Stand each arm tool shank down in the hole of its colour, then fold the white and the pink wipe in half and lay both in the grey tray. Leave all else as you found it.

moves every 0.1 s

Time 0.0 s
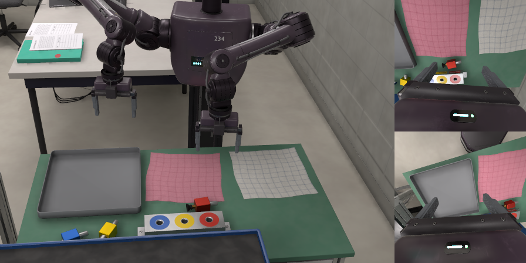C534 R441705578500600500600500494110e408622645 L524716547500600500600500495110e582632593

R501499501 L501499501
R501498501 L501498501
R501494501e501494497 L501494502e498496499
R501488502e501488497 L501488502e498489499
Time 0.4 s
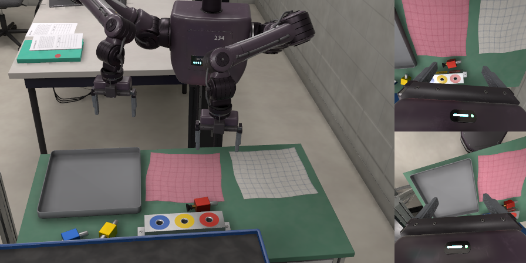C534 R441704578500600500600500494110e408621645 L524714547500600500600500495110e582631593

R501482502e501482497 L501483501e498484499
R501478502e502479497 L501479502e498481499
R501474501e503477498 L501475502e498479500
R501473501e503477498 L502474501e497479500
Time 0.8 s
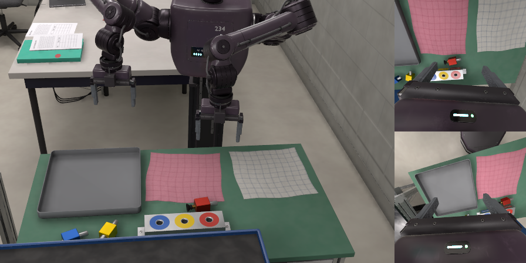C534 R441693578500600500600500494110e408612645 L524704547500600500600500495110e582622594

R501476501e502478497 L502477501e497480500
R501479501e502479497 L501479501e497481499
R501480501e502479497 L501479501e497481499
R501479501e502479497 L501479501e498481499
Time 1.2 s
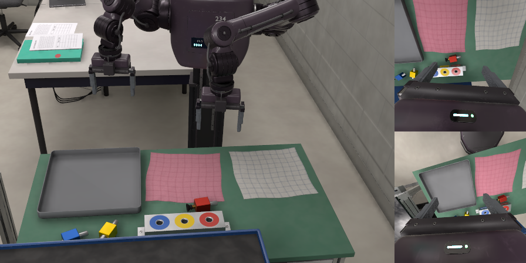C534 R441684578500600500600500494110e408603645 L524694547500600500600500495110e582613594

R501479501e501480497 L501480501e498481499
R502479501e501480497 L501480502e498481499
R502479502e502479497 L501479502e498481499
R501479502e502479497 L502479501e498481499
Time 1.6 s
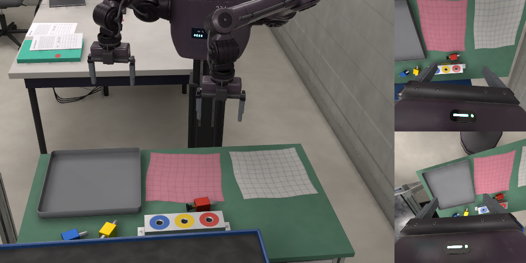C534 R441675578500600500600500494110e408594645 L524685547500600500600500495110e582604594

R501479501e502479497 L502479501e498481499
R501480501e502479497 L501480501e498481499
R501479501e502479497 L501479501e497481499
R501479501e501480497 L501480502e498481499
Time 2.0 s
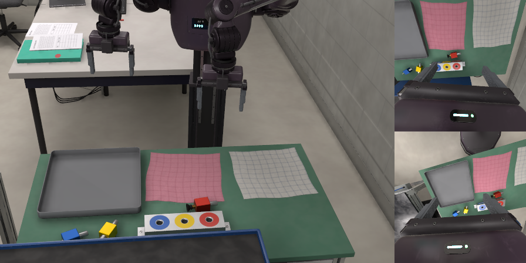C534 R441666578500600500600500494110e408585645 L524676547500600500600500495110e582595594

R501479502e501480497 L501480502e498481499
R501479502e502479497 L502480502e498481499
R502481501e502480496 L502481501e498482498
R502486501e500482495 L501485501e498484497
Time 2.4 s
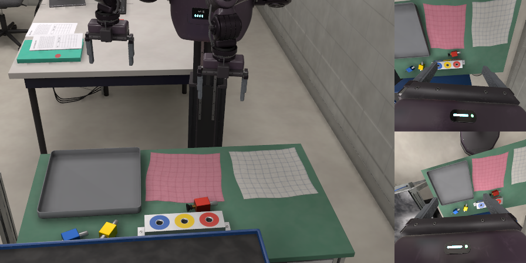C534 R442658578500600500600500494110e408576645 L524668547500600500600500495110e582586594

R501491502e500488496 L501491501e498490498
hold
R501499501 L501500502
hold
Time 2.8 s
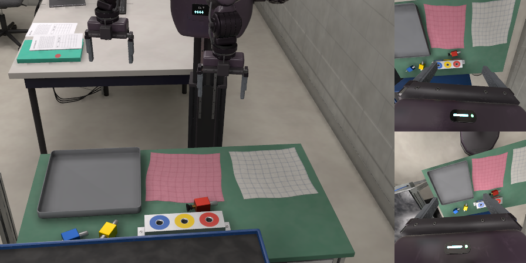C534 R441657578500600500600500494110e408573645 L524667547500600500600500495110e582583593

hold
hold
B500500501
B499498505
B496495511
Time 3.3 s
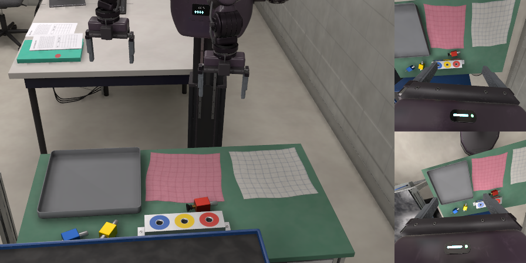C534 R442656577500600500600500495110e408573644 L525667547500600500600500496110e583583594

B494492518
B492489525
B490486531
B488483538
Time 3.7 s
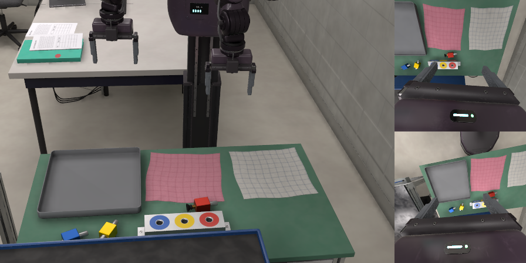C534 R446656576500600500600500504110e406573640 L531667553500600500600500504110e584583602

B487481544
B485478550
B484475555
B482473560
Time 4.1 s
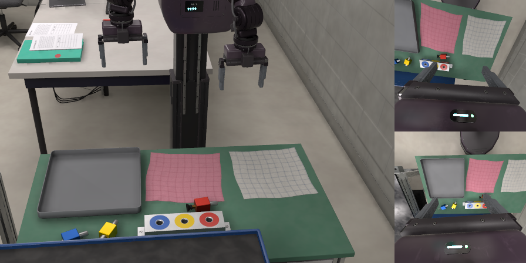C534 R453656572500600500598500520110e404573629 L541667563500600500598500520110e585583619

B481471564
B480469568
B479467573
B478466576
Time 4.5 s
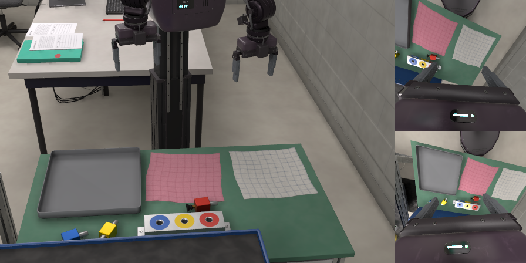C534 R464656569500600500591500540110e403573615 L552667579500600500591500541110e583583643

B478465578
B477464580
B477464582
B477463582
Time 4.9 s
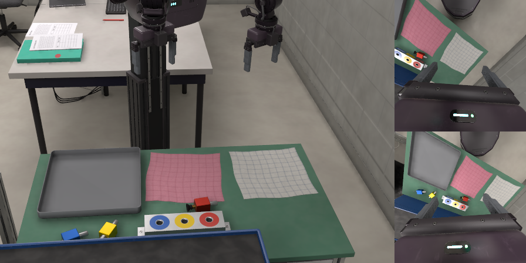C534 R477656569500600500579500562110e407573598 L559667600500600500578500562110e574583670

B476462582
B476463582
B477464582
B477464580
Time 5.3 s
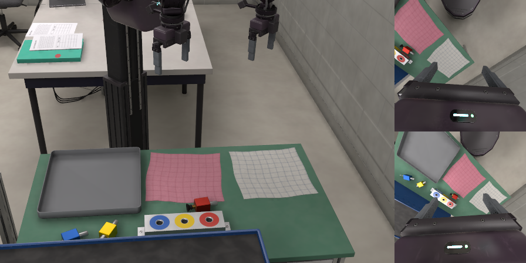C534 R489656572500600500561500580110e415573583 L561667623500600500560500580110e558583694

B477465578
B478466575
B480467572
B481469568
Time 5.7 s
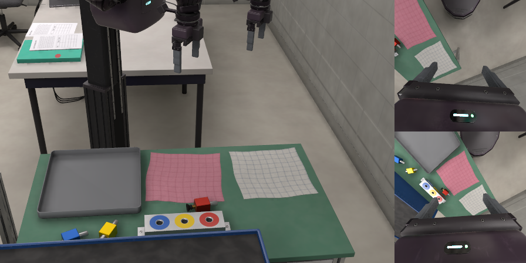C534 R500656577500600500541500591110e425573570 L558667643500600500540500592110e539583712

B481472564
B482474559
B484476554
B485478549
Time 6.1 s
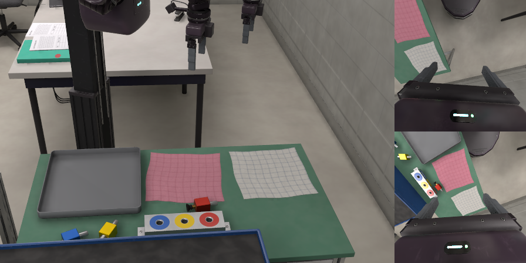C534 R507656583500600500524500597110e435573563 L553667658500600500523500597110e520583723

B487481544
B489484537
B491487530
B493489524
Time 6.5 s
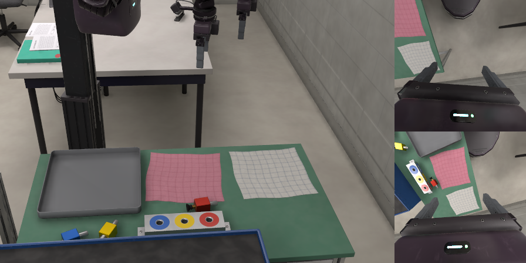C534 R511656587500600500513500599110e442573559 L548667667500600500513500599110e508583728

B495492517
B496496510
hold
hold
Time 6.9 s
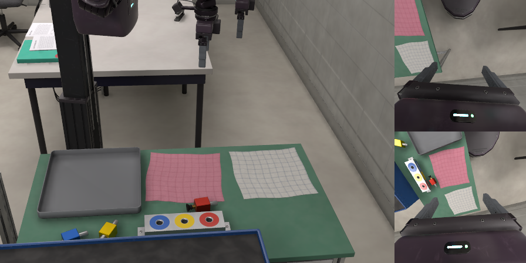C534 R512656588500600500511500599110e444573558 L547667669500600500510500599110e504583729

hold
hold
hold
hold
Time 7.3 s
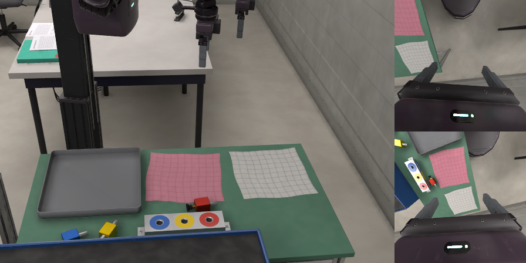C534 R512656588500600500511500599110e444573558 L547667669500600500510500599110e504583729

hold
hold
hold
hold
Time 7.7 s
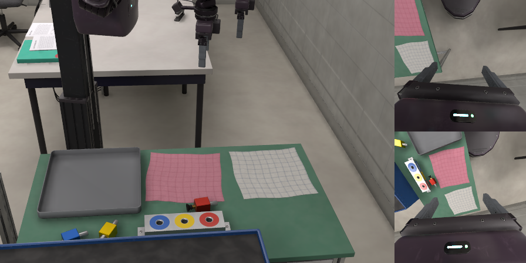C534 R512656588500600500511500599110e444573558 L547667669500600500510500599110e504583729

R499507496500499498497e499500500
R500517489500498496491e495502497
R500527482500497494500
R500535477499496492485
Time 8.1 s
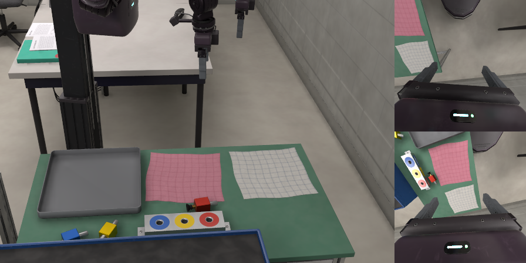C534 R512666582507600500507500600103e441576555 L547667669500600500510500599110e504583729

R501540474499495491500
R502541472500495490492
R501541473500495490500
R501541473500495490494
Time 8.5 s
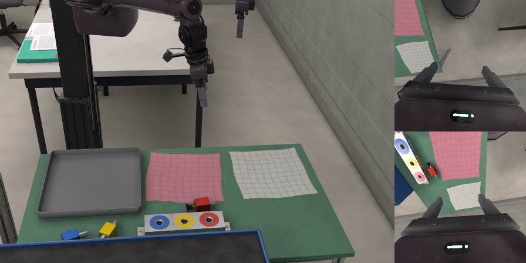C534 R513685569521598501499499600082e433591545 L547667669500600500510500599110e504583729

R501540473500495490500e479541484
R501541473500495490493e481534490
R501541474500495490500e485520495
R501541473500495490494e492509498
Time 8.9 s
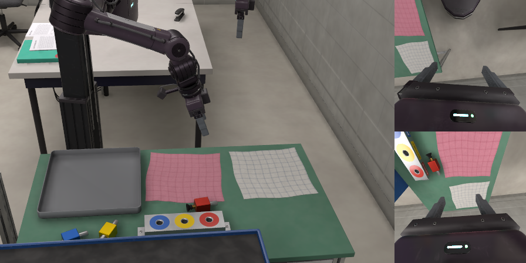C534 R514704557534594504491499600069e425605541 L547667669500600500510500599110e504583729

R501540472500495490500e499506499
R500541472501495490493e501514498
R500541472501495490500
R501540472502495490494
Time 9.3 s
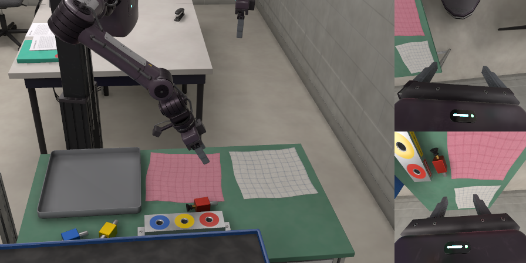C534 R515722545547588508483500599056e424610540 L547667669500600500510500599110e504584729

R501540472502495490500
R500539473501495491496
R500533477501496492500
R499527482501497493500
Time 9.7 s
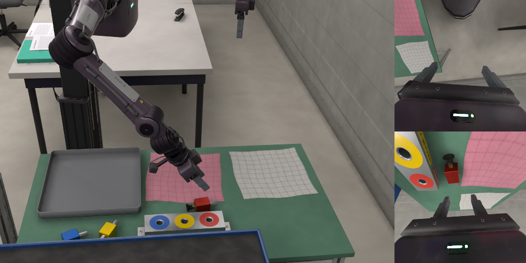C534 R515739533557581514476500597052e422627540 L547667669500600500510500599110e504583729

R499518488501498495500
R499511493501499497500
R500504497
hold
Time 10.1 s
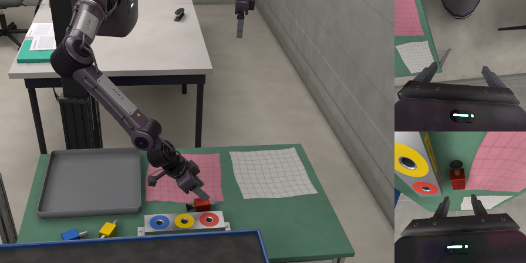C534 R515744530560579516475500597052e422636541 L547667669500600500510500599110e504583730

hold
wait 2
R498498501
R497497502
hold
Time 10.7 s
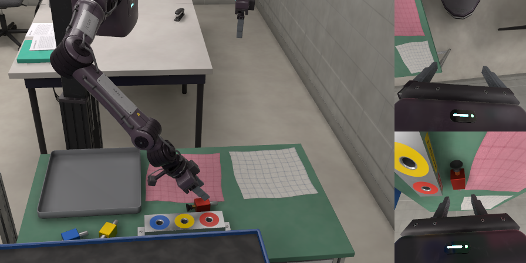C534 R515743530559579516475500597052e422635541 L547667669500600500510500599110e504583729

hold
hold
R499508500
R499518499499501500500
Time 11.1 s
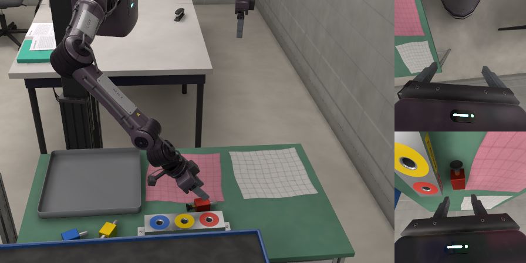C534 R515745530560579516475500597052e422637541 L547667669500600500510500599110e504583729

R498521500
R498518500
R499515500
R499514501
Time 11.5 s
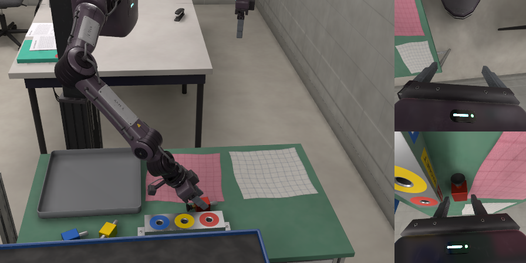C534 R515754530560579515476500597052e423646544 L547667669500600500510500599110e504583729

R499514501
R498512501
R499506501
hold
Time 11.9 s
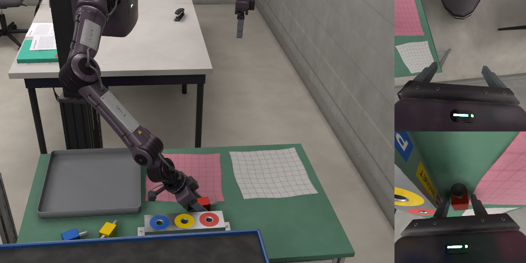C534 R515759530560579515476500597052e424651546 L547667669500600500510500599110e504583729

hold
R498499501500500499460
R499499501500500499460
R499498501500500500460
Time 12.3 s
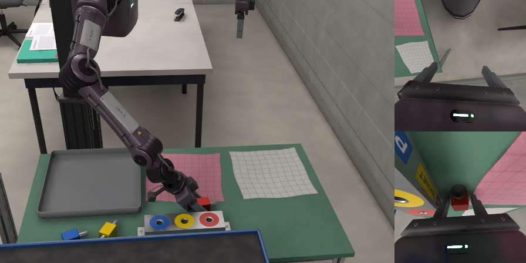C534 R515759530560579515475500597052e424651546 L547667669500600500510500599110e504583729

R499498501
hold
R499499501500500500462
hold
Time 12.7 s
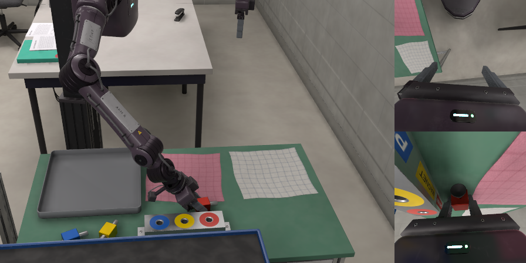C534 R515759530560579515475500597036e424651546 L547667669500600500510500599110e504583729

hold
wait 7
R499483501
R499467501499499501500
R499462500498495504500
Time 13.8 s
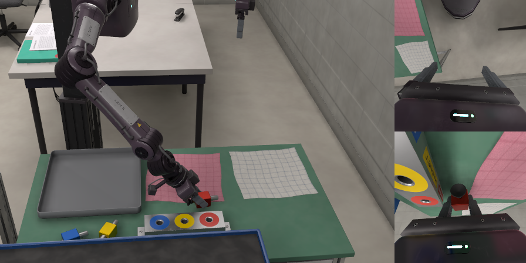C534 R515751529558580515474501597036e422644543 L547667669500600500510500599110e504583729

R497467500498490508500
R498478498496488510500
R498491497495487511500
R498497497495486511500
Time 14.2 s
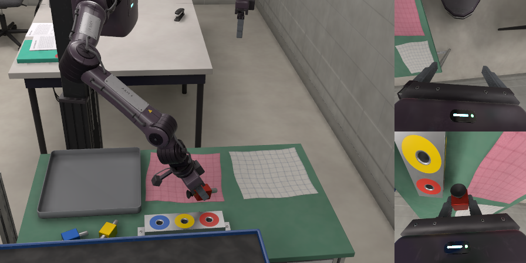C534 R514744528542589519457501590036e426639542 L547667669500600500510500599110e504583729

R498496497494486511500
R498496497493486511500
R498496497493486510500
R497495497492486510500
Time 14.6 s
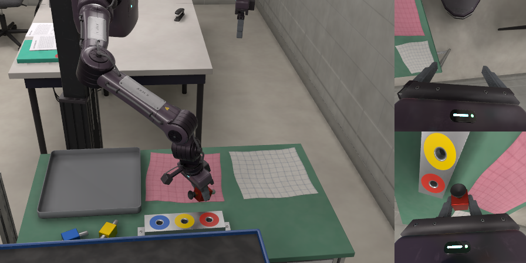C534 R514743526522596517438500579036e436643543 L547667669500600500510500599110e504583730

R497495497491486509500
R498496496491486509500
R499496495491486508500
R499496495490486508500
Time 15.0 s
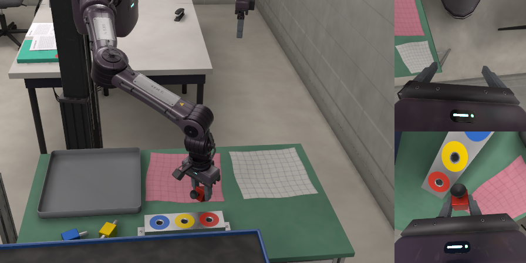C534 R513742523506600507423500563036e445644545 L547667669500600500510500599110e504583730

R498496495489486507500
R499495495489487506500
R499495494489487506500
R499495494489486506500
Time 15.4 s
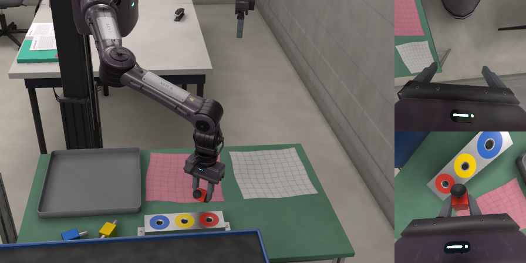C534 R513740520496599491411500546036e450644547 L547667669500600500510500599110e504583730

R500495494488486505500
R500495494488487504500
R500495494488487504500
R501494493488486503500
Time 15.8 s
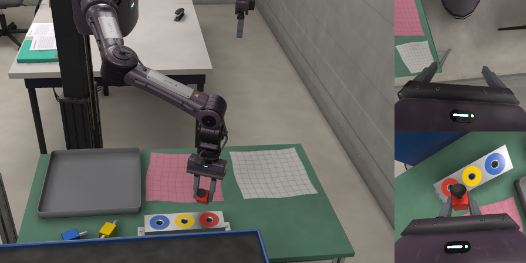C534 R514739516492596472403500526036e451644547 L547667669500600500510500599110e504583730

R502494494488486502500
R501494494487487501500
R501494494487487501500
R502494494488486500500
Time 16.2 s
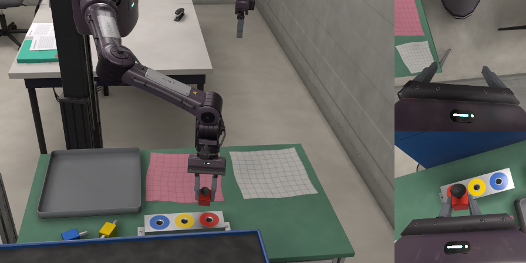C534 R515737513498588453400500505036e449642546 L547667669500600500510500599110e504583730

R503494494488486500500
R503493494487486499500
R503493495487486498500
R502494495488486497500
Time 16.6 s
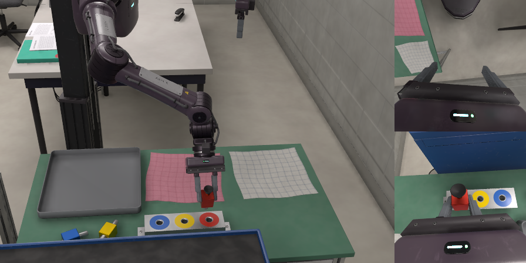C534 R517735510510578438401500483036e444640544 L547667669500600500510500599110e504583730

R503494495488487497500
R504493495488486496500
R504496496489486496500
R503507497491489496500
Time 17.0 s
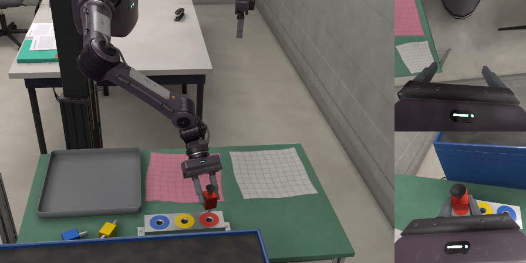C534 R519734507527565429407500464036e439637542 L547667669500600500510500599110e504583730

R502516499494493497500
R500512500497496498500
hold
hold
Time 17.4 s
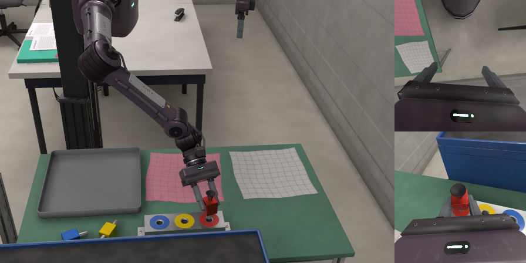C534 R519738507532562428409500459036e439639542 L547667669500600500510500599110e504583729

hold
R500498502
R501499502499500500500
R501500501
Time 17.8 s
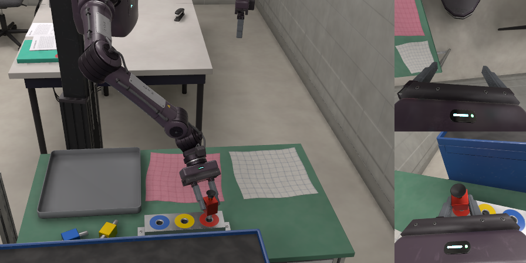C534 R519739507532561428409500459036e439639543 L547667669500600500510500599110e504583730

R500502501
R499504501
R498504501
R498503501
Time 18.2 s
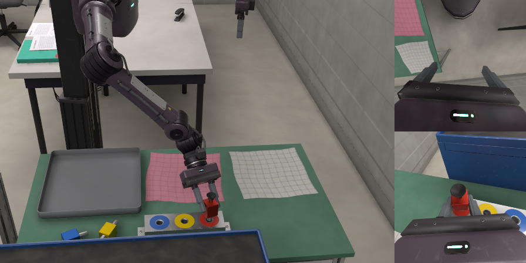C534 R520741507532561428409500459036e440640543 L547667669500600500510500599110e504583729

R498503502
R499504502
R499504501
R499504501e508503503
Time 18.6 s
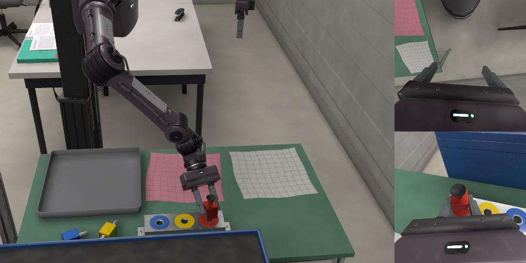C534 R519743507532561428409500459036e441642544 L547667669500600500510500599110e504583730

R499504502
R499503501
R499503501
R499503501
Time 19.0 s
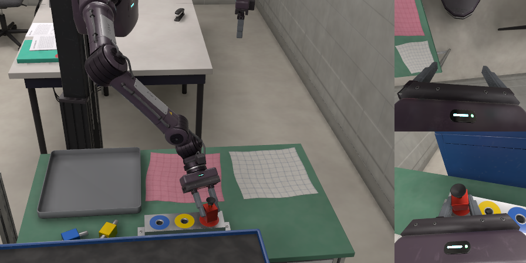C534 R520745507532561428409500459036e443643544 L547667669500600500510500599110e504583729

R499503502
R499504501
R499504501
R499502501
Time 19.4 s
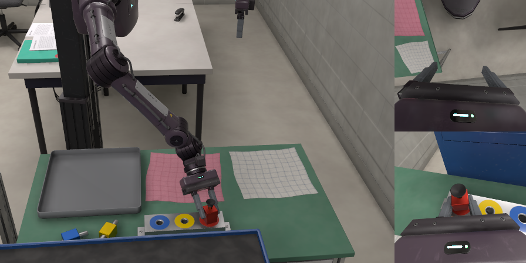C534 R520747507532561428409500459036e444644545 L547667669500600500510500599110e504583729

R499498501
hold
hold
hold
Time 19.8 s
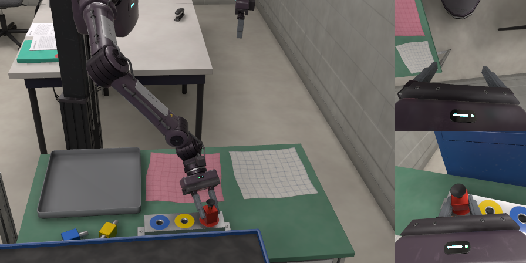C534 R520747507532561428409500459036e444644545 L547667669500600500510500599110e504583729

hold
hold
R499499502500500500522
hold
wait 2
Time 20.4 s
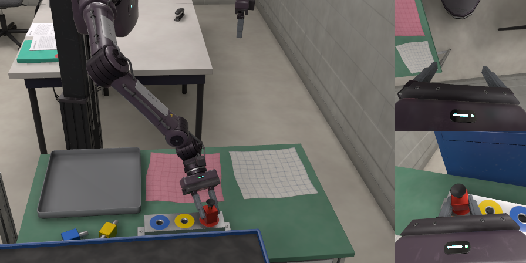C534 R520747507532561428409500459038e444644545 L547667669500600500510500599110e504583729

hold
hold
R496494505
R492484515
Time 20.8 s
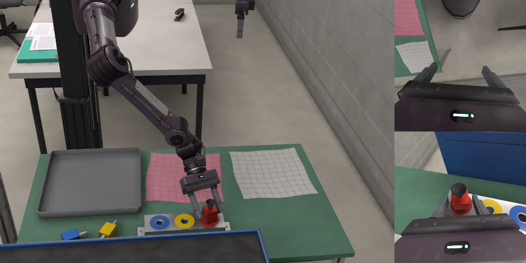C534 R519747508532561428409500459058e443643545 L547667669500600500510500599110e504583729

R487476523500501500500
R481472527501502501500
R475477521505504502500
R468489507510507504500
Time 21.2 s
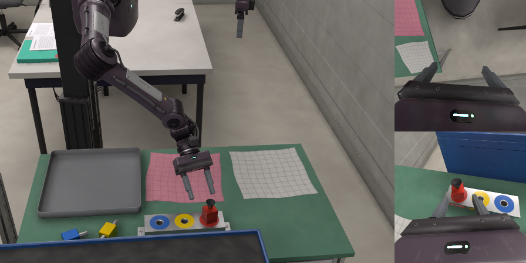C534 R512736518529564429408500462058e436636541 L547667669500600500510500599110e504583729

R462499495513510505503
R461504489514512505500
R462506488515512505504
R463505488515512505500
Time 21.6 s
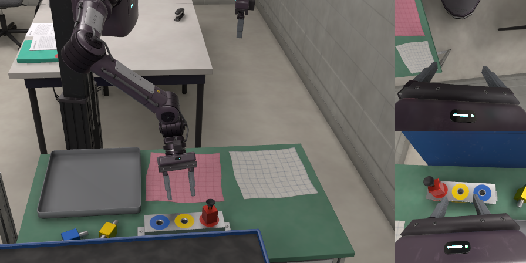C534 R496738515514580441403500477062e429630540 L547667669500600500510500599110e504583729

R463504489515512504500
R463504490516511503500
R464504490516511502500
R465504490515511501500
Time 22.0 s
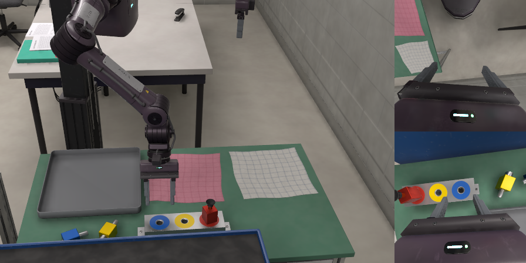C534 R480740510502592461400500494062e423623539 L547667669500600500510500599110e504583729

R465504489515511500503
R466503490516511500500
R465503491516511500504
R466504491515512499500
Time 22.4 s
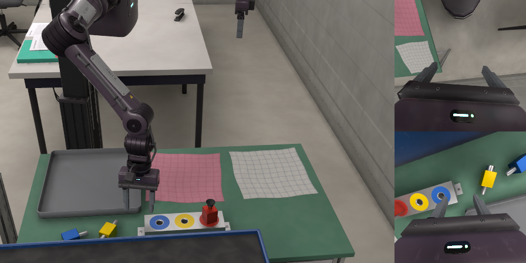C534 R464742506498599483401500512062e419619539 L547667669500600500510500599110e504583729

R466503490515512497505
R467502490515511497500
R469502491514510497500
R473502493512509496500
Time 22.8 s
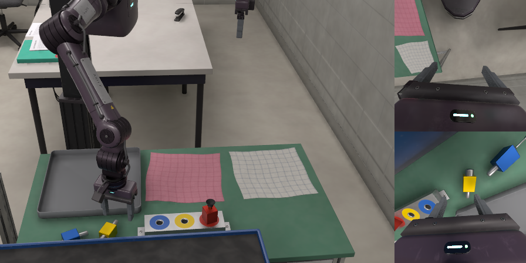C534 R450744501502600506404500529067e418618540 L547667669500600500510500599110e504583729

R479501495510507497500
R486499497506504498500
R492499499503502499500
hold
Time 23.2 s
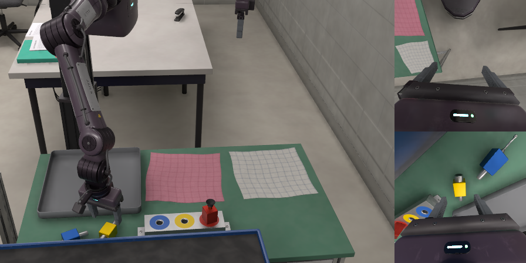C534 R443744499506599516407500536067e418619540 L547667669500600500510500599110e504583729

hold
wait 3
R499500501
hold
hold
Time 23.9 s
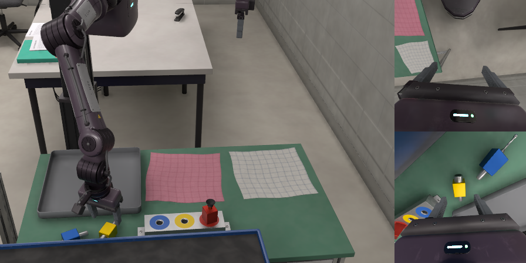C534 R443745499506599516407500536067e419619539 L547667669500600500510500599110e504583729

hold
R500511500500501499500
R500522499
R500526500500501500500
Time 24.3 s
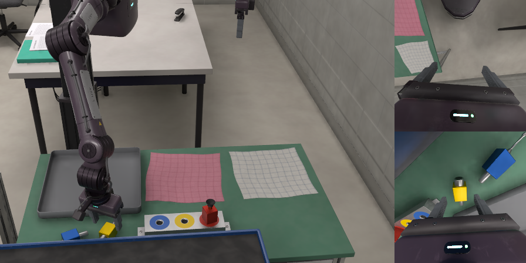C534 R444751498507598516407500537067e421624539 L547667669500600500510500599110e504583729

R499525499
R500522501
R499518502
R499510501
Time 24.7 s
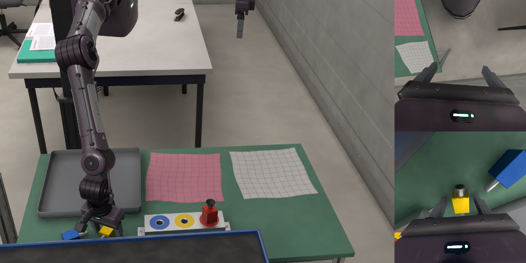C534 R444761498506598516407500537067e425633540 L547667669500600500510500599110e504583729

R498502501
hold
R499498501500500500460
R500499501500500500460
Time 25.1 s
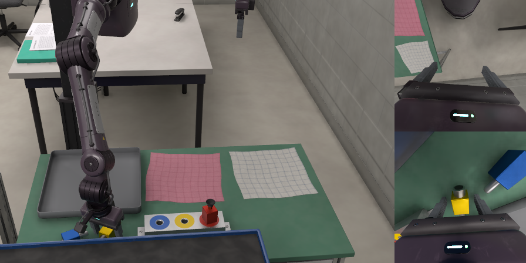C534 R444761498506598516407500537067e425634540 L547667669500600500510500599110e504583729

R499499501500500500460
hold
R499498501500500500460
R499499502500500500460
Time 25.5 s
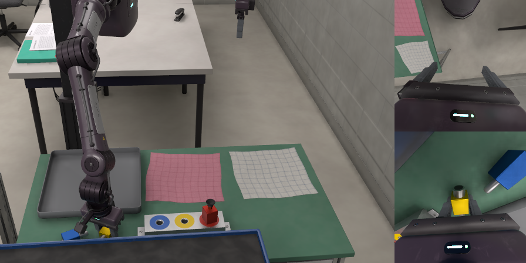C534 R444761498506598517407500537036e425634540 L547667669500600500510500599110e504583729

R500499501499500499464
R499499501
R499499501500500500500
hold
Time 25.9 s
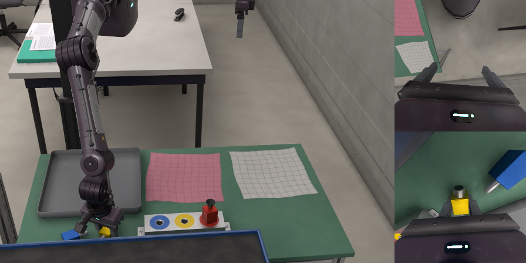C534 R444761498507598516407500537036e425634540 L547667669500600500510500599110e504583729

hold
hold
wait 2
R500483501
R501467501498500500500
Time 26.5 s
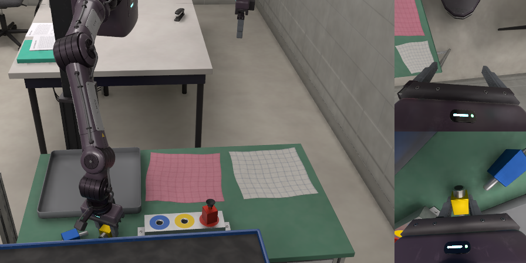C534 R444756498507599515407500537036e424632540 L547667669500600500510500599110e504583729

R506462502493498502500
R513466504489497504500
R518477504486496505500
R520489503484495506500
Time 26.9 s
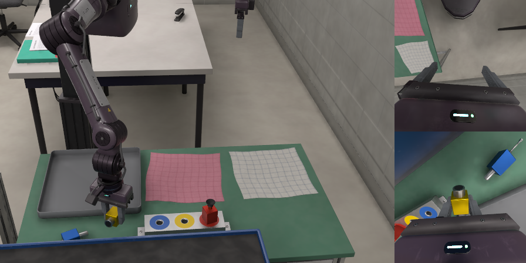C534 R450745499500600498405500532036e418618540 L547667669500600500510500599110e504583730

R521495502483494505500
R521496502482494505500
R520495502482495504500
R520493503482495503500
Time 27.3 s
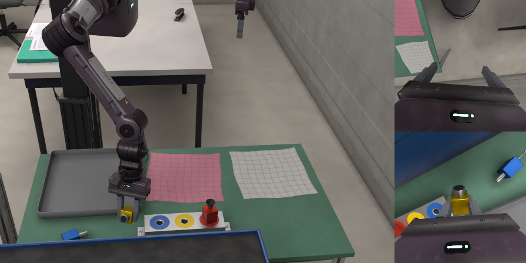C534 R460743499493595471403500524036e419619539 L547667669500600500510500599110e504583729

R521493503482495503500
R521493504482495504500
R521493503482495503500
R522493502482495502500
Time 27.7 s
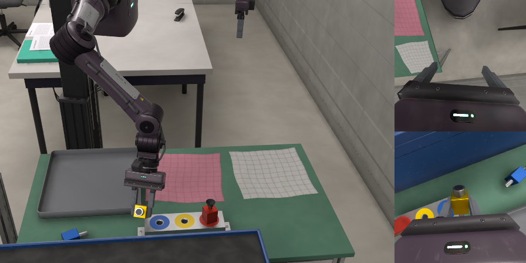C534 R470740499491584446401500516036e424625539 L547667669500600500510500599110e504583729

R522493503482495502500
R521493504482495502500e522519503
R521492504482495502500
R524490503481495501500
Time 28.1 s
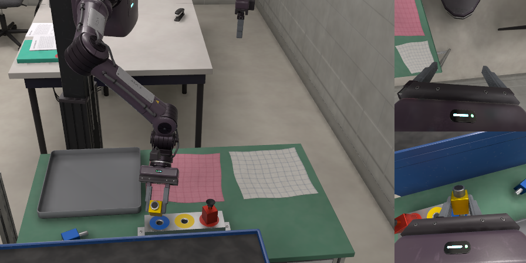C534 R480738500493566425400500509036e432632540 L547667669500600500510500599110e504583729

R521492504481495501500
R521492504482495500500
R522491505482495500500
R522491505481495500500
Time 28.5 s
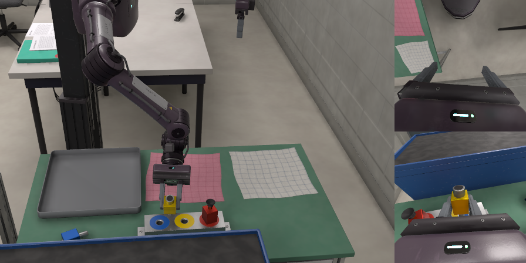C534 R491734501499542409400500501036e441642544 L547667669500600500510500599110e504583729

R522491506481495499500
R521494506483495499500
R516505505486495499500
R511514504490497499500
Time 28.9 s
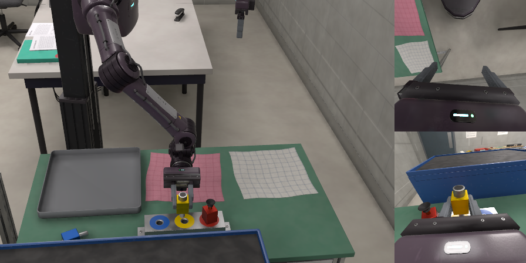C534 R499735503506519402400500494036e450650550 L547667669500600500510500599110e504583729

R506510503495498499500
hold
hold
hold
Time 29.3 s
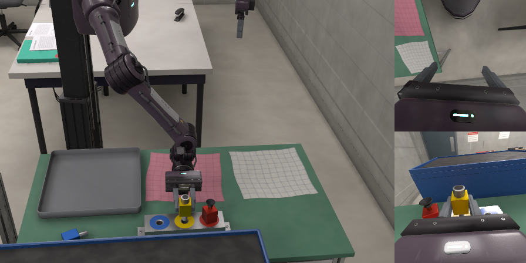C534 R500737503507517402400500493036e454653552 L547667669500600500510500599110e504583729

hold
hold
hold
R499498502
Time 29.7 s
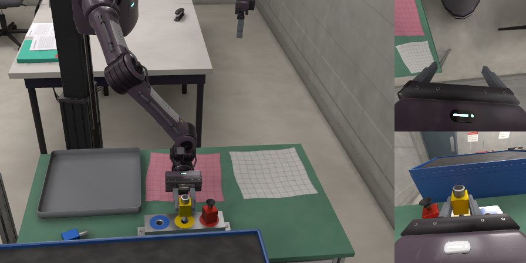C534 R500737503507517402400500493036e454653552 L547667669500600500510500599110e504583729

hold
hold
hold
R499500502501500500500
R498503502
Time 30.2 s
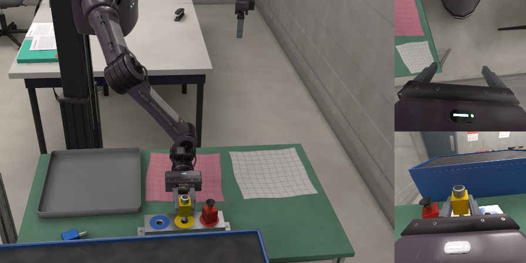C534 R500738503507518402400500493036e454653552 L547667669500600500510500599110e504583729

R498504502
R499504502
R499503501
R499503502
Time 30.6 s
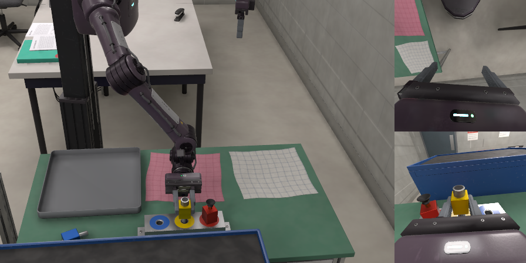C534 R500740503507518402400500493036e455654553 L547667669500600500510500599110e504583729

R499504502
R498504502
R498503502
R499504502
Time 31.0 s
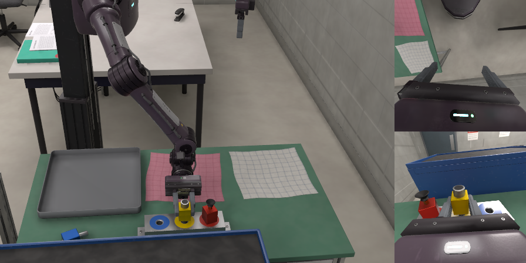C534 R500742503507518402400500493036e456656555 L547667669500600500510500599110e504583729

R499504502
R498504502
R498504501
R499504502
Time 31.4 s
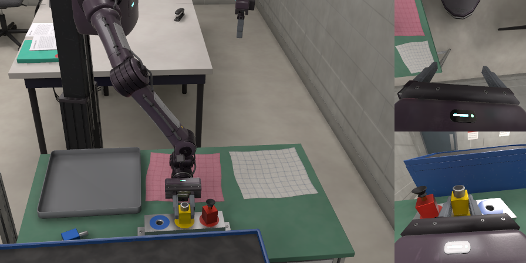C534 R500745503507518402400500493036e457657556 L547667669500600500510500599110e504583729

R499503502
R498503502
R498504502
R499498501500500500500
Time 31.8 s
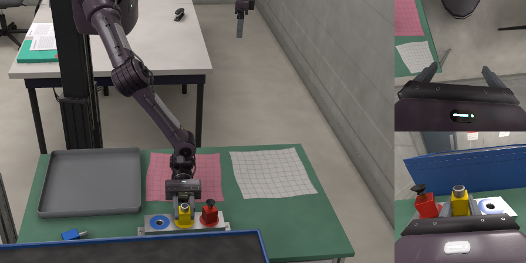C534 R500746503507517402400500493036e457659558 L547667669500600500510500599110e504583729

hold
hold
hold
hold
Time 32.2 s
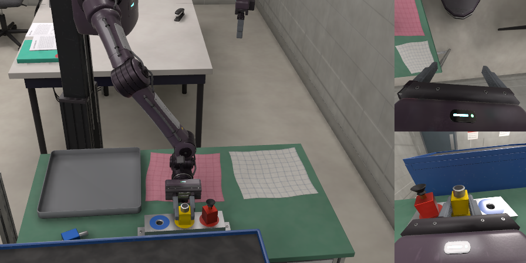C534 R500746503507518402400500493036e457658557 L547667669500600500510500599110e504583729

hold
R499498501500500500522
R499499502501500500500
hold
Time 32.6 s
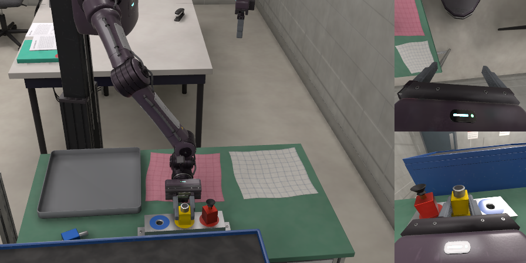C534 R500746503507518402400500493036e457658557 L547667669500600500510500599110e504583729

hold
hold
hold
hold
hold
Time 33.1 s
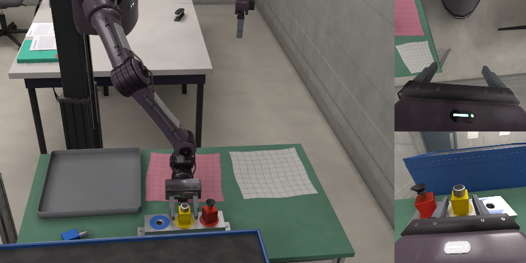C534 R500746504507519402400500493058e457658557 L547667669500600500510500599110e504583729

Re494501497
Re490501495
Re491501496
Re492502498
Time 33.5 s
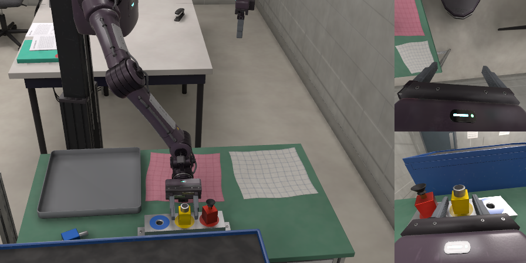C534 R500746503507519402400500493058e453658555 L547667669500600500510500599110e504583729

hold
R499498503e494502499
R498495515
R495491528500500500500
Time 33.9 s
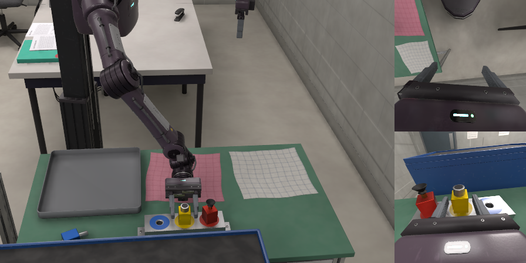C534 R500745506507519402400500493058e450658554 L547667669500600500510500599110e504583729

R492489537501501500500
R488489536503503500500
R480494521508506501500
R473499503512509501503
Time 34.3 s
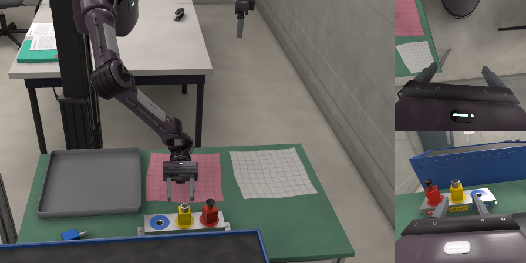C534 R495742520502526403400500498058e442657551 L547667669500600500510500599110e504583729

R471501493513510500500
R472501491513510499500
R474501490512509499500
R476500491512509499500
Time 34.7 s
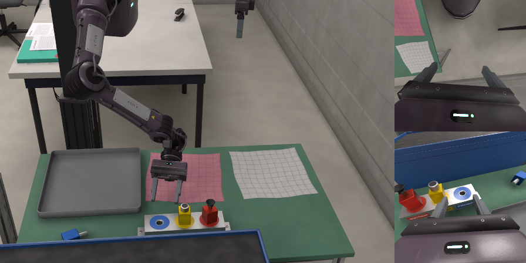C534 R483743516489544411401500512061e425658549 L547667669500600500510500599110e504583729

R476500492512509498500e460510509
R474500491513510497500e458513514
R471499489513511497500e461515520
R471499489513511496500
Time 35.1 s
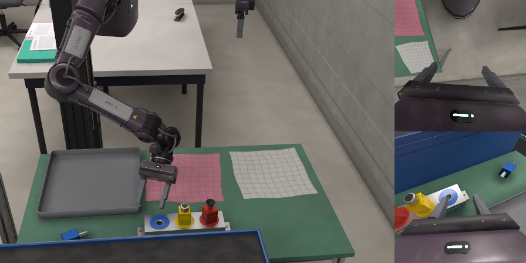C534 R472744513479562424404499527061e406663556 L547667669500600500510500599110e504583729

R472500489513511496503
R472500489513511495500
R472500490513511494500
R472499491513511494500
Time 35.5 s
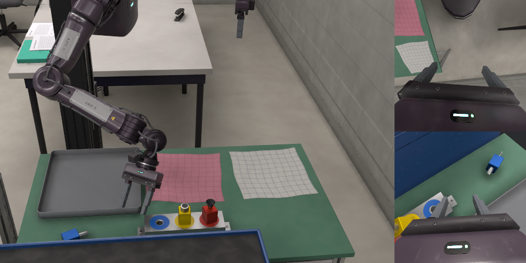C534 R460745508473578443409500542061e396673571 L547667669500600500510500599110e504583729

R473499491513511494500
R473500491512511493500
R473500491512511493500
R473499491512511492500
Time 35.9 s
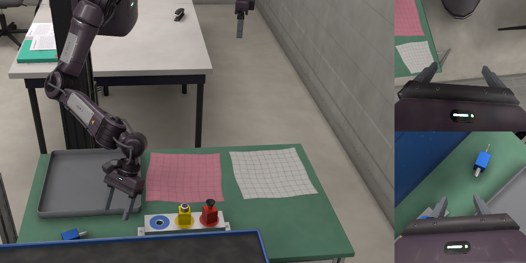C534 R448745504475590465418499557064e401684586 L547667669500600500510500599110e504583729

R474499491511511492500
R474499491511511492503
R475499491511511491500
R475499491510511490500
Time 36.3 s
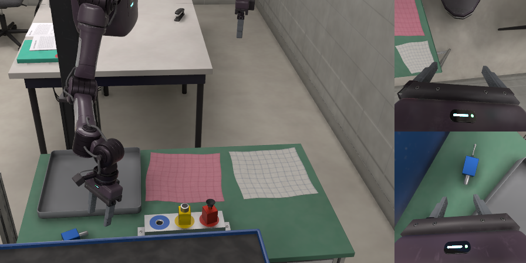C534 R437745500484598485428499570064e415689589 L547667669500600500510500599110e504583729

R475498490509511490500
R475497490509511490500
R475497490509510489500
R476498491509510489500
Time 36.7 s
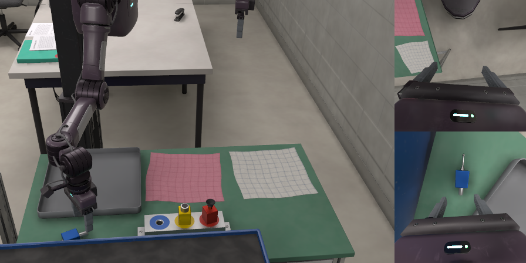C534 R426745495500600500440500580067e423687580 L547667669500600500510500599110e504583729

R479498492507509490500
R486497494505507493500
R491497497503505496500
R493498498502503497500
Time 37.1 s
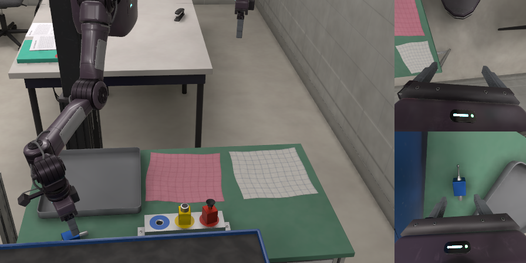C534 R419745493513599508450499586067e423682572 L547667669500600500510500599110e504583729

R494498499501502498500
R496498500
hold
hold
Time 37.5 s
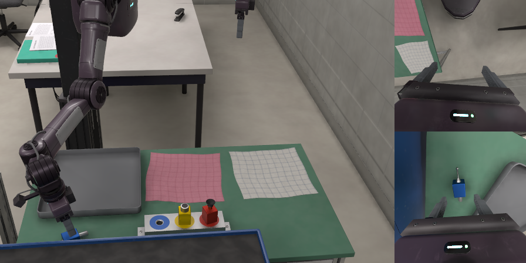C534 R418744492515598509451499587067e422681571 L547667669500600500510500599110e504583729

R499511500
R500522499500501499500
R499526499
R499525499
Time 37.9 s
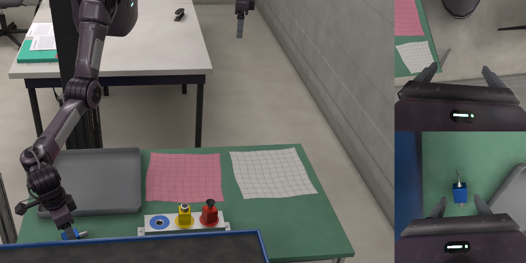C534 R418753491516598509452499588067e418680570 L547667669500600500510500599110e504583729

R499522500499500500500
R499517501
R499509502
R499502502
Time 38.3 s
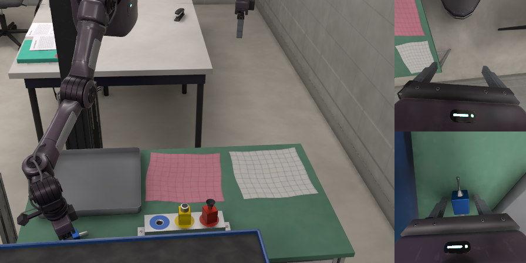C534 R418761491516598509452500588067e415678568 L547667669500600500510500599110e504583729

hold
R500499501499500500460
R500499501500500500460
R499499501500500500460
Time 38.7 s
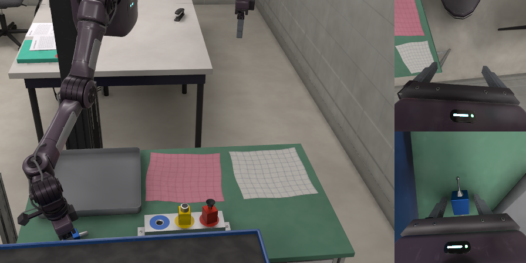C534 R418761491515598509452500588067e415678569 L547667669500600500510500599110e504583729

hold
R499499501500500500460
R500498501500500500460
hold
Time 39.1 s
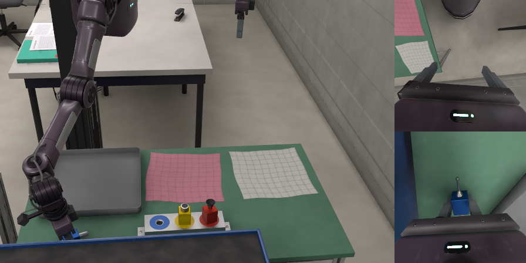C534 R418761491515598509452500588036e415678569 L547667669500600500510500599110e504583729

hold
hold
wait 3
R499484501
R499468501
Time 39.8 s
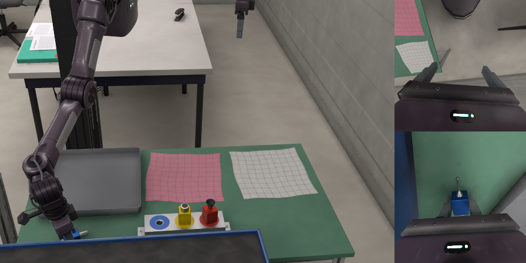C534 R418758491515598508452500588036e416679569 L547667669500600500510500599110e504583729

R499458501
R500456502
R500461502
R499470501
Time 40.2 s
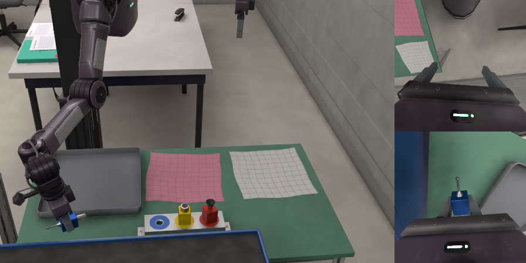C534 R418741491515599508452500588036e424680570 L547667669500600500510500599110e504583729

R499483501
R499493501
hold
hold
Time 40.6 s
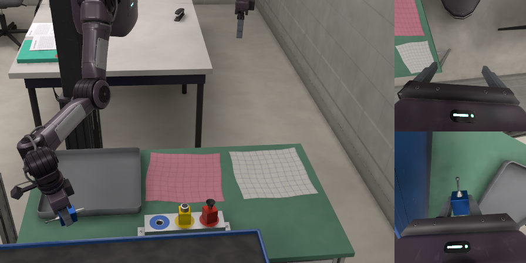C534 R418737491515598509452500588036e426680569 L547667669500600500510500599110e504583729

R502499502499498502500
R505499503497496504500
R509499504495494506500
R512498505494493508500
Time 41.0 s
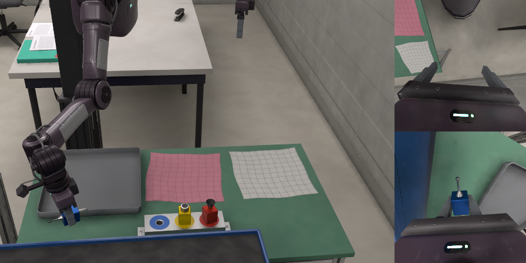C534 R420737492509599505447500585036e426682572 L547667669500600500510500599110e504583729

R514498505492491510500
R516499505491490511500
R517499505491489511500
R517498505490489511500
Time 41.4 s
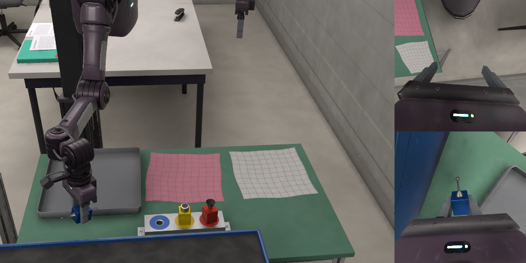C534 R428737493491599493435500576036e423687580 L547667669500600500510500599110e504583729

R518498504489489510500
R518497504489489509500
R518497504489489509500
R519497504488490509500
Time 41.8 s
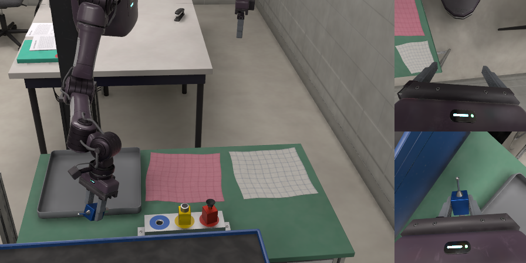C534 R436736494478594474423500564036e410687584 L547667669500600500510500599110e504583729

R519497504488490508500
R519497504488489507500e469482486
R519496503487489507500e473476479
R520496504487489507500e478471472
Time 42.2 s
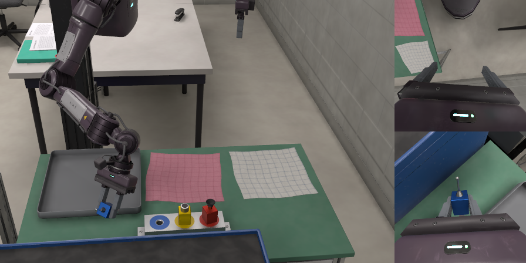C534 R445736495472584453414500551036e395678579 L547667669500600500510500599110e504584729

R521496504487489506500e486467467
R521496504486489505500e495465464
R521496504486489505500
R521496505486489505500
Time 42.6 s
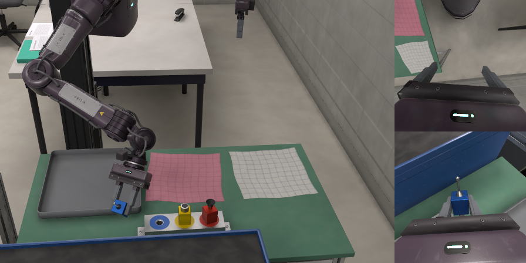C534 R455735497475569432406500535036e391662563 L547667669500600500510500599110e504584729

R522495505486489504500
R522495505486489503500
R521496505487490502500
R519496505488491502500
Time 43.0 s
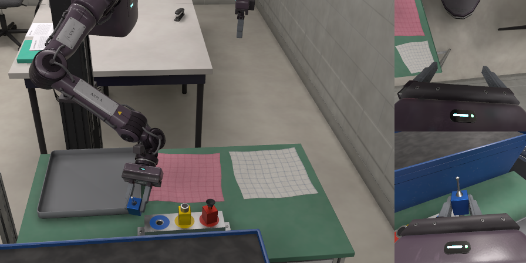C534 R465734498484551416402501519036e403649549 L547667669500600500510500599110e504584729

R516496505489492502500
R512496504491493501500
R510497504493494500500
R509497504493495500500
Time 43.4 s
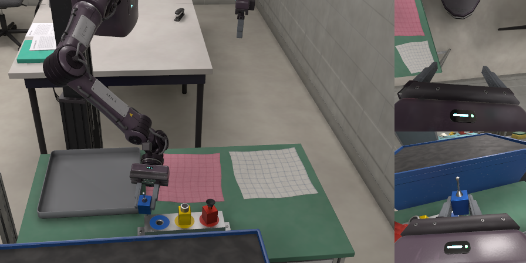C534 R472733499493538408400501508036e416643544 L547667669500600500510500599110e504583729

R509497504493495501500
R509498504493495501500
R510499504493495500500
R510498504493495500500
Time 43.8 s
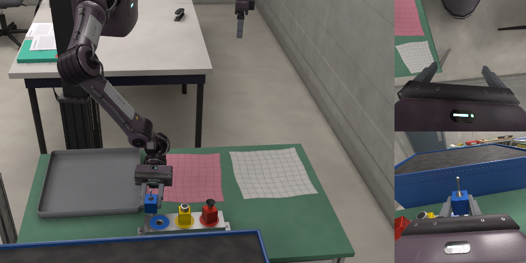C534 R476732500499528404400501501036e426642542 L547667669500600500510500599110e504583729

R510498505494495500500
R508502504494495500500
R507507503494496500500
R505510503496497500500
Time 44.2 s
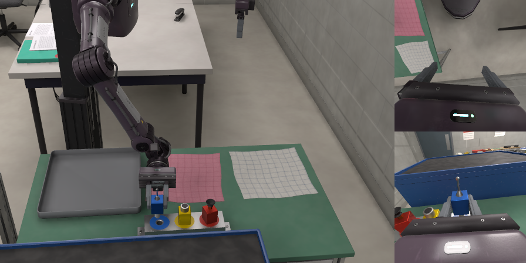C534 R481734501506519402400500494036e436644543 L547667669500600500510500599110e504583729

R502511502498499500500
R500507502
hold
hold
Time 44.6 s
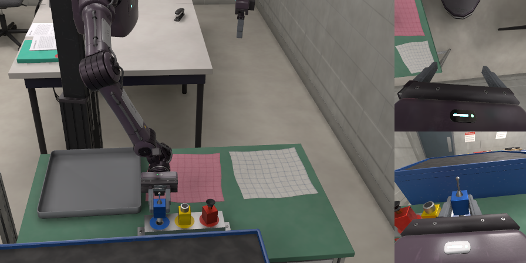C534 R482737501507517402400500493036e438647545 L547667669500600500510500599110e504583729

hold
R498499501500499500500
R498501501
R499502501501499500500
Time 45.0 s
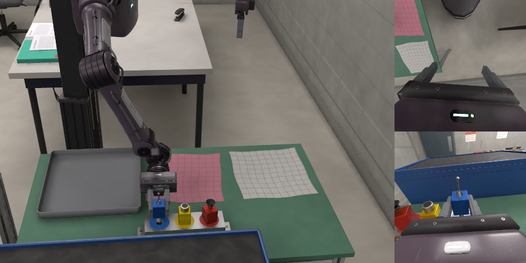C534 R481738501507517402400500492036e438647545 L547667669500600500510500599110e504583729

R499503502
R499503501
R499504501
R499503501
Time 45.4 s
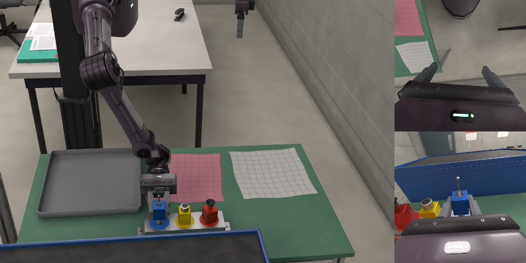C534 R482740501508518402400500492036e439648546 L547667669500600500510500599110e504583729

R498504502
R498504502
R498504502
R498504502
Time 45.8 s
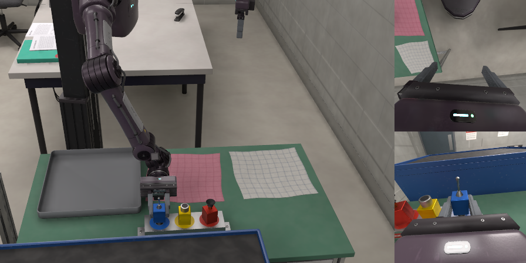C534 R482742501508518402400500492036e439650547 L547667669500600500510500599110e504583729

R498504502
R499504502
R499504502
R498503501
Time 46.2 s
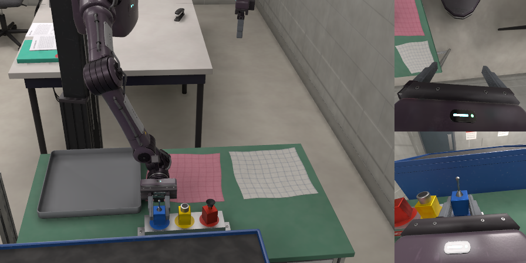C534 R482745501508518402400500492036e440653548 L547667669500600500510500599110e504583729

R498504502
R498504502
R498504502
R499498501
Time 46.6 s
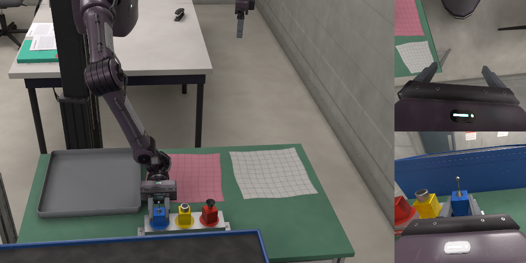C534 R482746501508517402400501492036e440654549 L547667669500600500510500599110e504583729

hold
hold
hold
hold
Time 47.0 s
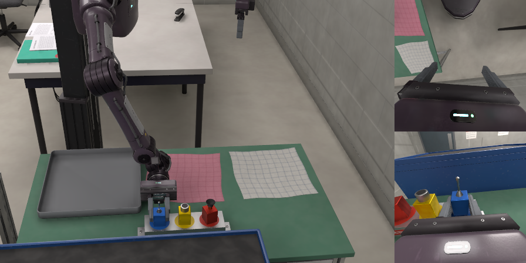C534 R482746501508518402400500492036e440653548 L547667669500600500510500599110e504583729

hold
R498499502500500500522
hold
hold
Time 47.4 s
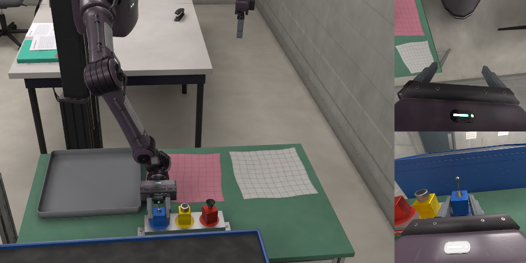C534 R481746501508518402400500492049e440654548 L547667669500600500510500599110e504583729

hold
hold
hold
R499498505 L499502502500501500496
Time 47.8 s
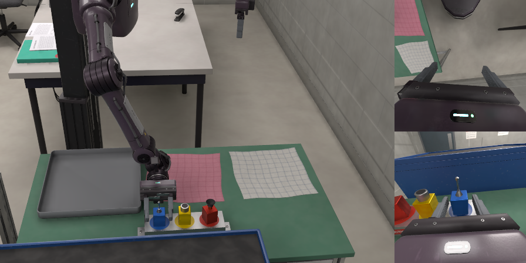C534 R481746501508518402400500492058e440654548 L547667669500600500510500599110e504583729

R498494518 L500507503500505500500
R497490532 L500514505500510500491
R497489541501501500500 L501519506500513500500
R500489545503501500500 L502521507500515500486
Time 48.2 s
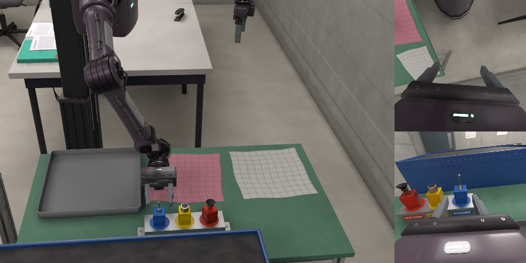C534 R481742516507520402400500492058e441652547 L548674670500600501526500597096e505586730

R505492547508501501500 L502523506499516500500
R512495549513502502497 L502523506499516499494
R515497550516502502500 L502523507500516499500
R517498551517502501500 L501523506500516500494e504507495
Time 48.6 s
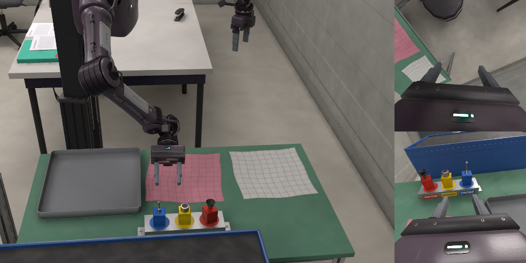C534 R487741538504541409400500495058e437653548 L550684673500600500549500587084e507590731

R519498551518502501500 L501524506500516500500e503507495
R520497551518503501500 L500524506500516500495
R519496551517503500496 L499524507500516500500
R519496552517502500494 L499523506499516499494
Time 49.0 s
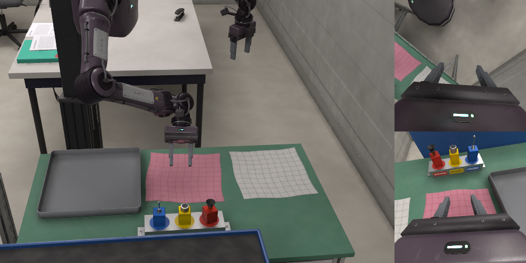C534 R497740560500564423400500499049e432664553 L550695675500600500569500572073e508593730

R519497552518502500500e500530526 L497523507499516499500
R519497552518503500500 L496523507500516500495e506517501
R519496553518502500500 L495524507500516500500e506519503
R519496553518502500497 L493524507500516500494e504516504
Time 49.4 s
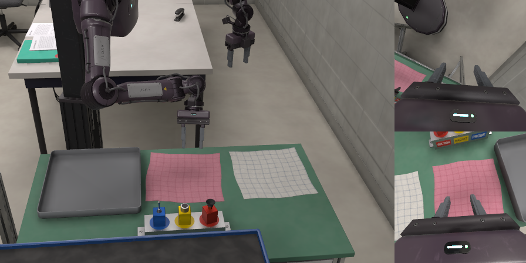C534 R506739583498583444400500502046e432677566 L549706677500600500585500552062e510599731

R519496553518503500500 L492523507500516499500e504518505
R519496554518502499500 L490523507500516499494e504519506
R519495554518502499500 L488523507500516500500e503516505
R519495554518503499496 L487524507500516500495e502516506
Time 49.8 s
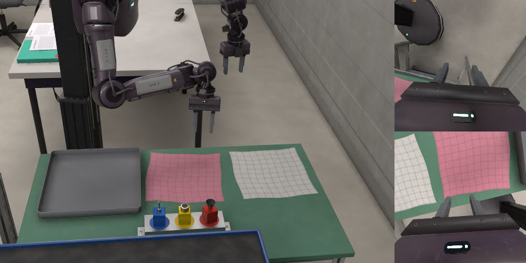C534 R516737606497595470400499507042e435688584 L545717680500600500596500529051e512606734

R519494554518503499500 L486524507500516500500e502521508
R519494551517502499500 L484523507500516500494
R516495544515502498500 L482523507500516500500
R511496535512502499500 L480523508500515500495
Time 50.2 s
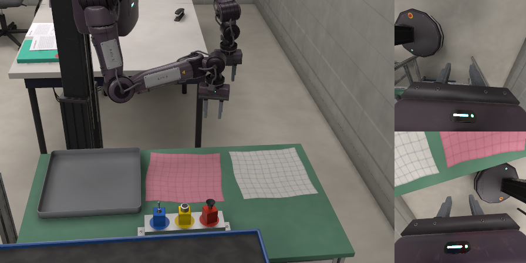C534 R524735627499600494401499510042e440693603 L538728684500600500600500505040e512613737

R507497524508501499500 L478522506500515500500e500516509
R505498514505500499500 L480519505500513500500e500518510
R502499506 L489510503500507500500e500510505
Le500503499
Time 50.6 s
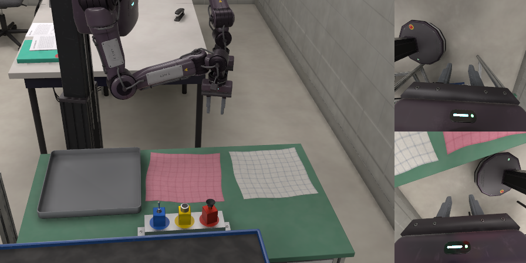C534 R527735633499600500401499510042e442693611 L532735686500600500599500490040e512618740

L499499499
hold
hold
hold
R498500499 L498499501
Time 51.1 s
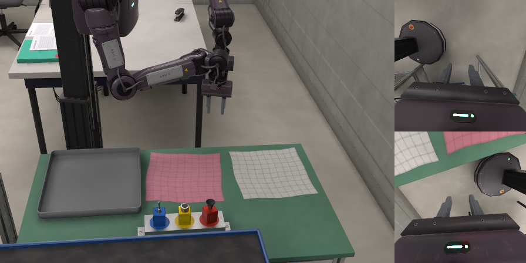C534 R527735632499600500401499510042e442694610 L532735686500600500600500490040e512618740

hold
hold
hold
B501502498
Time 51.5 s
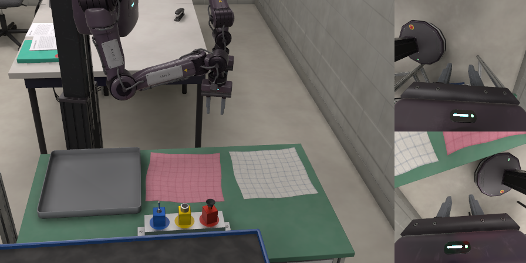C534 R526735632499600500401499510042e442694610 L532734686500600500600500490040e512618741

B504505492
B508510484
B513515476
B517520468
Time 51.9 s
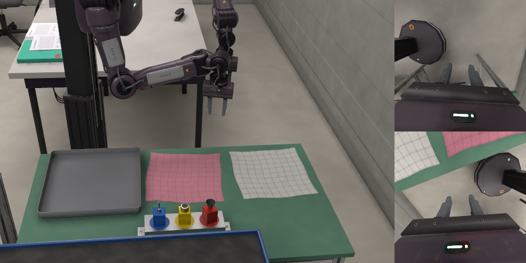C534 R528735630500600500401500516042e443694613 L537734683500600500599500484040e519618740

B520524461
L499500501 B523528455
B527532449
B531535443
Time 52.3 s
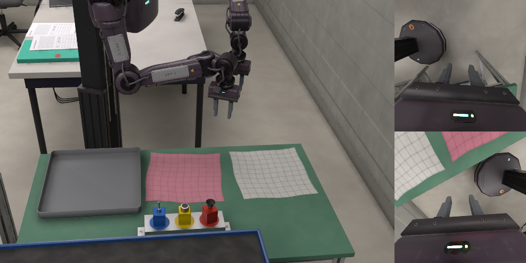C534 R534735626500600500405500530042e446694620 L550734677500600500595500470040e539618736

B534538437
B536541433
B538543429
R499499500 B540545425
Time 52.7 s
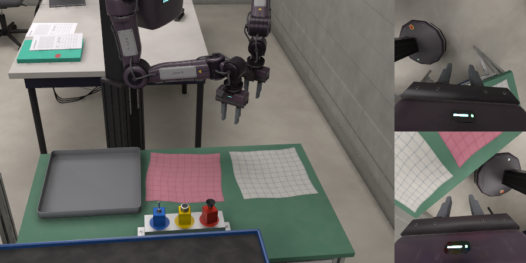C534 R541735618500600500413499550042e453694631 L567735665500600500587500451040e567618724

B542546423
B544547421
B544548419
B544549418
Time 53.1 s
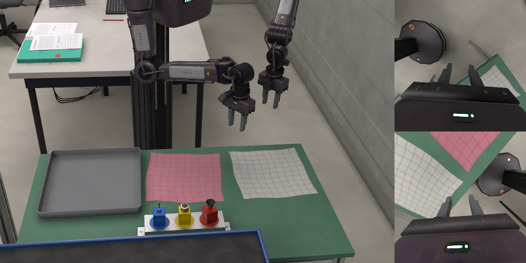C534 R546735606500600501428499570042e464694641 L583735646500600500572500431040e598618704

B544549419
B544548420
B543547421
B542546424
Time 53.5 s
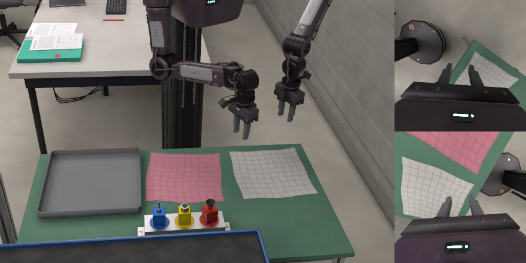C534 R548735595500600501447499585042e477694648 L594735624500600500553500415040e622618676

B540544426
B537542430
B535540435
B532537440
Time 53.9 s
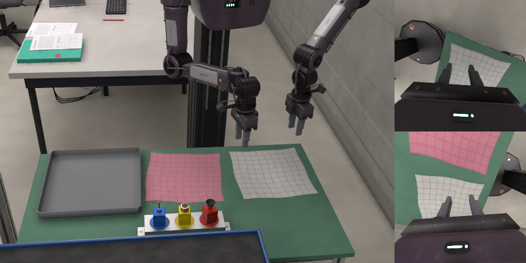C534 R548735584500600501467499594042e490694651 L598735603500600500534500406040e638618647

B529533445
B526530451
B523526457
B519522464
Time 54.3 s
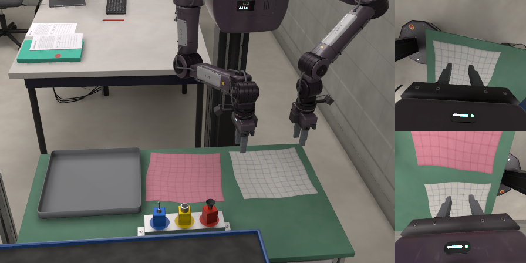C534 R546735577500600501481499598042e499694652 L599735588500600501520501402040e645618625

B515518471
L498499502499500500500 B510514479
L499498502 B506509486
L499498502 B503504494
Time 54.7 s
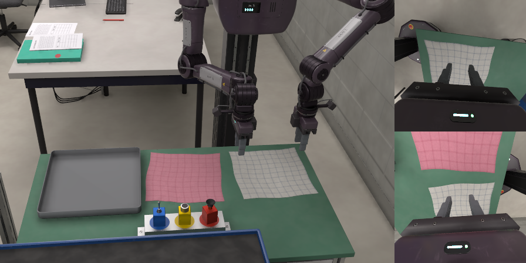C534 R545735574500600501486499599042e503694652 L599734582500600500514500401040e647618615

hold
hold
hold
hold
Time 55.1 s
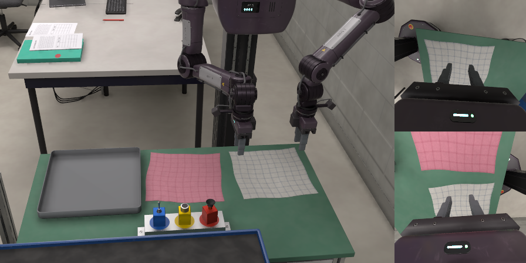C534 R545735574500600501486499599042e503694652 L598734582500600500514500401040e647618614

hold
hold
hold
hold
R502514502 L503514502
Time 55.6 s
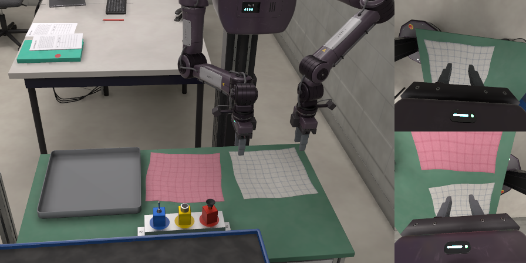C534 R545735574500600501486499599042e503694651 L598734582500600500514500401040e647618614

R505530503500499500500 L506530503e499525500
R507539503 L509540504500499500500e503539504
R507542503499499500500 L509542504e502541506
R505539503 L507540504e497536505
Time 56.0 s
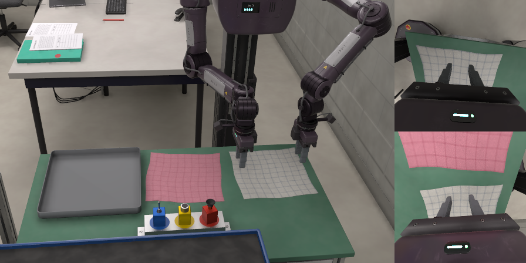C534 R548751575500600501485499599042e509694655 L602751583500600500515500401040e648632616

R502532502499499500500 L503533502499499500500e495530505
R499523502 L501523502e496521504
R499514502 L499513502e495512501
R499506501 L499505501e497505500
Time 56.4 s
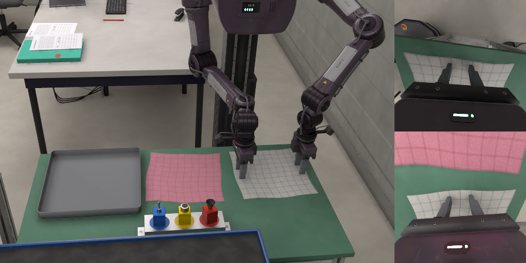C534 R548762575500600500484500599042e513694657 L603762584500600500516500401040e646642617

R499502500500500500497 Le498503500
R499502500500500500500
hold
R499502500500500500508
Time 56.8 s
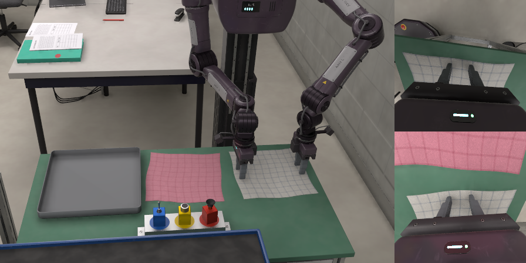C534 R548762575500600500484500599042e513694656 L603762584500600500516500401040e646642617

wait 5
R499502501
hold
R499502501500500500490 L499502501500500500490
R498502501500500500490 L500502501500500500490
R499502501500500500490 L500502501500500500490
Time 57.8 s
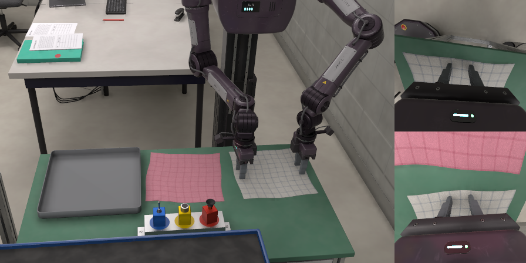C534 R548762575500600500484500599039e513694656 L603762584500600500516500401040e646642617

hold
R499502501500500500490 L499502501500500500490
R498503501500500500490 L500502501500500500490
R498502501500500500490 L500502501500500500490
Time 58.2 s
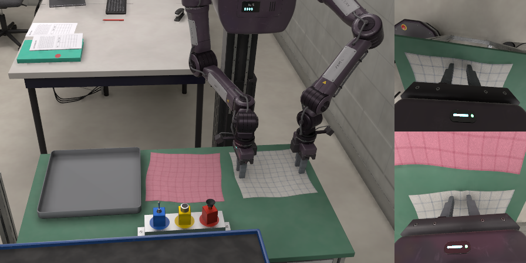C534 R548762575500600500484500599027e513694656 L603762584500600500516500401030e646642617

R499502501500500500490 L499502501500500500490
R499503501500500500490 L499502501500500500490
R498503501500500500490 L500502501500500500490
R499502501500500500490 L500502501500500500490
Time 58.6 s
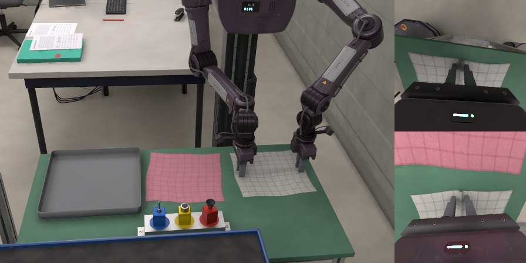C534 R548762575500600500484500599021e513694656 L603762584500600500516500401012e646642617

L499502501500500500491
R499503501 L499502502500500500494
L500502502
R498502501
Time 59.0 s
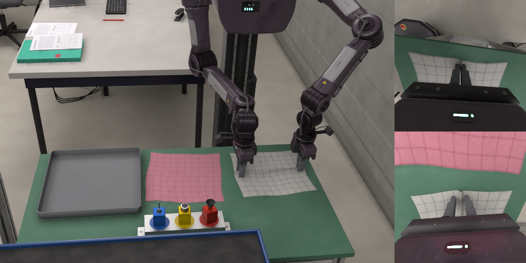C534 R548762575500600500484500599014e513694656 L603762583500600499516499401003e646642617

hold
R498503501500500500494
R498503501500500500494
R498502501500501500494
R498503501500501500495
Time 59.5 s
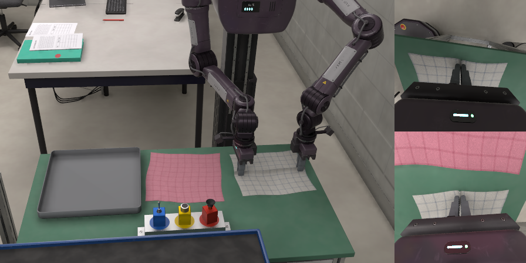C534 R548762576500600500485500599003e513694656 L603762583500600499516499401003e646642617

hold
hold
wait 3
R498488500 L500488502
R498473500 L500472502501501500500
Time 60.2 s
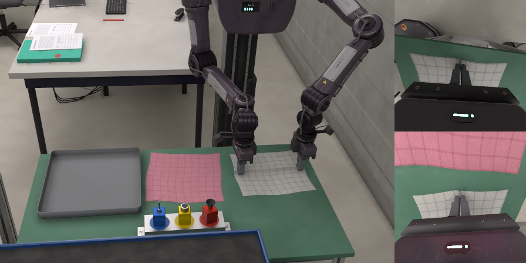C534 R548760575500600500485500599003e512694656 L603760584500600500516500401003e647641618

R499461500 L500461501500501500500
R499457500 L500457501
R499456496 L501456496e509473500
R500458489499500499500 L501459489500501500500
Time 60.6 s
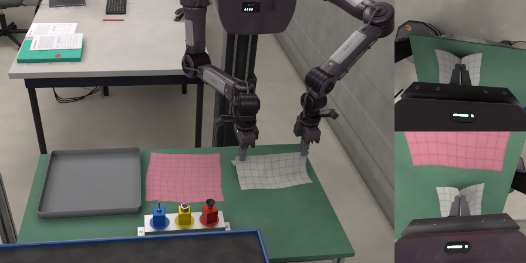C534 R548742574500600499485501599003e507694653 L603742583500600499515499401003e653630618

R501464477498501499500 L502465478499501499500
R501470467498501500500 L502471468498501499500
R502478461497500500500 L503478460497500499500
R503484457496500499500 L503484457496500499500
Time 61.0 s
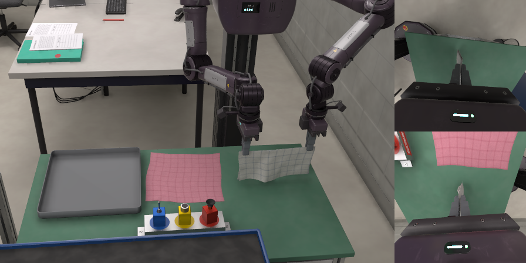C534 R549729561501600496485504599003e509691642 L604729569500600496514496401003e651624616

R503486457496500499500 L503487456496501499500
R503487458496500500500 L503487457496501499500e475497488
R502489465 L502489465497500499500e475497489
R501492475497500499500 L501492475497500500500e482499492
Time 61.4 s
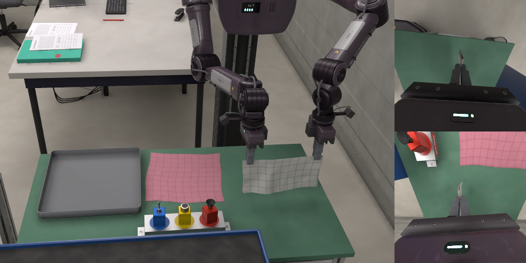C534 R550724542501600492486508599003e516684629 L605724550501600492513492401003e641622612

R500495487 L500495488498500500500
L501497498
R500499502 L500499502
hold
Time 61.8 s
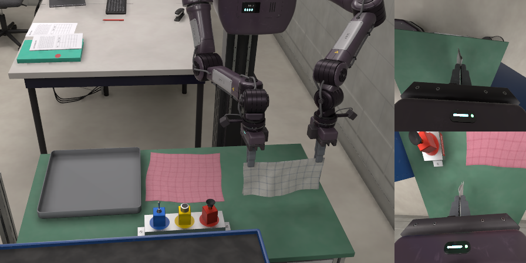C534 R550723539502599490486511598003e517683628 L605723547501599490513490401003e640621611

hold
hold
R499500500 L500500501
L500501502
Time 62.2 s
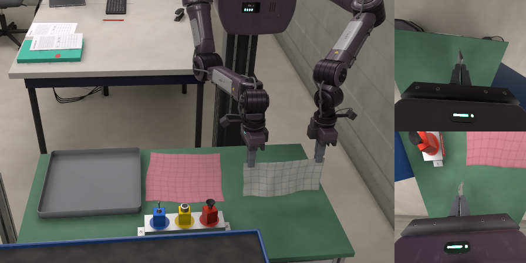C534 R550723539502599489486511598003e517683628 L605723546501599490513490401003e639622611

R499499501
L500499502
hold
hold
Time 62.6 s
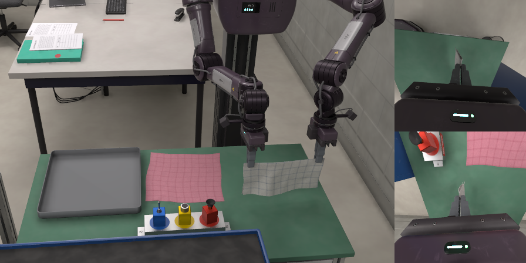C534 R550723538502599489486511598003e517683628 L605723547501599490513490401003e639622611

hold
hold
hold
hold
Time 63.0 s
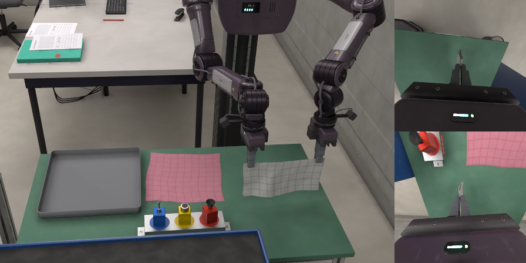C534 R550723538502599489486511598003e517683628 L605723547501599490513490401003e639622611

hold
B500496500
B500490500
B500483500
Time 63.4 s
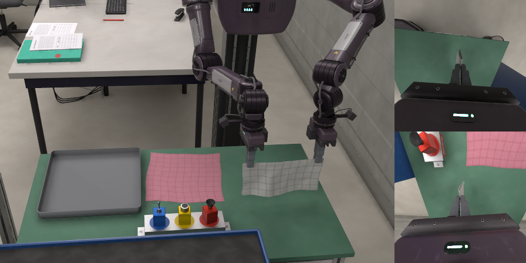C534 R549723538502599489486511598003e515683627 L604723546501599490513490401003e638622611

B499476499
L496499501 B499470499
B499465499
B499459499
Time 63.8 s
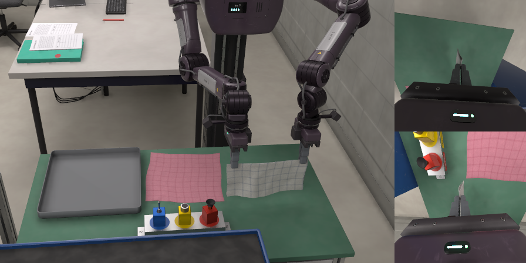C534 R535723537502599489486511598003e502683626 L590723545501599490513490401003e624622609

B499454499
B499450499
B499445498
B499442498
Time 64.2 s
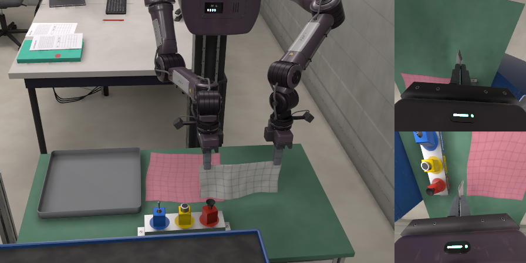C534 R513723534502599489486511598003e480683624 L567723542501599490513490401003e602622606

B499439499
B499437499
B499435498
B499434498
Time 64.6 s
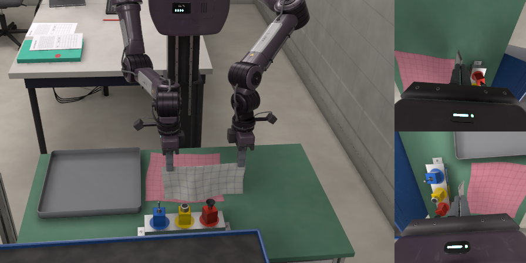C534 R484723531502599489487511599003e452683621 L539723539501599490512490401003e574622603

B498434498
B498434498
B499435499
B499437499
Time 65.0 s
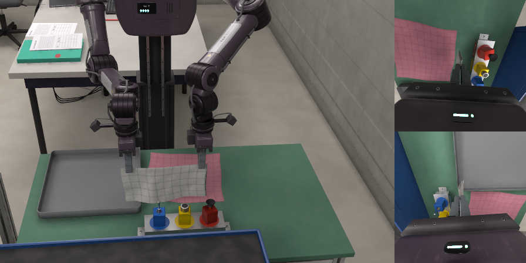C534 R454723528502599489487511599003e423683618 L509723536501599490512490401003e545622599

B499439498
B499442498
B499446499
B499450499
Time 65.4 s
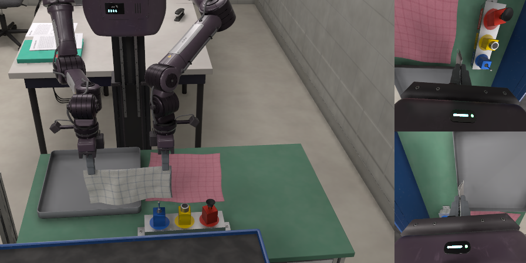C534 R427723525502599489488511599003e396683615 L482723532501599490511490401003e518622596

B499454499
B499459499
B499465499
B499472499
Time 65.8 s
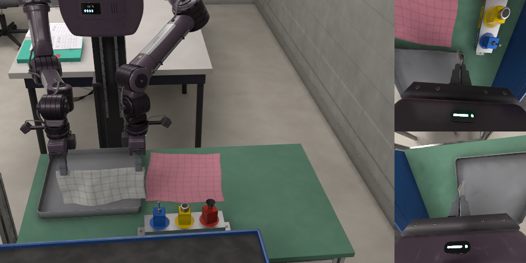C534 R408723524502599489488511599003e378683614 L463723531501599490511490401003e500622594

B500478500
B500484500
B500490500
hold
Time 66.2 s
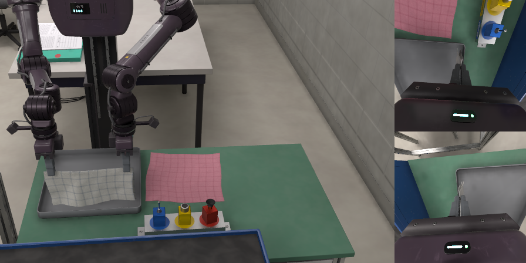C534 R400723523502599489488511599003e370683613 L455723530501599490511490401003e492622594

hold
hold
hold
hold
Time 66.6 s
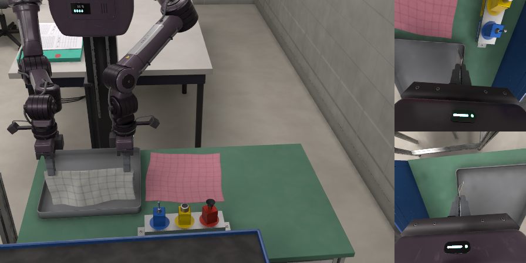C534 R401723523502599489488511599003e370683613 L456723530501599490511490401003e492622593

hold
hold
hold
R499501487496500499500 L499501487496500499500
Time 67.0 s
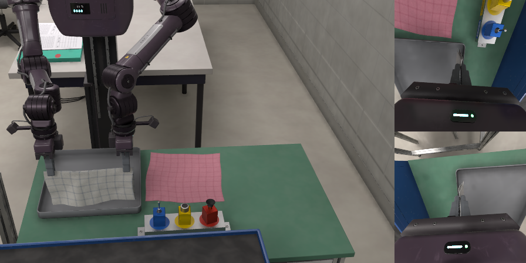C534 R400723523502599489488511599003e370683613 L455723530501599490511490401003e492622593

R498503473492501499500 L499503472491500499500
R498506466490501499500 L498506464490500499500
R497510467490500499500 L497509466490500498500
R496517489496500500500 L495516488496500499500
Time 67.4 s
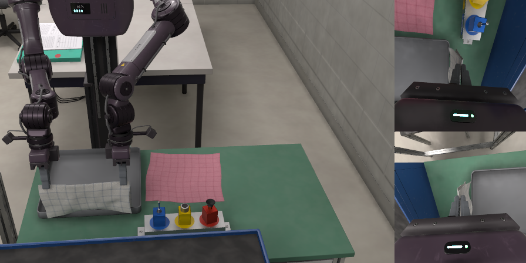C534 R399726509503597477489523597003e373680609 L454727516503597477511477403003e484626592

R496522514502500500500 L495521514502500500500
R495519530504500500500 L496519531504500501500
R495513536503500501500 L496514537503500501500
R495514537502500501500 L496514537502500500500e513503504
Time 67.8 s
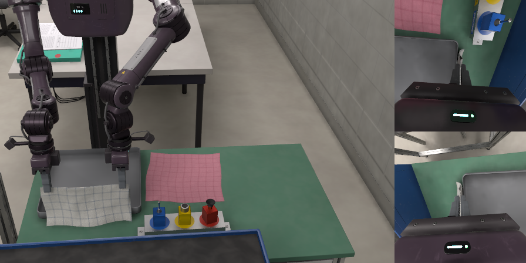C534 R398735519502598481489519598003e371685617 L452735525502598481511481402003e488630593

R495518535 L496517535e511504504
R495521531500500500500 L496520532499500500500
R495523529498500500500 L496523530498500500500
R496523528497500500500 L496523528498500500500
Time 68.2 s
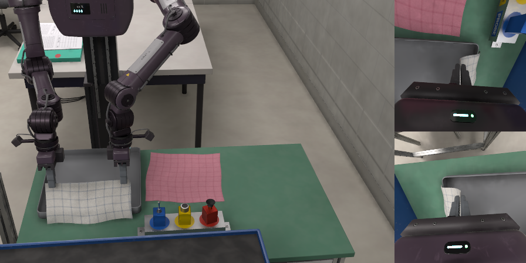C534 R396744533502598481489520597003e367692630 L451744539502598480511480403003e494633595

R496522526497500499500 L496522526497500500500
R496522523497500499500e501504524 L497522524497500499500
R497522522497500500500e502503521 L498521522497500499500
R497520520498501500500 L497520520
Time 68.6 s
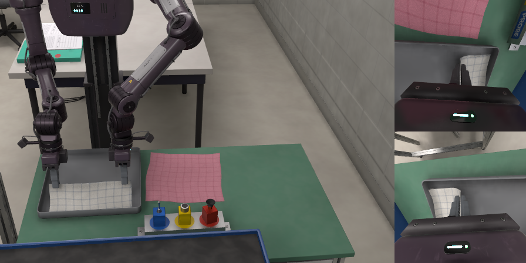C534 R395754544503597476489524596003e366694642 L450754550503597476510476404003e497638597

R497517517498501500512 L497517517498500500512
R498509511 L498509511
R499502507 L499503506
R499499504 L500499503
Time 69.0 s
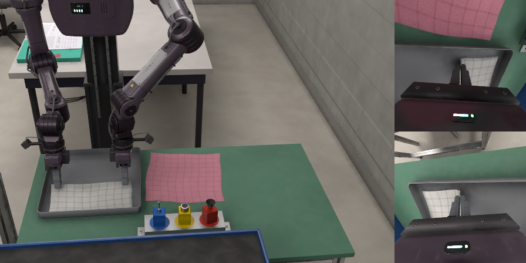C534 R394759549503597474490526596004e365695648 L449759555503597474510474404003e497641599

R499500504 L500499504
R499499505 L499498506
R499498508 L498498508
R499497511 L498497510e500497499
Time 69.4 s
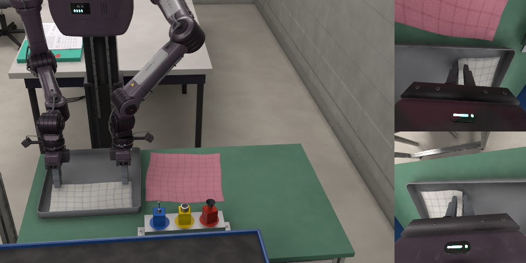C534 R394759551503597475490526596015e364695650 L449759557503597474510474404015e498641599

R498496511 L498496511
R498494511 L498493511
R498490509501500500509 L499490510501500500509
R499481507504500500500 L500481506504500501500
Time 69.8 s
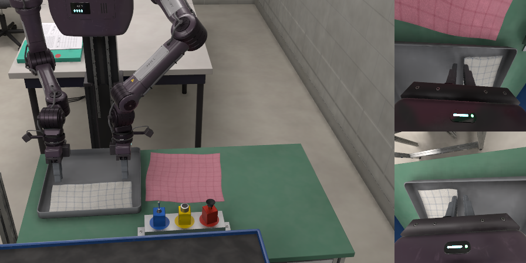C534 R394756555503597475490525596015e362695653 L449756561503597475510475404015e500639599

R501472504508499501520 L501472504508500501520
R503465503512499502500 L503465505512500501500
R505461505514500502524 L505462506514500502518e505476498
R506465507513500502500 L506466508513499502500
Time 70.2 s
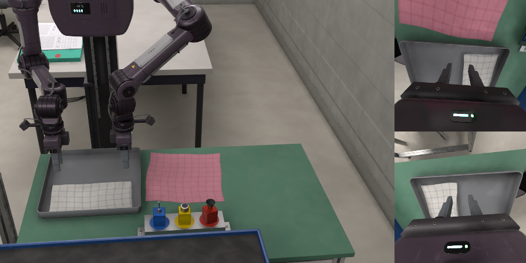C534 R395742557501600491489509599040e358695643 L450742563501600491511490401040e504630599

R506473508510500501500 L505473509510499501500
R503485506 L504485506
R501494503502500500500 L501495503502500500500
hold
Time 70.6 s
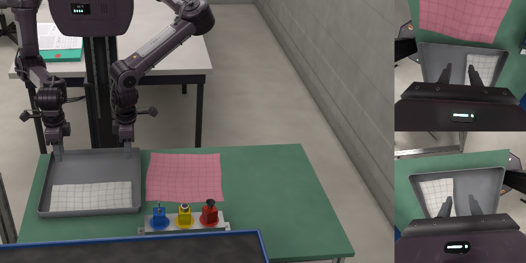C534 R397734559500600500489500599040e357694638 L452735565500600500512500401040e505626599

hold
hold
L500499501 B500505499
B499513498
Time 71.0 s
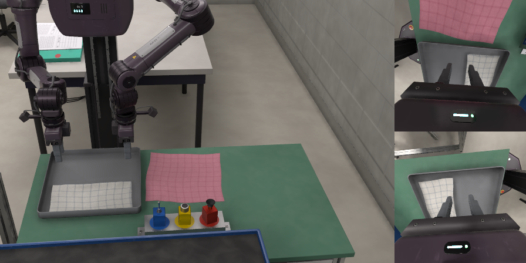C534 R397735559501600500489500599040e358694638 L452735565500600500511500401040e506626599

B499523496
B499532495
B499540494
B498546493
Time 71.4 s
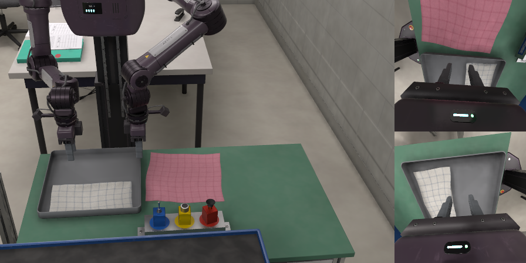C534 R408735561501600500490500600040e371694641 L464734567500600500510500401040e518626600

B498552492
B498556491
B498559491
B498560491
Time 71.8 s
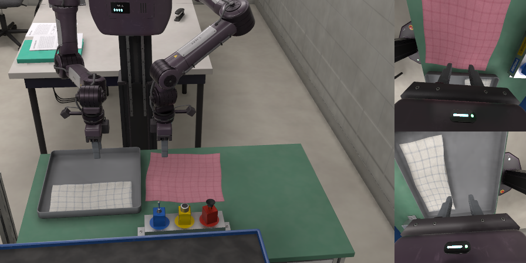C534 R430735565501600500493500600040e394694645 L485734569500600500507500400040e540626601

B498560490
B498559490
B498556491
B498552492
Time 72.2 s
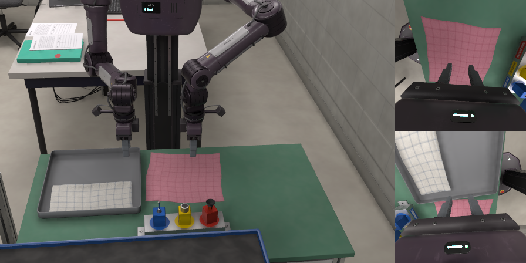C534 R453734568500600500496500600040e419694650 L508735570500600500504500400040e563626600

R498500501 B498546493
B498539494
B499532495
B499523496
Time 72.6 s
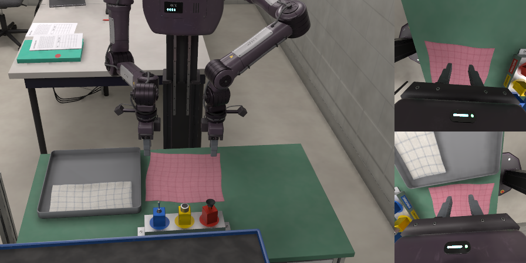C534 R469735570500600500498500600040e436694652 L524735571500600500502500400040e580626600

B499514498
hold
hold
hold
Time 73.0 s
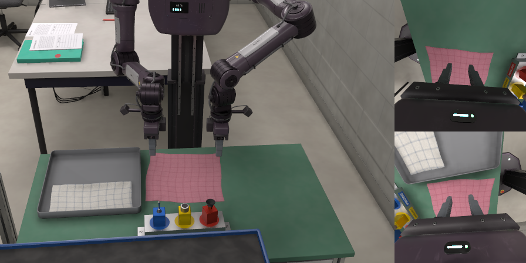C534 R471735570500600500498500600040e440694653 L527735572500600500502500400040e583626600

hold
hold
hold
hold
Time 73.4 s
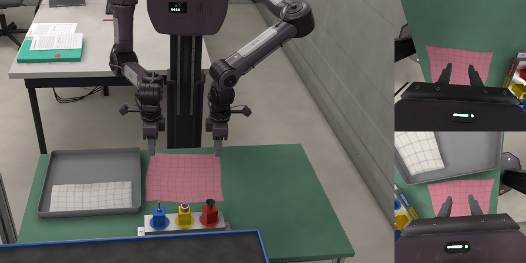C534 R471735570500600500498500600040e440694653 L527735571500600500502500400040e583626600

hold
hold
R499515501 L499514501
R499531501 L499531502
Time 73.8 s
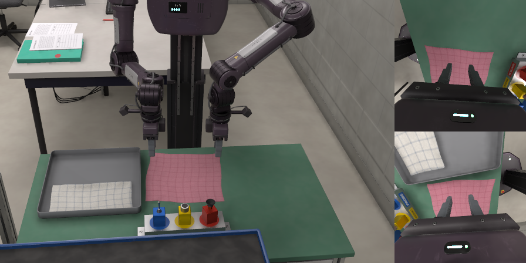C534 R471737570500600500498500600040e441694653 L527737572500600500502500400040e582628600

R499539501500499500500 L499540502
R499541501 L498541501499499500500
R499539502 L498539502
R500533502 L499533502e486519500
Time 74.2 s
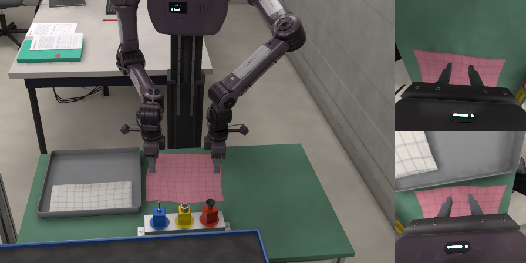C534 R471755571500600501497499600040e446695656 L526755572500600500503500400040e577639600

R500522501 L500522501
R499513501 L500512501
L499505501
R500502501
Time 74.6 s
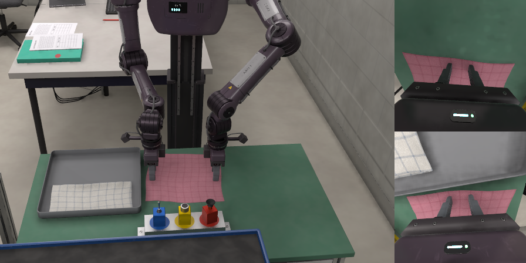C534 R471762571500600500497500600040e448695657 L526762572500600500503500400040e574643600

hold
R500502501500499500500
hold
R500502501500500500500
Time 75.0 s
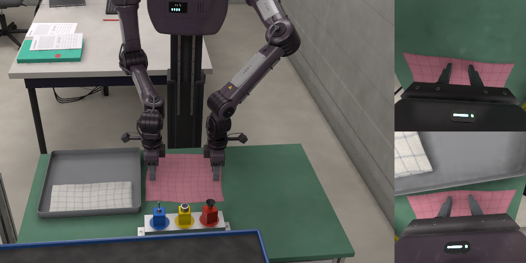C534 R471762571500600500497500600040e448695656 L526762572500600500503500400040e574643600

R500502501500500500490 L500502501500500500490
R499502501500500500490 L500502501500500500490
R499501501500500500490 L501503502500500500490
R499502501 L500502501500500500490
R500502501500500500490 L500502501500500500490
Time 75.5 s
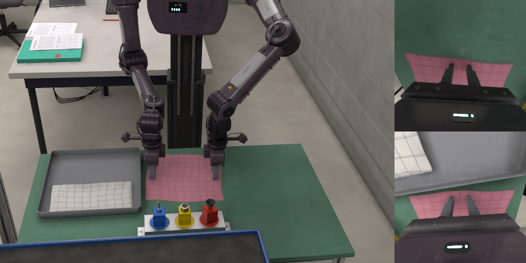C534 R471762571500600500497500600030e448695656 L526762572500600500503500400030e574643600

L501503501
R499502501500500500490 L501503501500500501490
R499503501500500500490 L501502501500500500490
R500503501500500500496 L500502501500500500490
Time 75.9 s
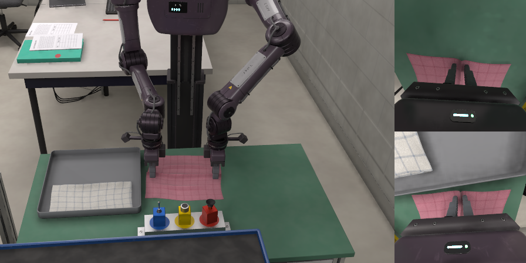C534 R471762571500600500497500600011e448695656 L526762572500600500503500400018e574643600

L500503501500500500491
R499502500500500500495 L501503501500500500494
L501502501500500500495
R500503500 L500503502
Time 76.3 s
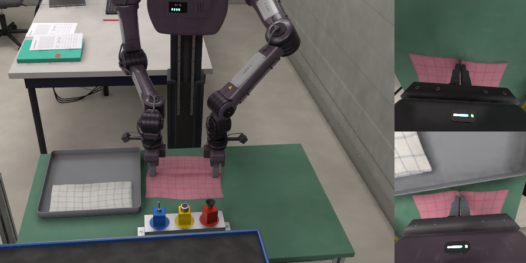C534 R471762571499600500497500600002e448695656 L526762572500600499503499400002e574643600

R499503500 L501503502
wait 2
R499488500 L501488502
R498472500 L501472502
R499461501 L500461501
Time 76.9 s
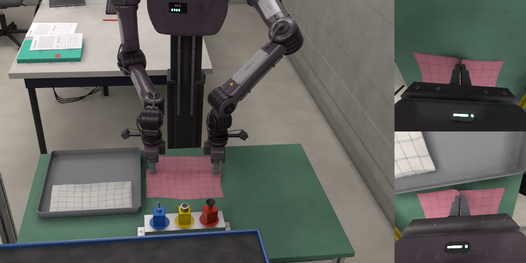C534 R471756570500600500497500600002e446695657 L526756572500600500503500400002e577640600

R499457503 L501457504
R498456508499501499500 L501456508500501500500e512475500
R498458514 L500458514e513475502
R498464524499501500500 L499464524499500500500e516480505
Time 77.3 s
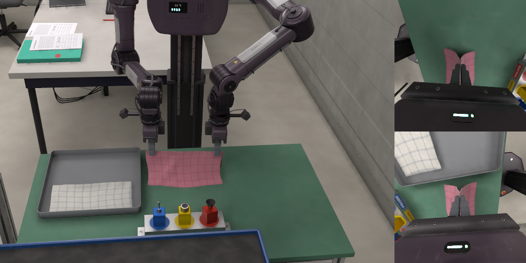C534 R471737573501600498498502600002e439695658 L526737575499600499502499400002e584629601

R498471534498500500500 L499471534498500499500e515485506
R497479542497500500500 L499478542497500499500
R497484546497500500500 L499484545496500500500
R497488547497500500500e465494524 L499488547497500500500
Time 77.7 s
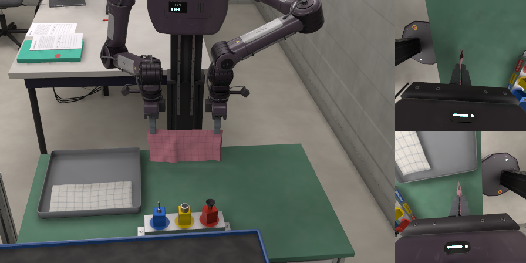C534 R470727590501600494498506600002e427694669 L526727592499600494502494400002e591624604

R498489545497500500500e463490520 L499489545497500499500
R498491538498500500500e470489516 L499491537497500499500
R497493528499501500500e478490511 L499493527
R498497515e488495506 L500496515
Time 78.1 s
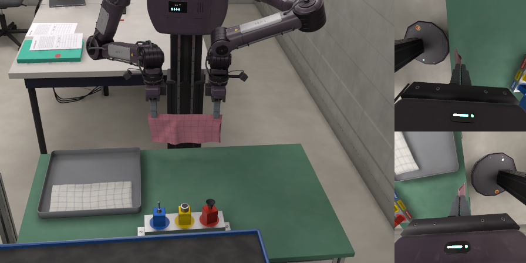C534 R470723607501599490498510599002e413689677 L526723608500600490502490401002e593624605

R499500505500500501500e497499501
R500500501 L501500501
hold
hold
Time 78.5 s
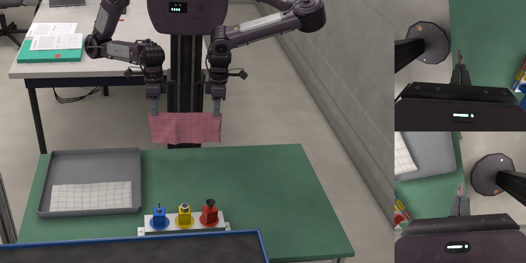C534 R470723608501600490498510599002e412689677 L526723609500600490502490400002e592624605

hold
hold
hold
hold
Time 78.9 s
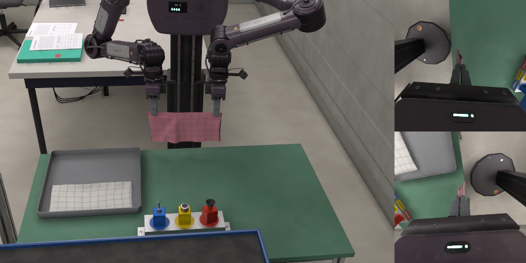C534 R470723608501599490498510599002e412689677 L526723609500600490502490400002e592624605

B500496501
B500489502
B499479503
B499470504
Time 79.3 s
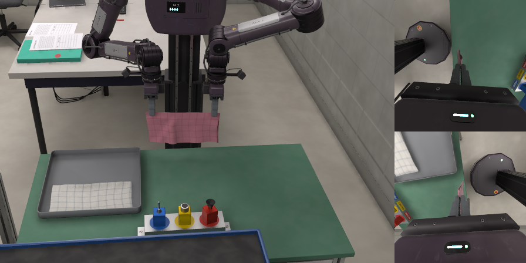C534 R467723608500600490497510599002e408689677 L523723609499600491503491400002e588624605

B498461506
B498454507
B498449508
B499444508
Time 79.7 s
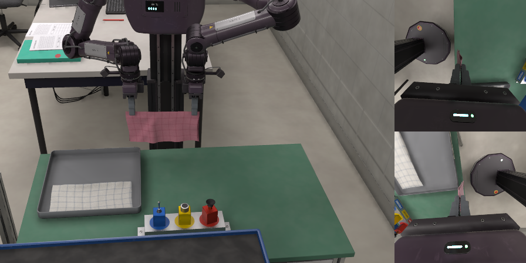C534 R448723608501599490495510599002e388689676 L504723610500600491505491401002e570624607

B498440509
B498439510
B498438510
B498439509
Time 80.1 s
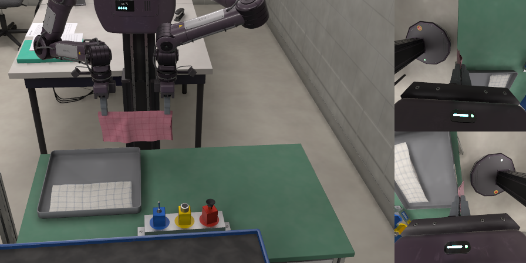C534 R423723606501599490492510599002e361689672 L479723611500600491508491401002e545624610

B498442508
B499446508
B499451508
B498457507
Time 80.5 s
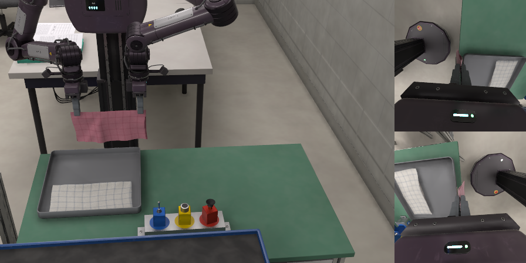C534 R400723604502599490490510599002e338689669 L456723610501600491510491401002e523624611

B498465505
B499474504
B500483503
B500491501
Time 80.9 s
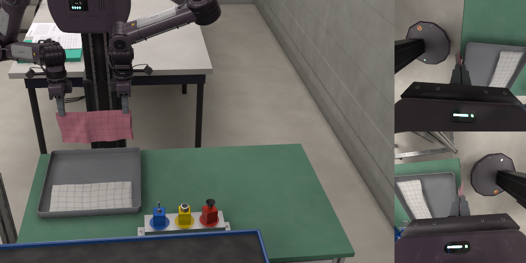C534 R389723603502599490489510599002e325689667 L444722610501600491511490401002e512624612

hold
hold
hold
hold
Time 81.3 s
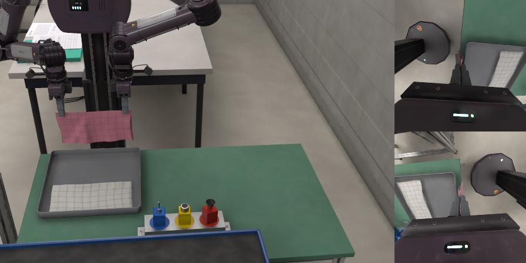C534 R389723603502600490489510599002e325689667 L445723610500600491511491401002e511624612

R498500501
hold
hold
hold
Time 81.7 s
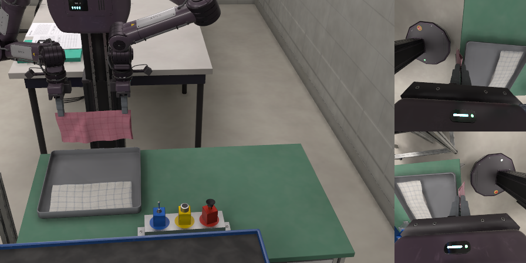C534 R389723603502599490489510599002e325689667 L444723610501600491511491401002e511624612

L500499501
hold
L500500501
hold
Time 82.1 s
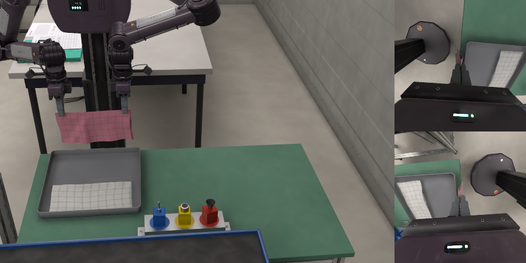C534 R389723603502599490489510599002e325689667 L444723610501600491511491401002e511624612

hold
hold
hold
hold
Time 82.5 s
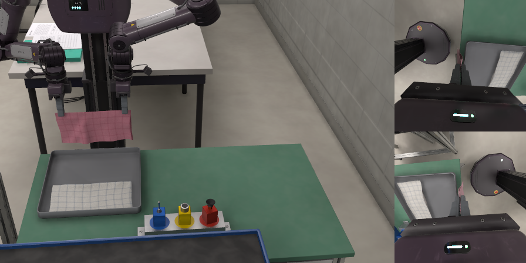C534 R389723603502599490489510599002e325689667 L444723610501600491511491401002e511624612

hold
R499512497 L499512496
R498524491501501500500 L499524489501501500500
R500525482504501501500 L501525481503501501500
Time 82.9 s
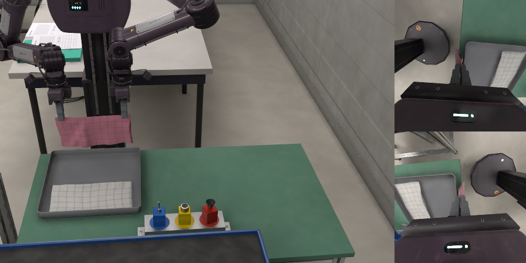C534 R389728601502600491489509599002e328690669 L444728607501600491511491401002e510627611

R503519473506500501500 L504520473506500501500
R505515468507499502500 L505516468508500501500
R504513467508499502500 L505514467508500501500
R503514468508500502500 L504515468509499501500e484504490
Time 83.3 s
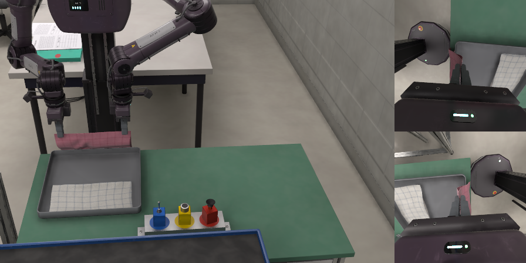C534 R390736588500600503489497599002e344695661 L445736594499600502511502401002e507630610

R503517471509500501500 L504517470509499501500e480505488
R503520473509500501500 L503519473509500501500
R503521475508500501500 L503521475509500501500
R503521477507500501500 L504521476507500501500
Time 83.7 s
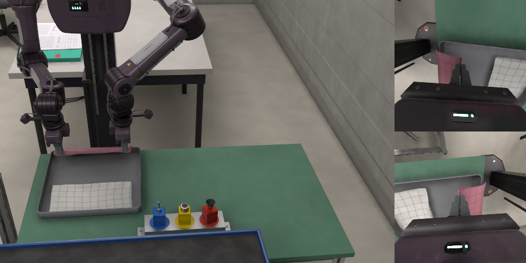C534 R392745575498599517489483598002e357695648 L447745581498598517511517402002e497634605

R502520478505500501500 L503521478505500501500
R502520480503500501500 L503520480503500500500
R502519482502500501500 L503519482502500500500
R502518484502500500500 L502518484502500500500
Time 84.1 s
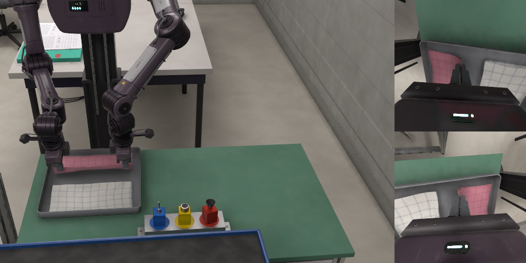C534 R393755565497597524489476596002e365691637 L448754571497597524511524404002e485641602

R501515485502500500513 L502516485502500500512
R501508491 L502509491
R500502496 L501501496
R500499499 L500498499
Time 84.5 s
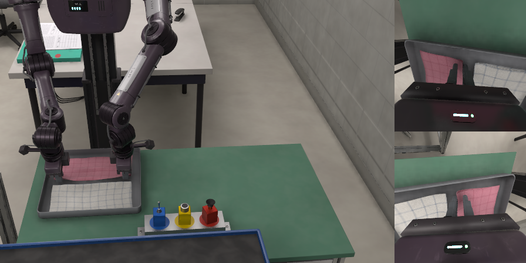C534 R393759560497596526489473596015e368689631 L448759566497597526511526404014e477645602

R501498499 L500498499
R501498496 L501499497
R500498493 L501498494
R501497491 L501497492
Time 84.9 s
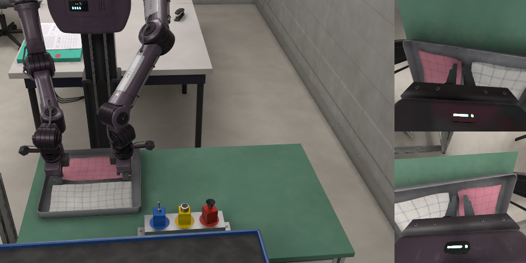C534 R393759558497597526489474596015e369688629 L449759564497597526511526404014e474646602

R501496491 L501496492
R501493492 L501493493
R501490494499500500511 L502489495499500500512
R500480497495500500500 L501481499496500499500
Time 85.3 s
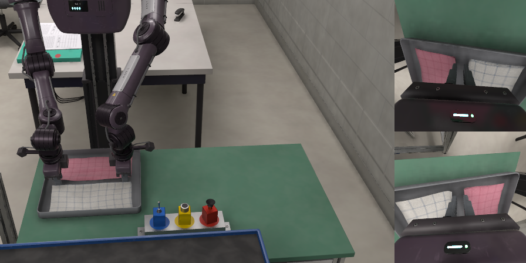C534 R394756554497597526489474596015e370686625 L449756560497597525511526404014e471645601

R499471501492500499528 L501472503492500499529e541481501
R499464509490500498500 L500463509490500499500e551480507
R499459515489500499540 L499457516489500498528
R498457521490500499500 L498456521490500499500
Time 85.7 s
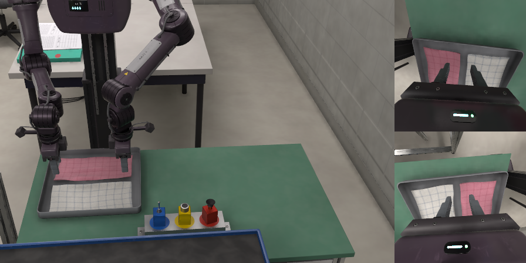C534 R394741557498599511489489599050e362691635 L449741563499599511511511401058e493635603

R497459524492500499520e475507516 L497459525492500499512
R497467523494500499500e478504510 L497466523494500499500
R498475518496500499500 L497475517496500500500
R499485510 L498486510498500500500
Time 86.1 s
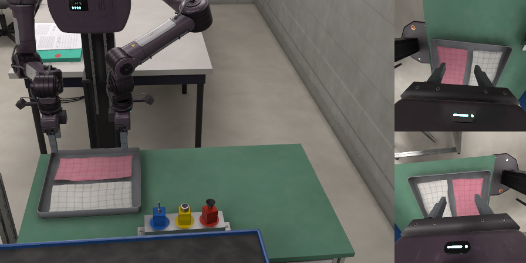C534 R393726566500600500489500599070e352693642 L449726572500600500512500401070e506627608

R499494504500500500500 L499495505
hold
hold
hold
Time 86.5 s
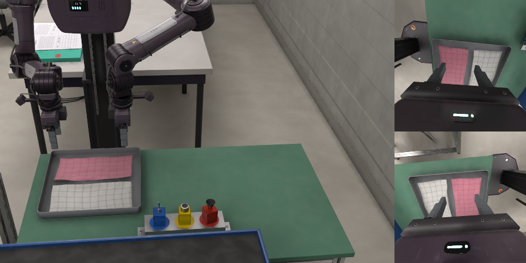C534 R393725567500600500489500599070e352693642 L448725573500600500512500401070e506627609

hold
hold
L499498502
R500499501
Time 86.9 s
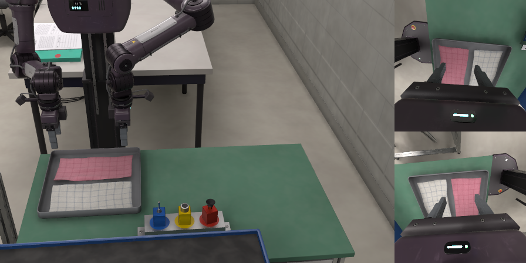C534 R393725567500600500489500599070e352694642 L448724573500600500512500401070e506627609

hold
hold
hold
hold
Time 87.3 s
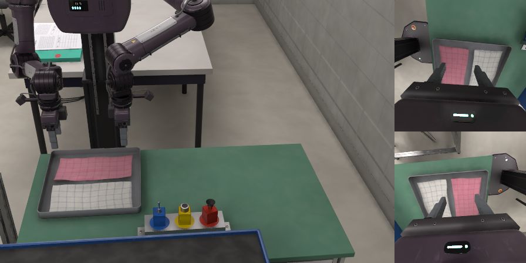C534 R393724567500600500489500599070e352693642 L448724573500600500512500401070e506627609

hold
hold
hold
hold
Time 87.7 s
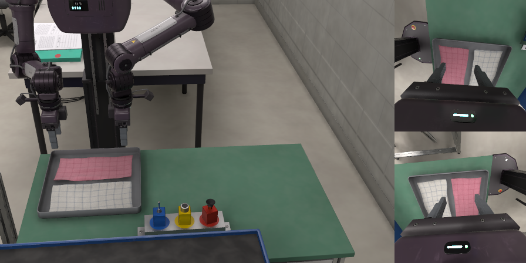C534 R393724567500600500489500599070e352693642 L448724573500600500512500401070e506627609

done
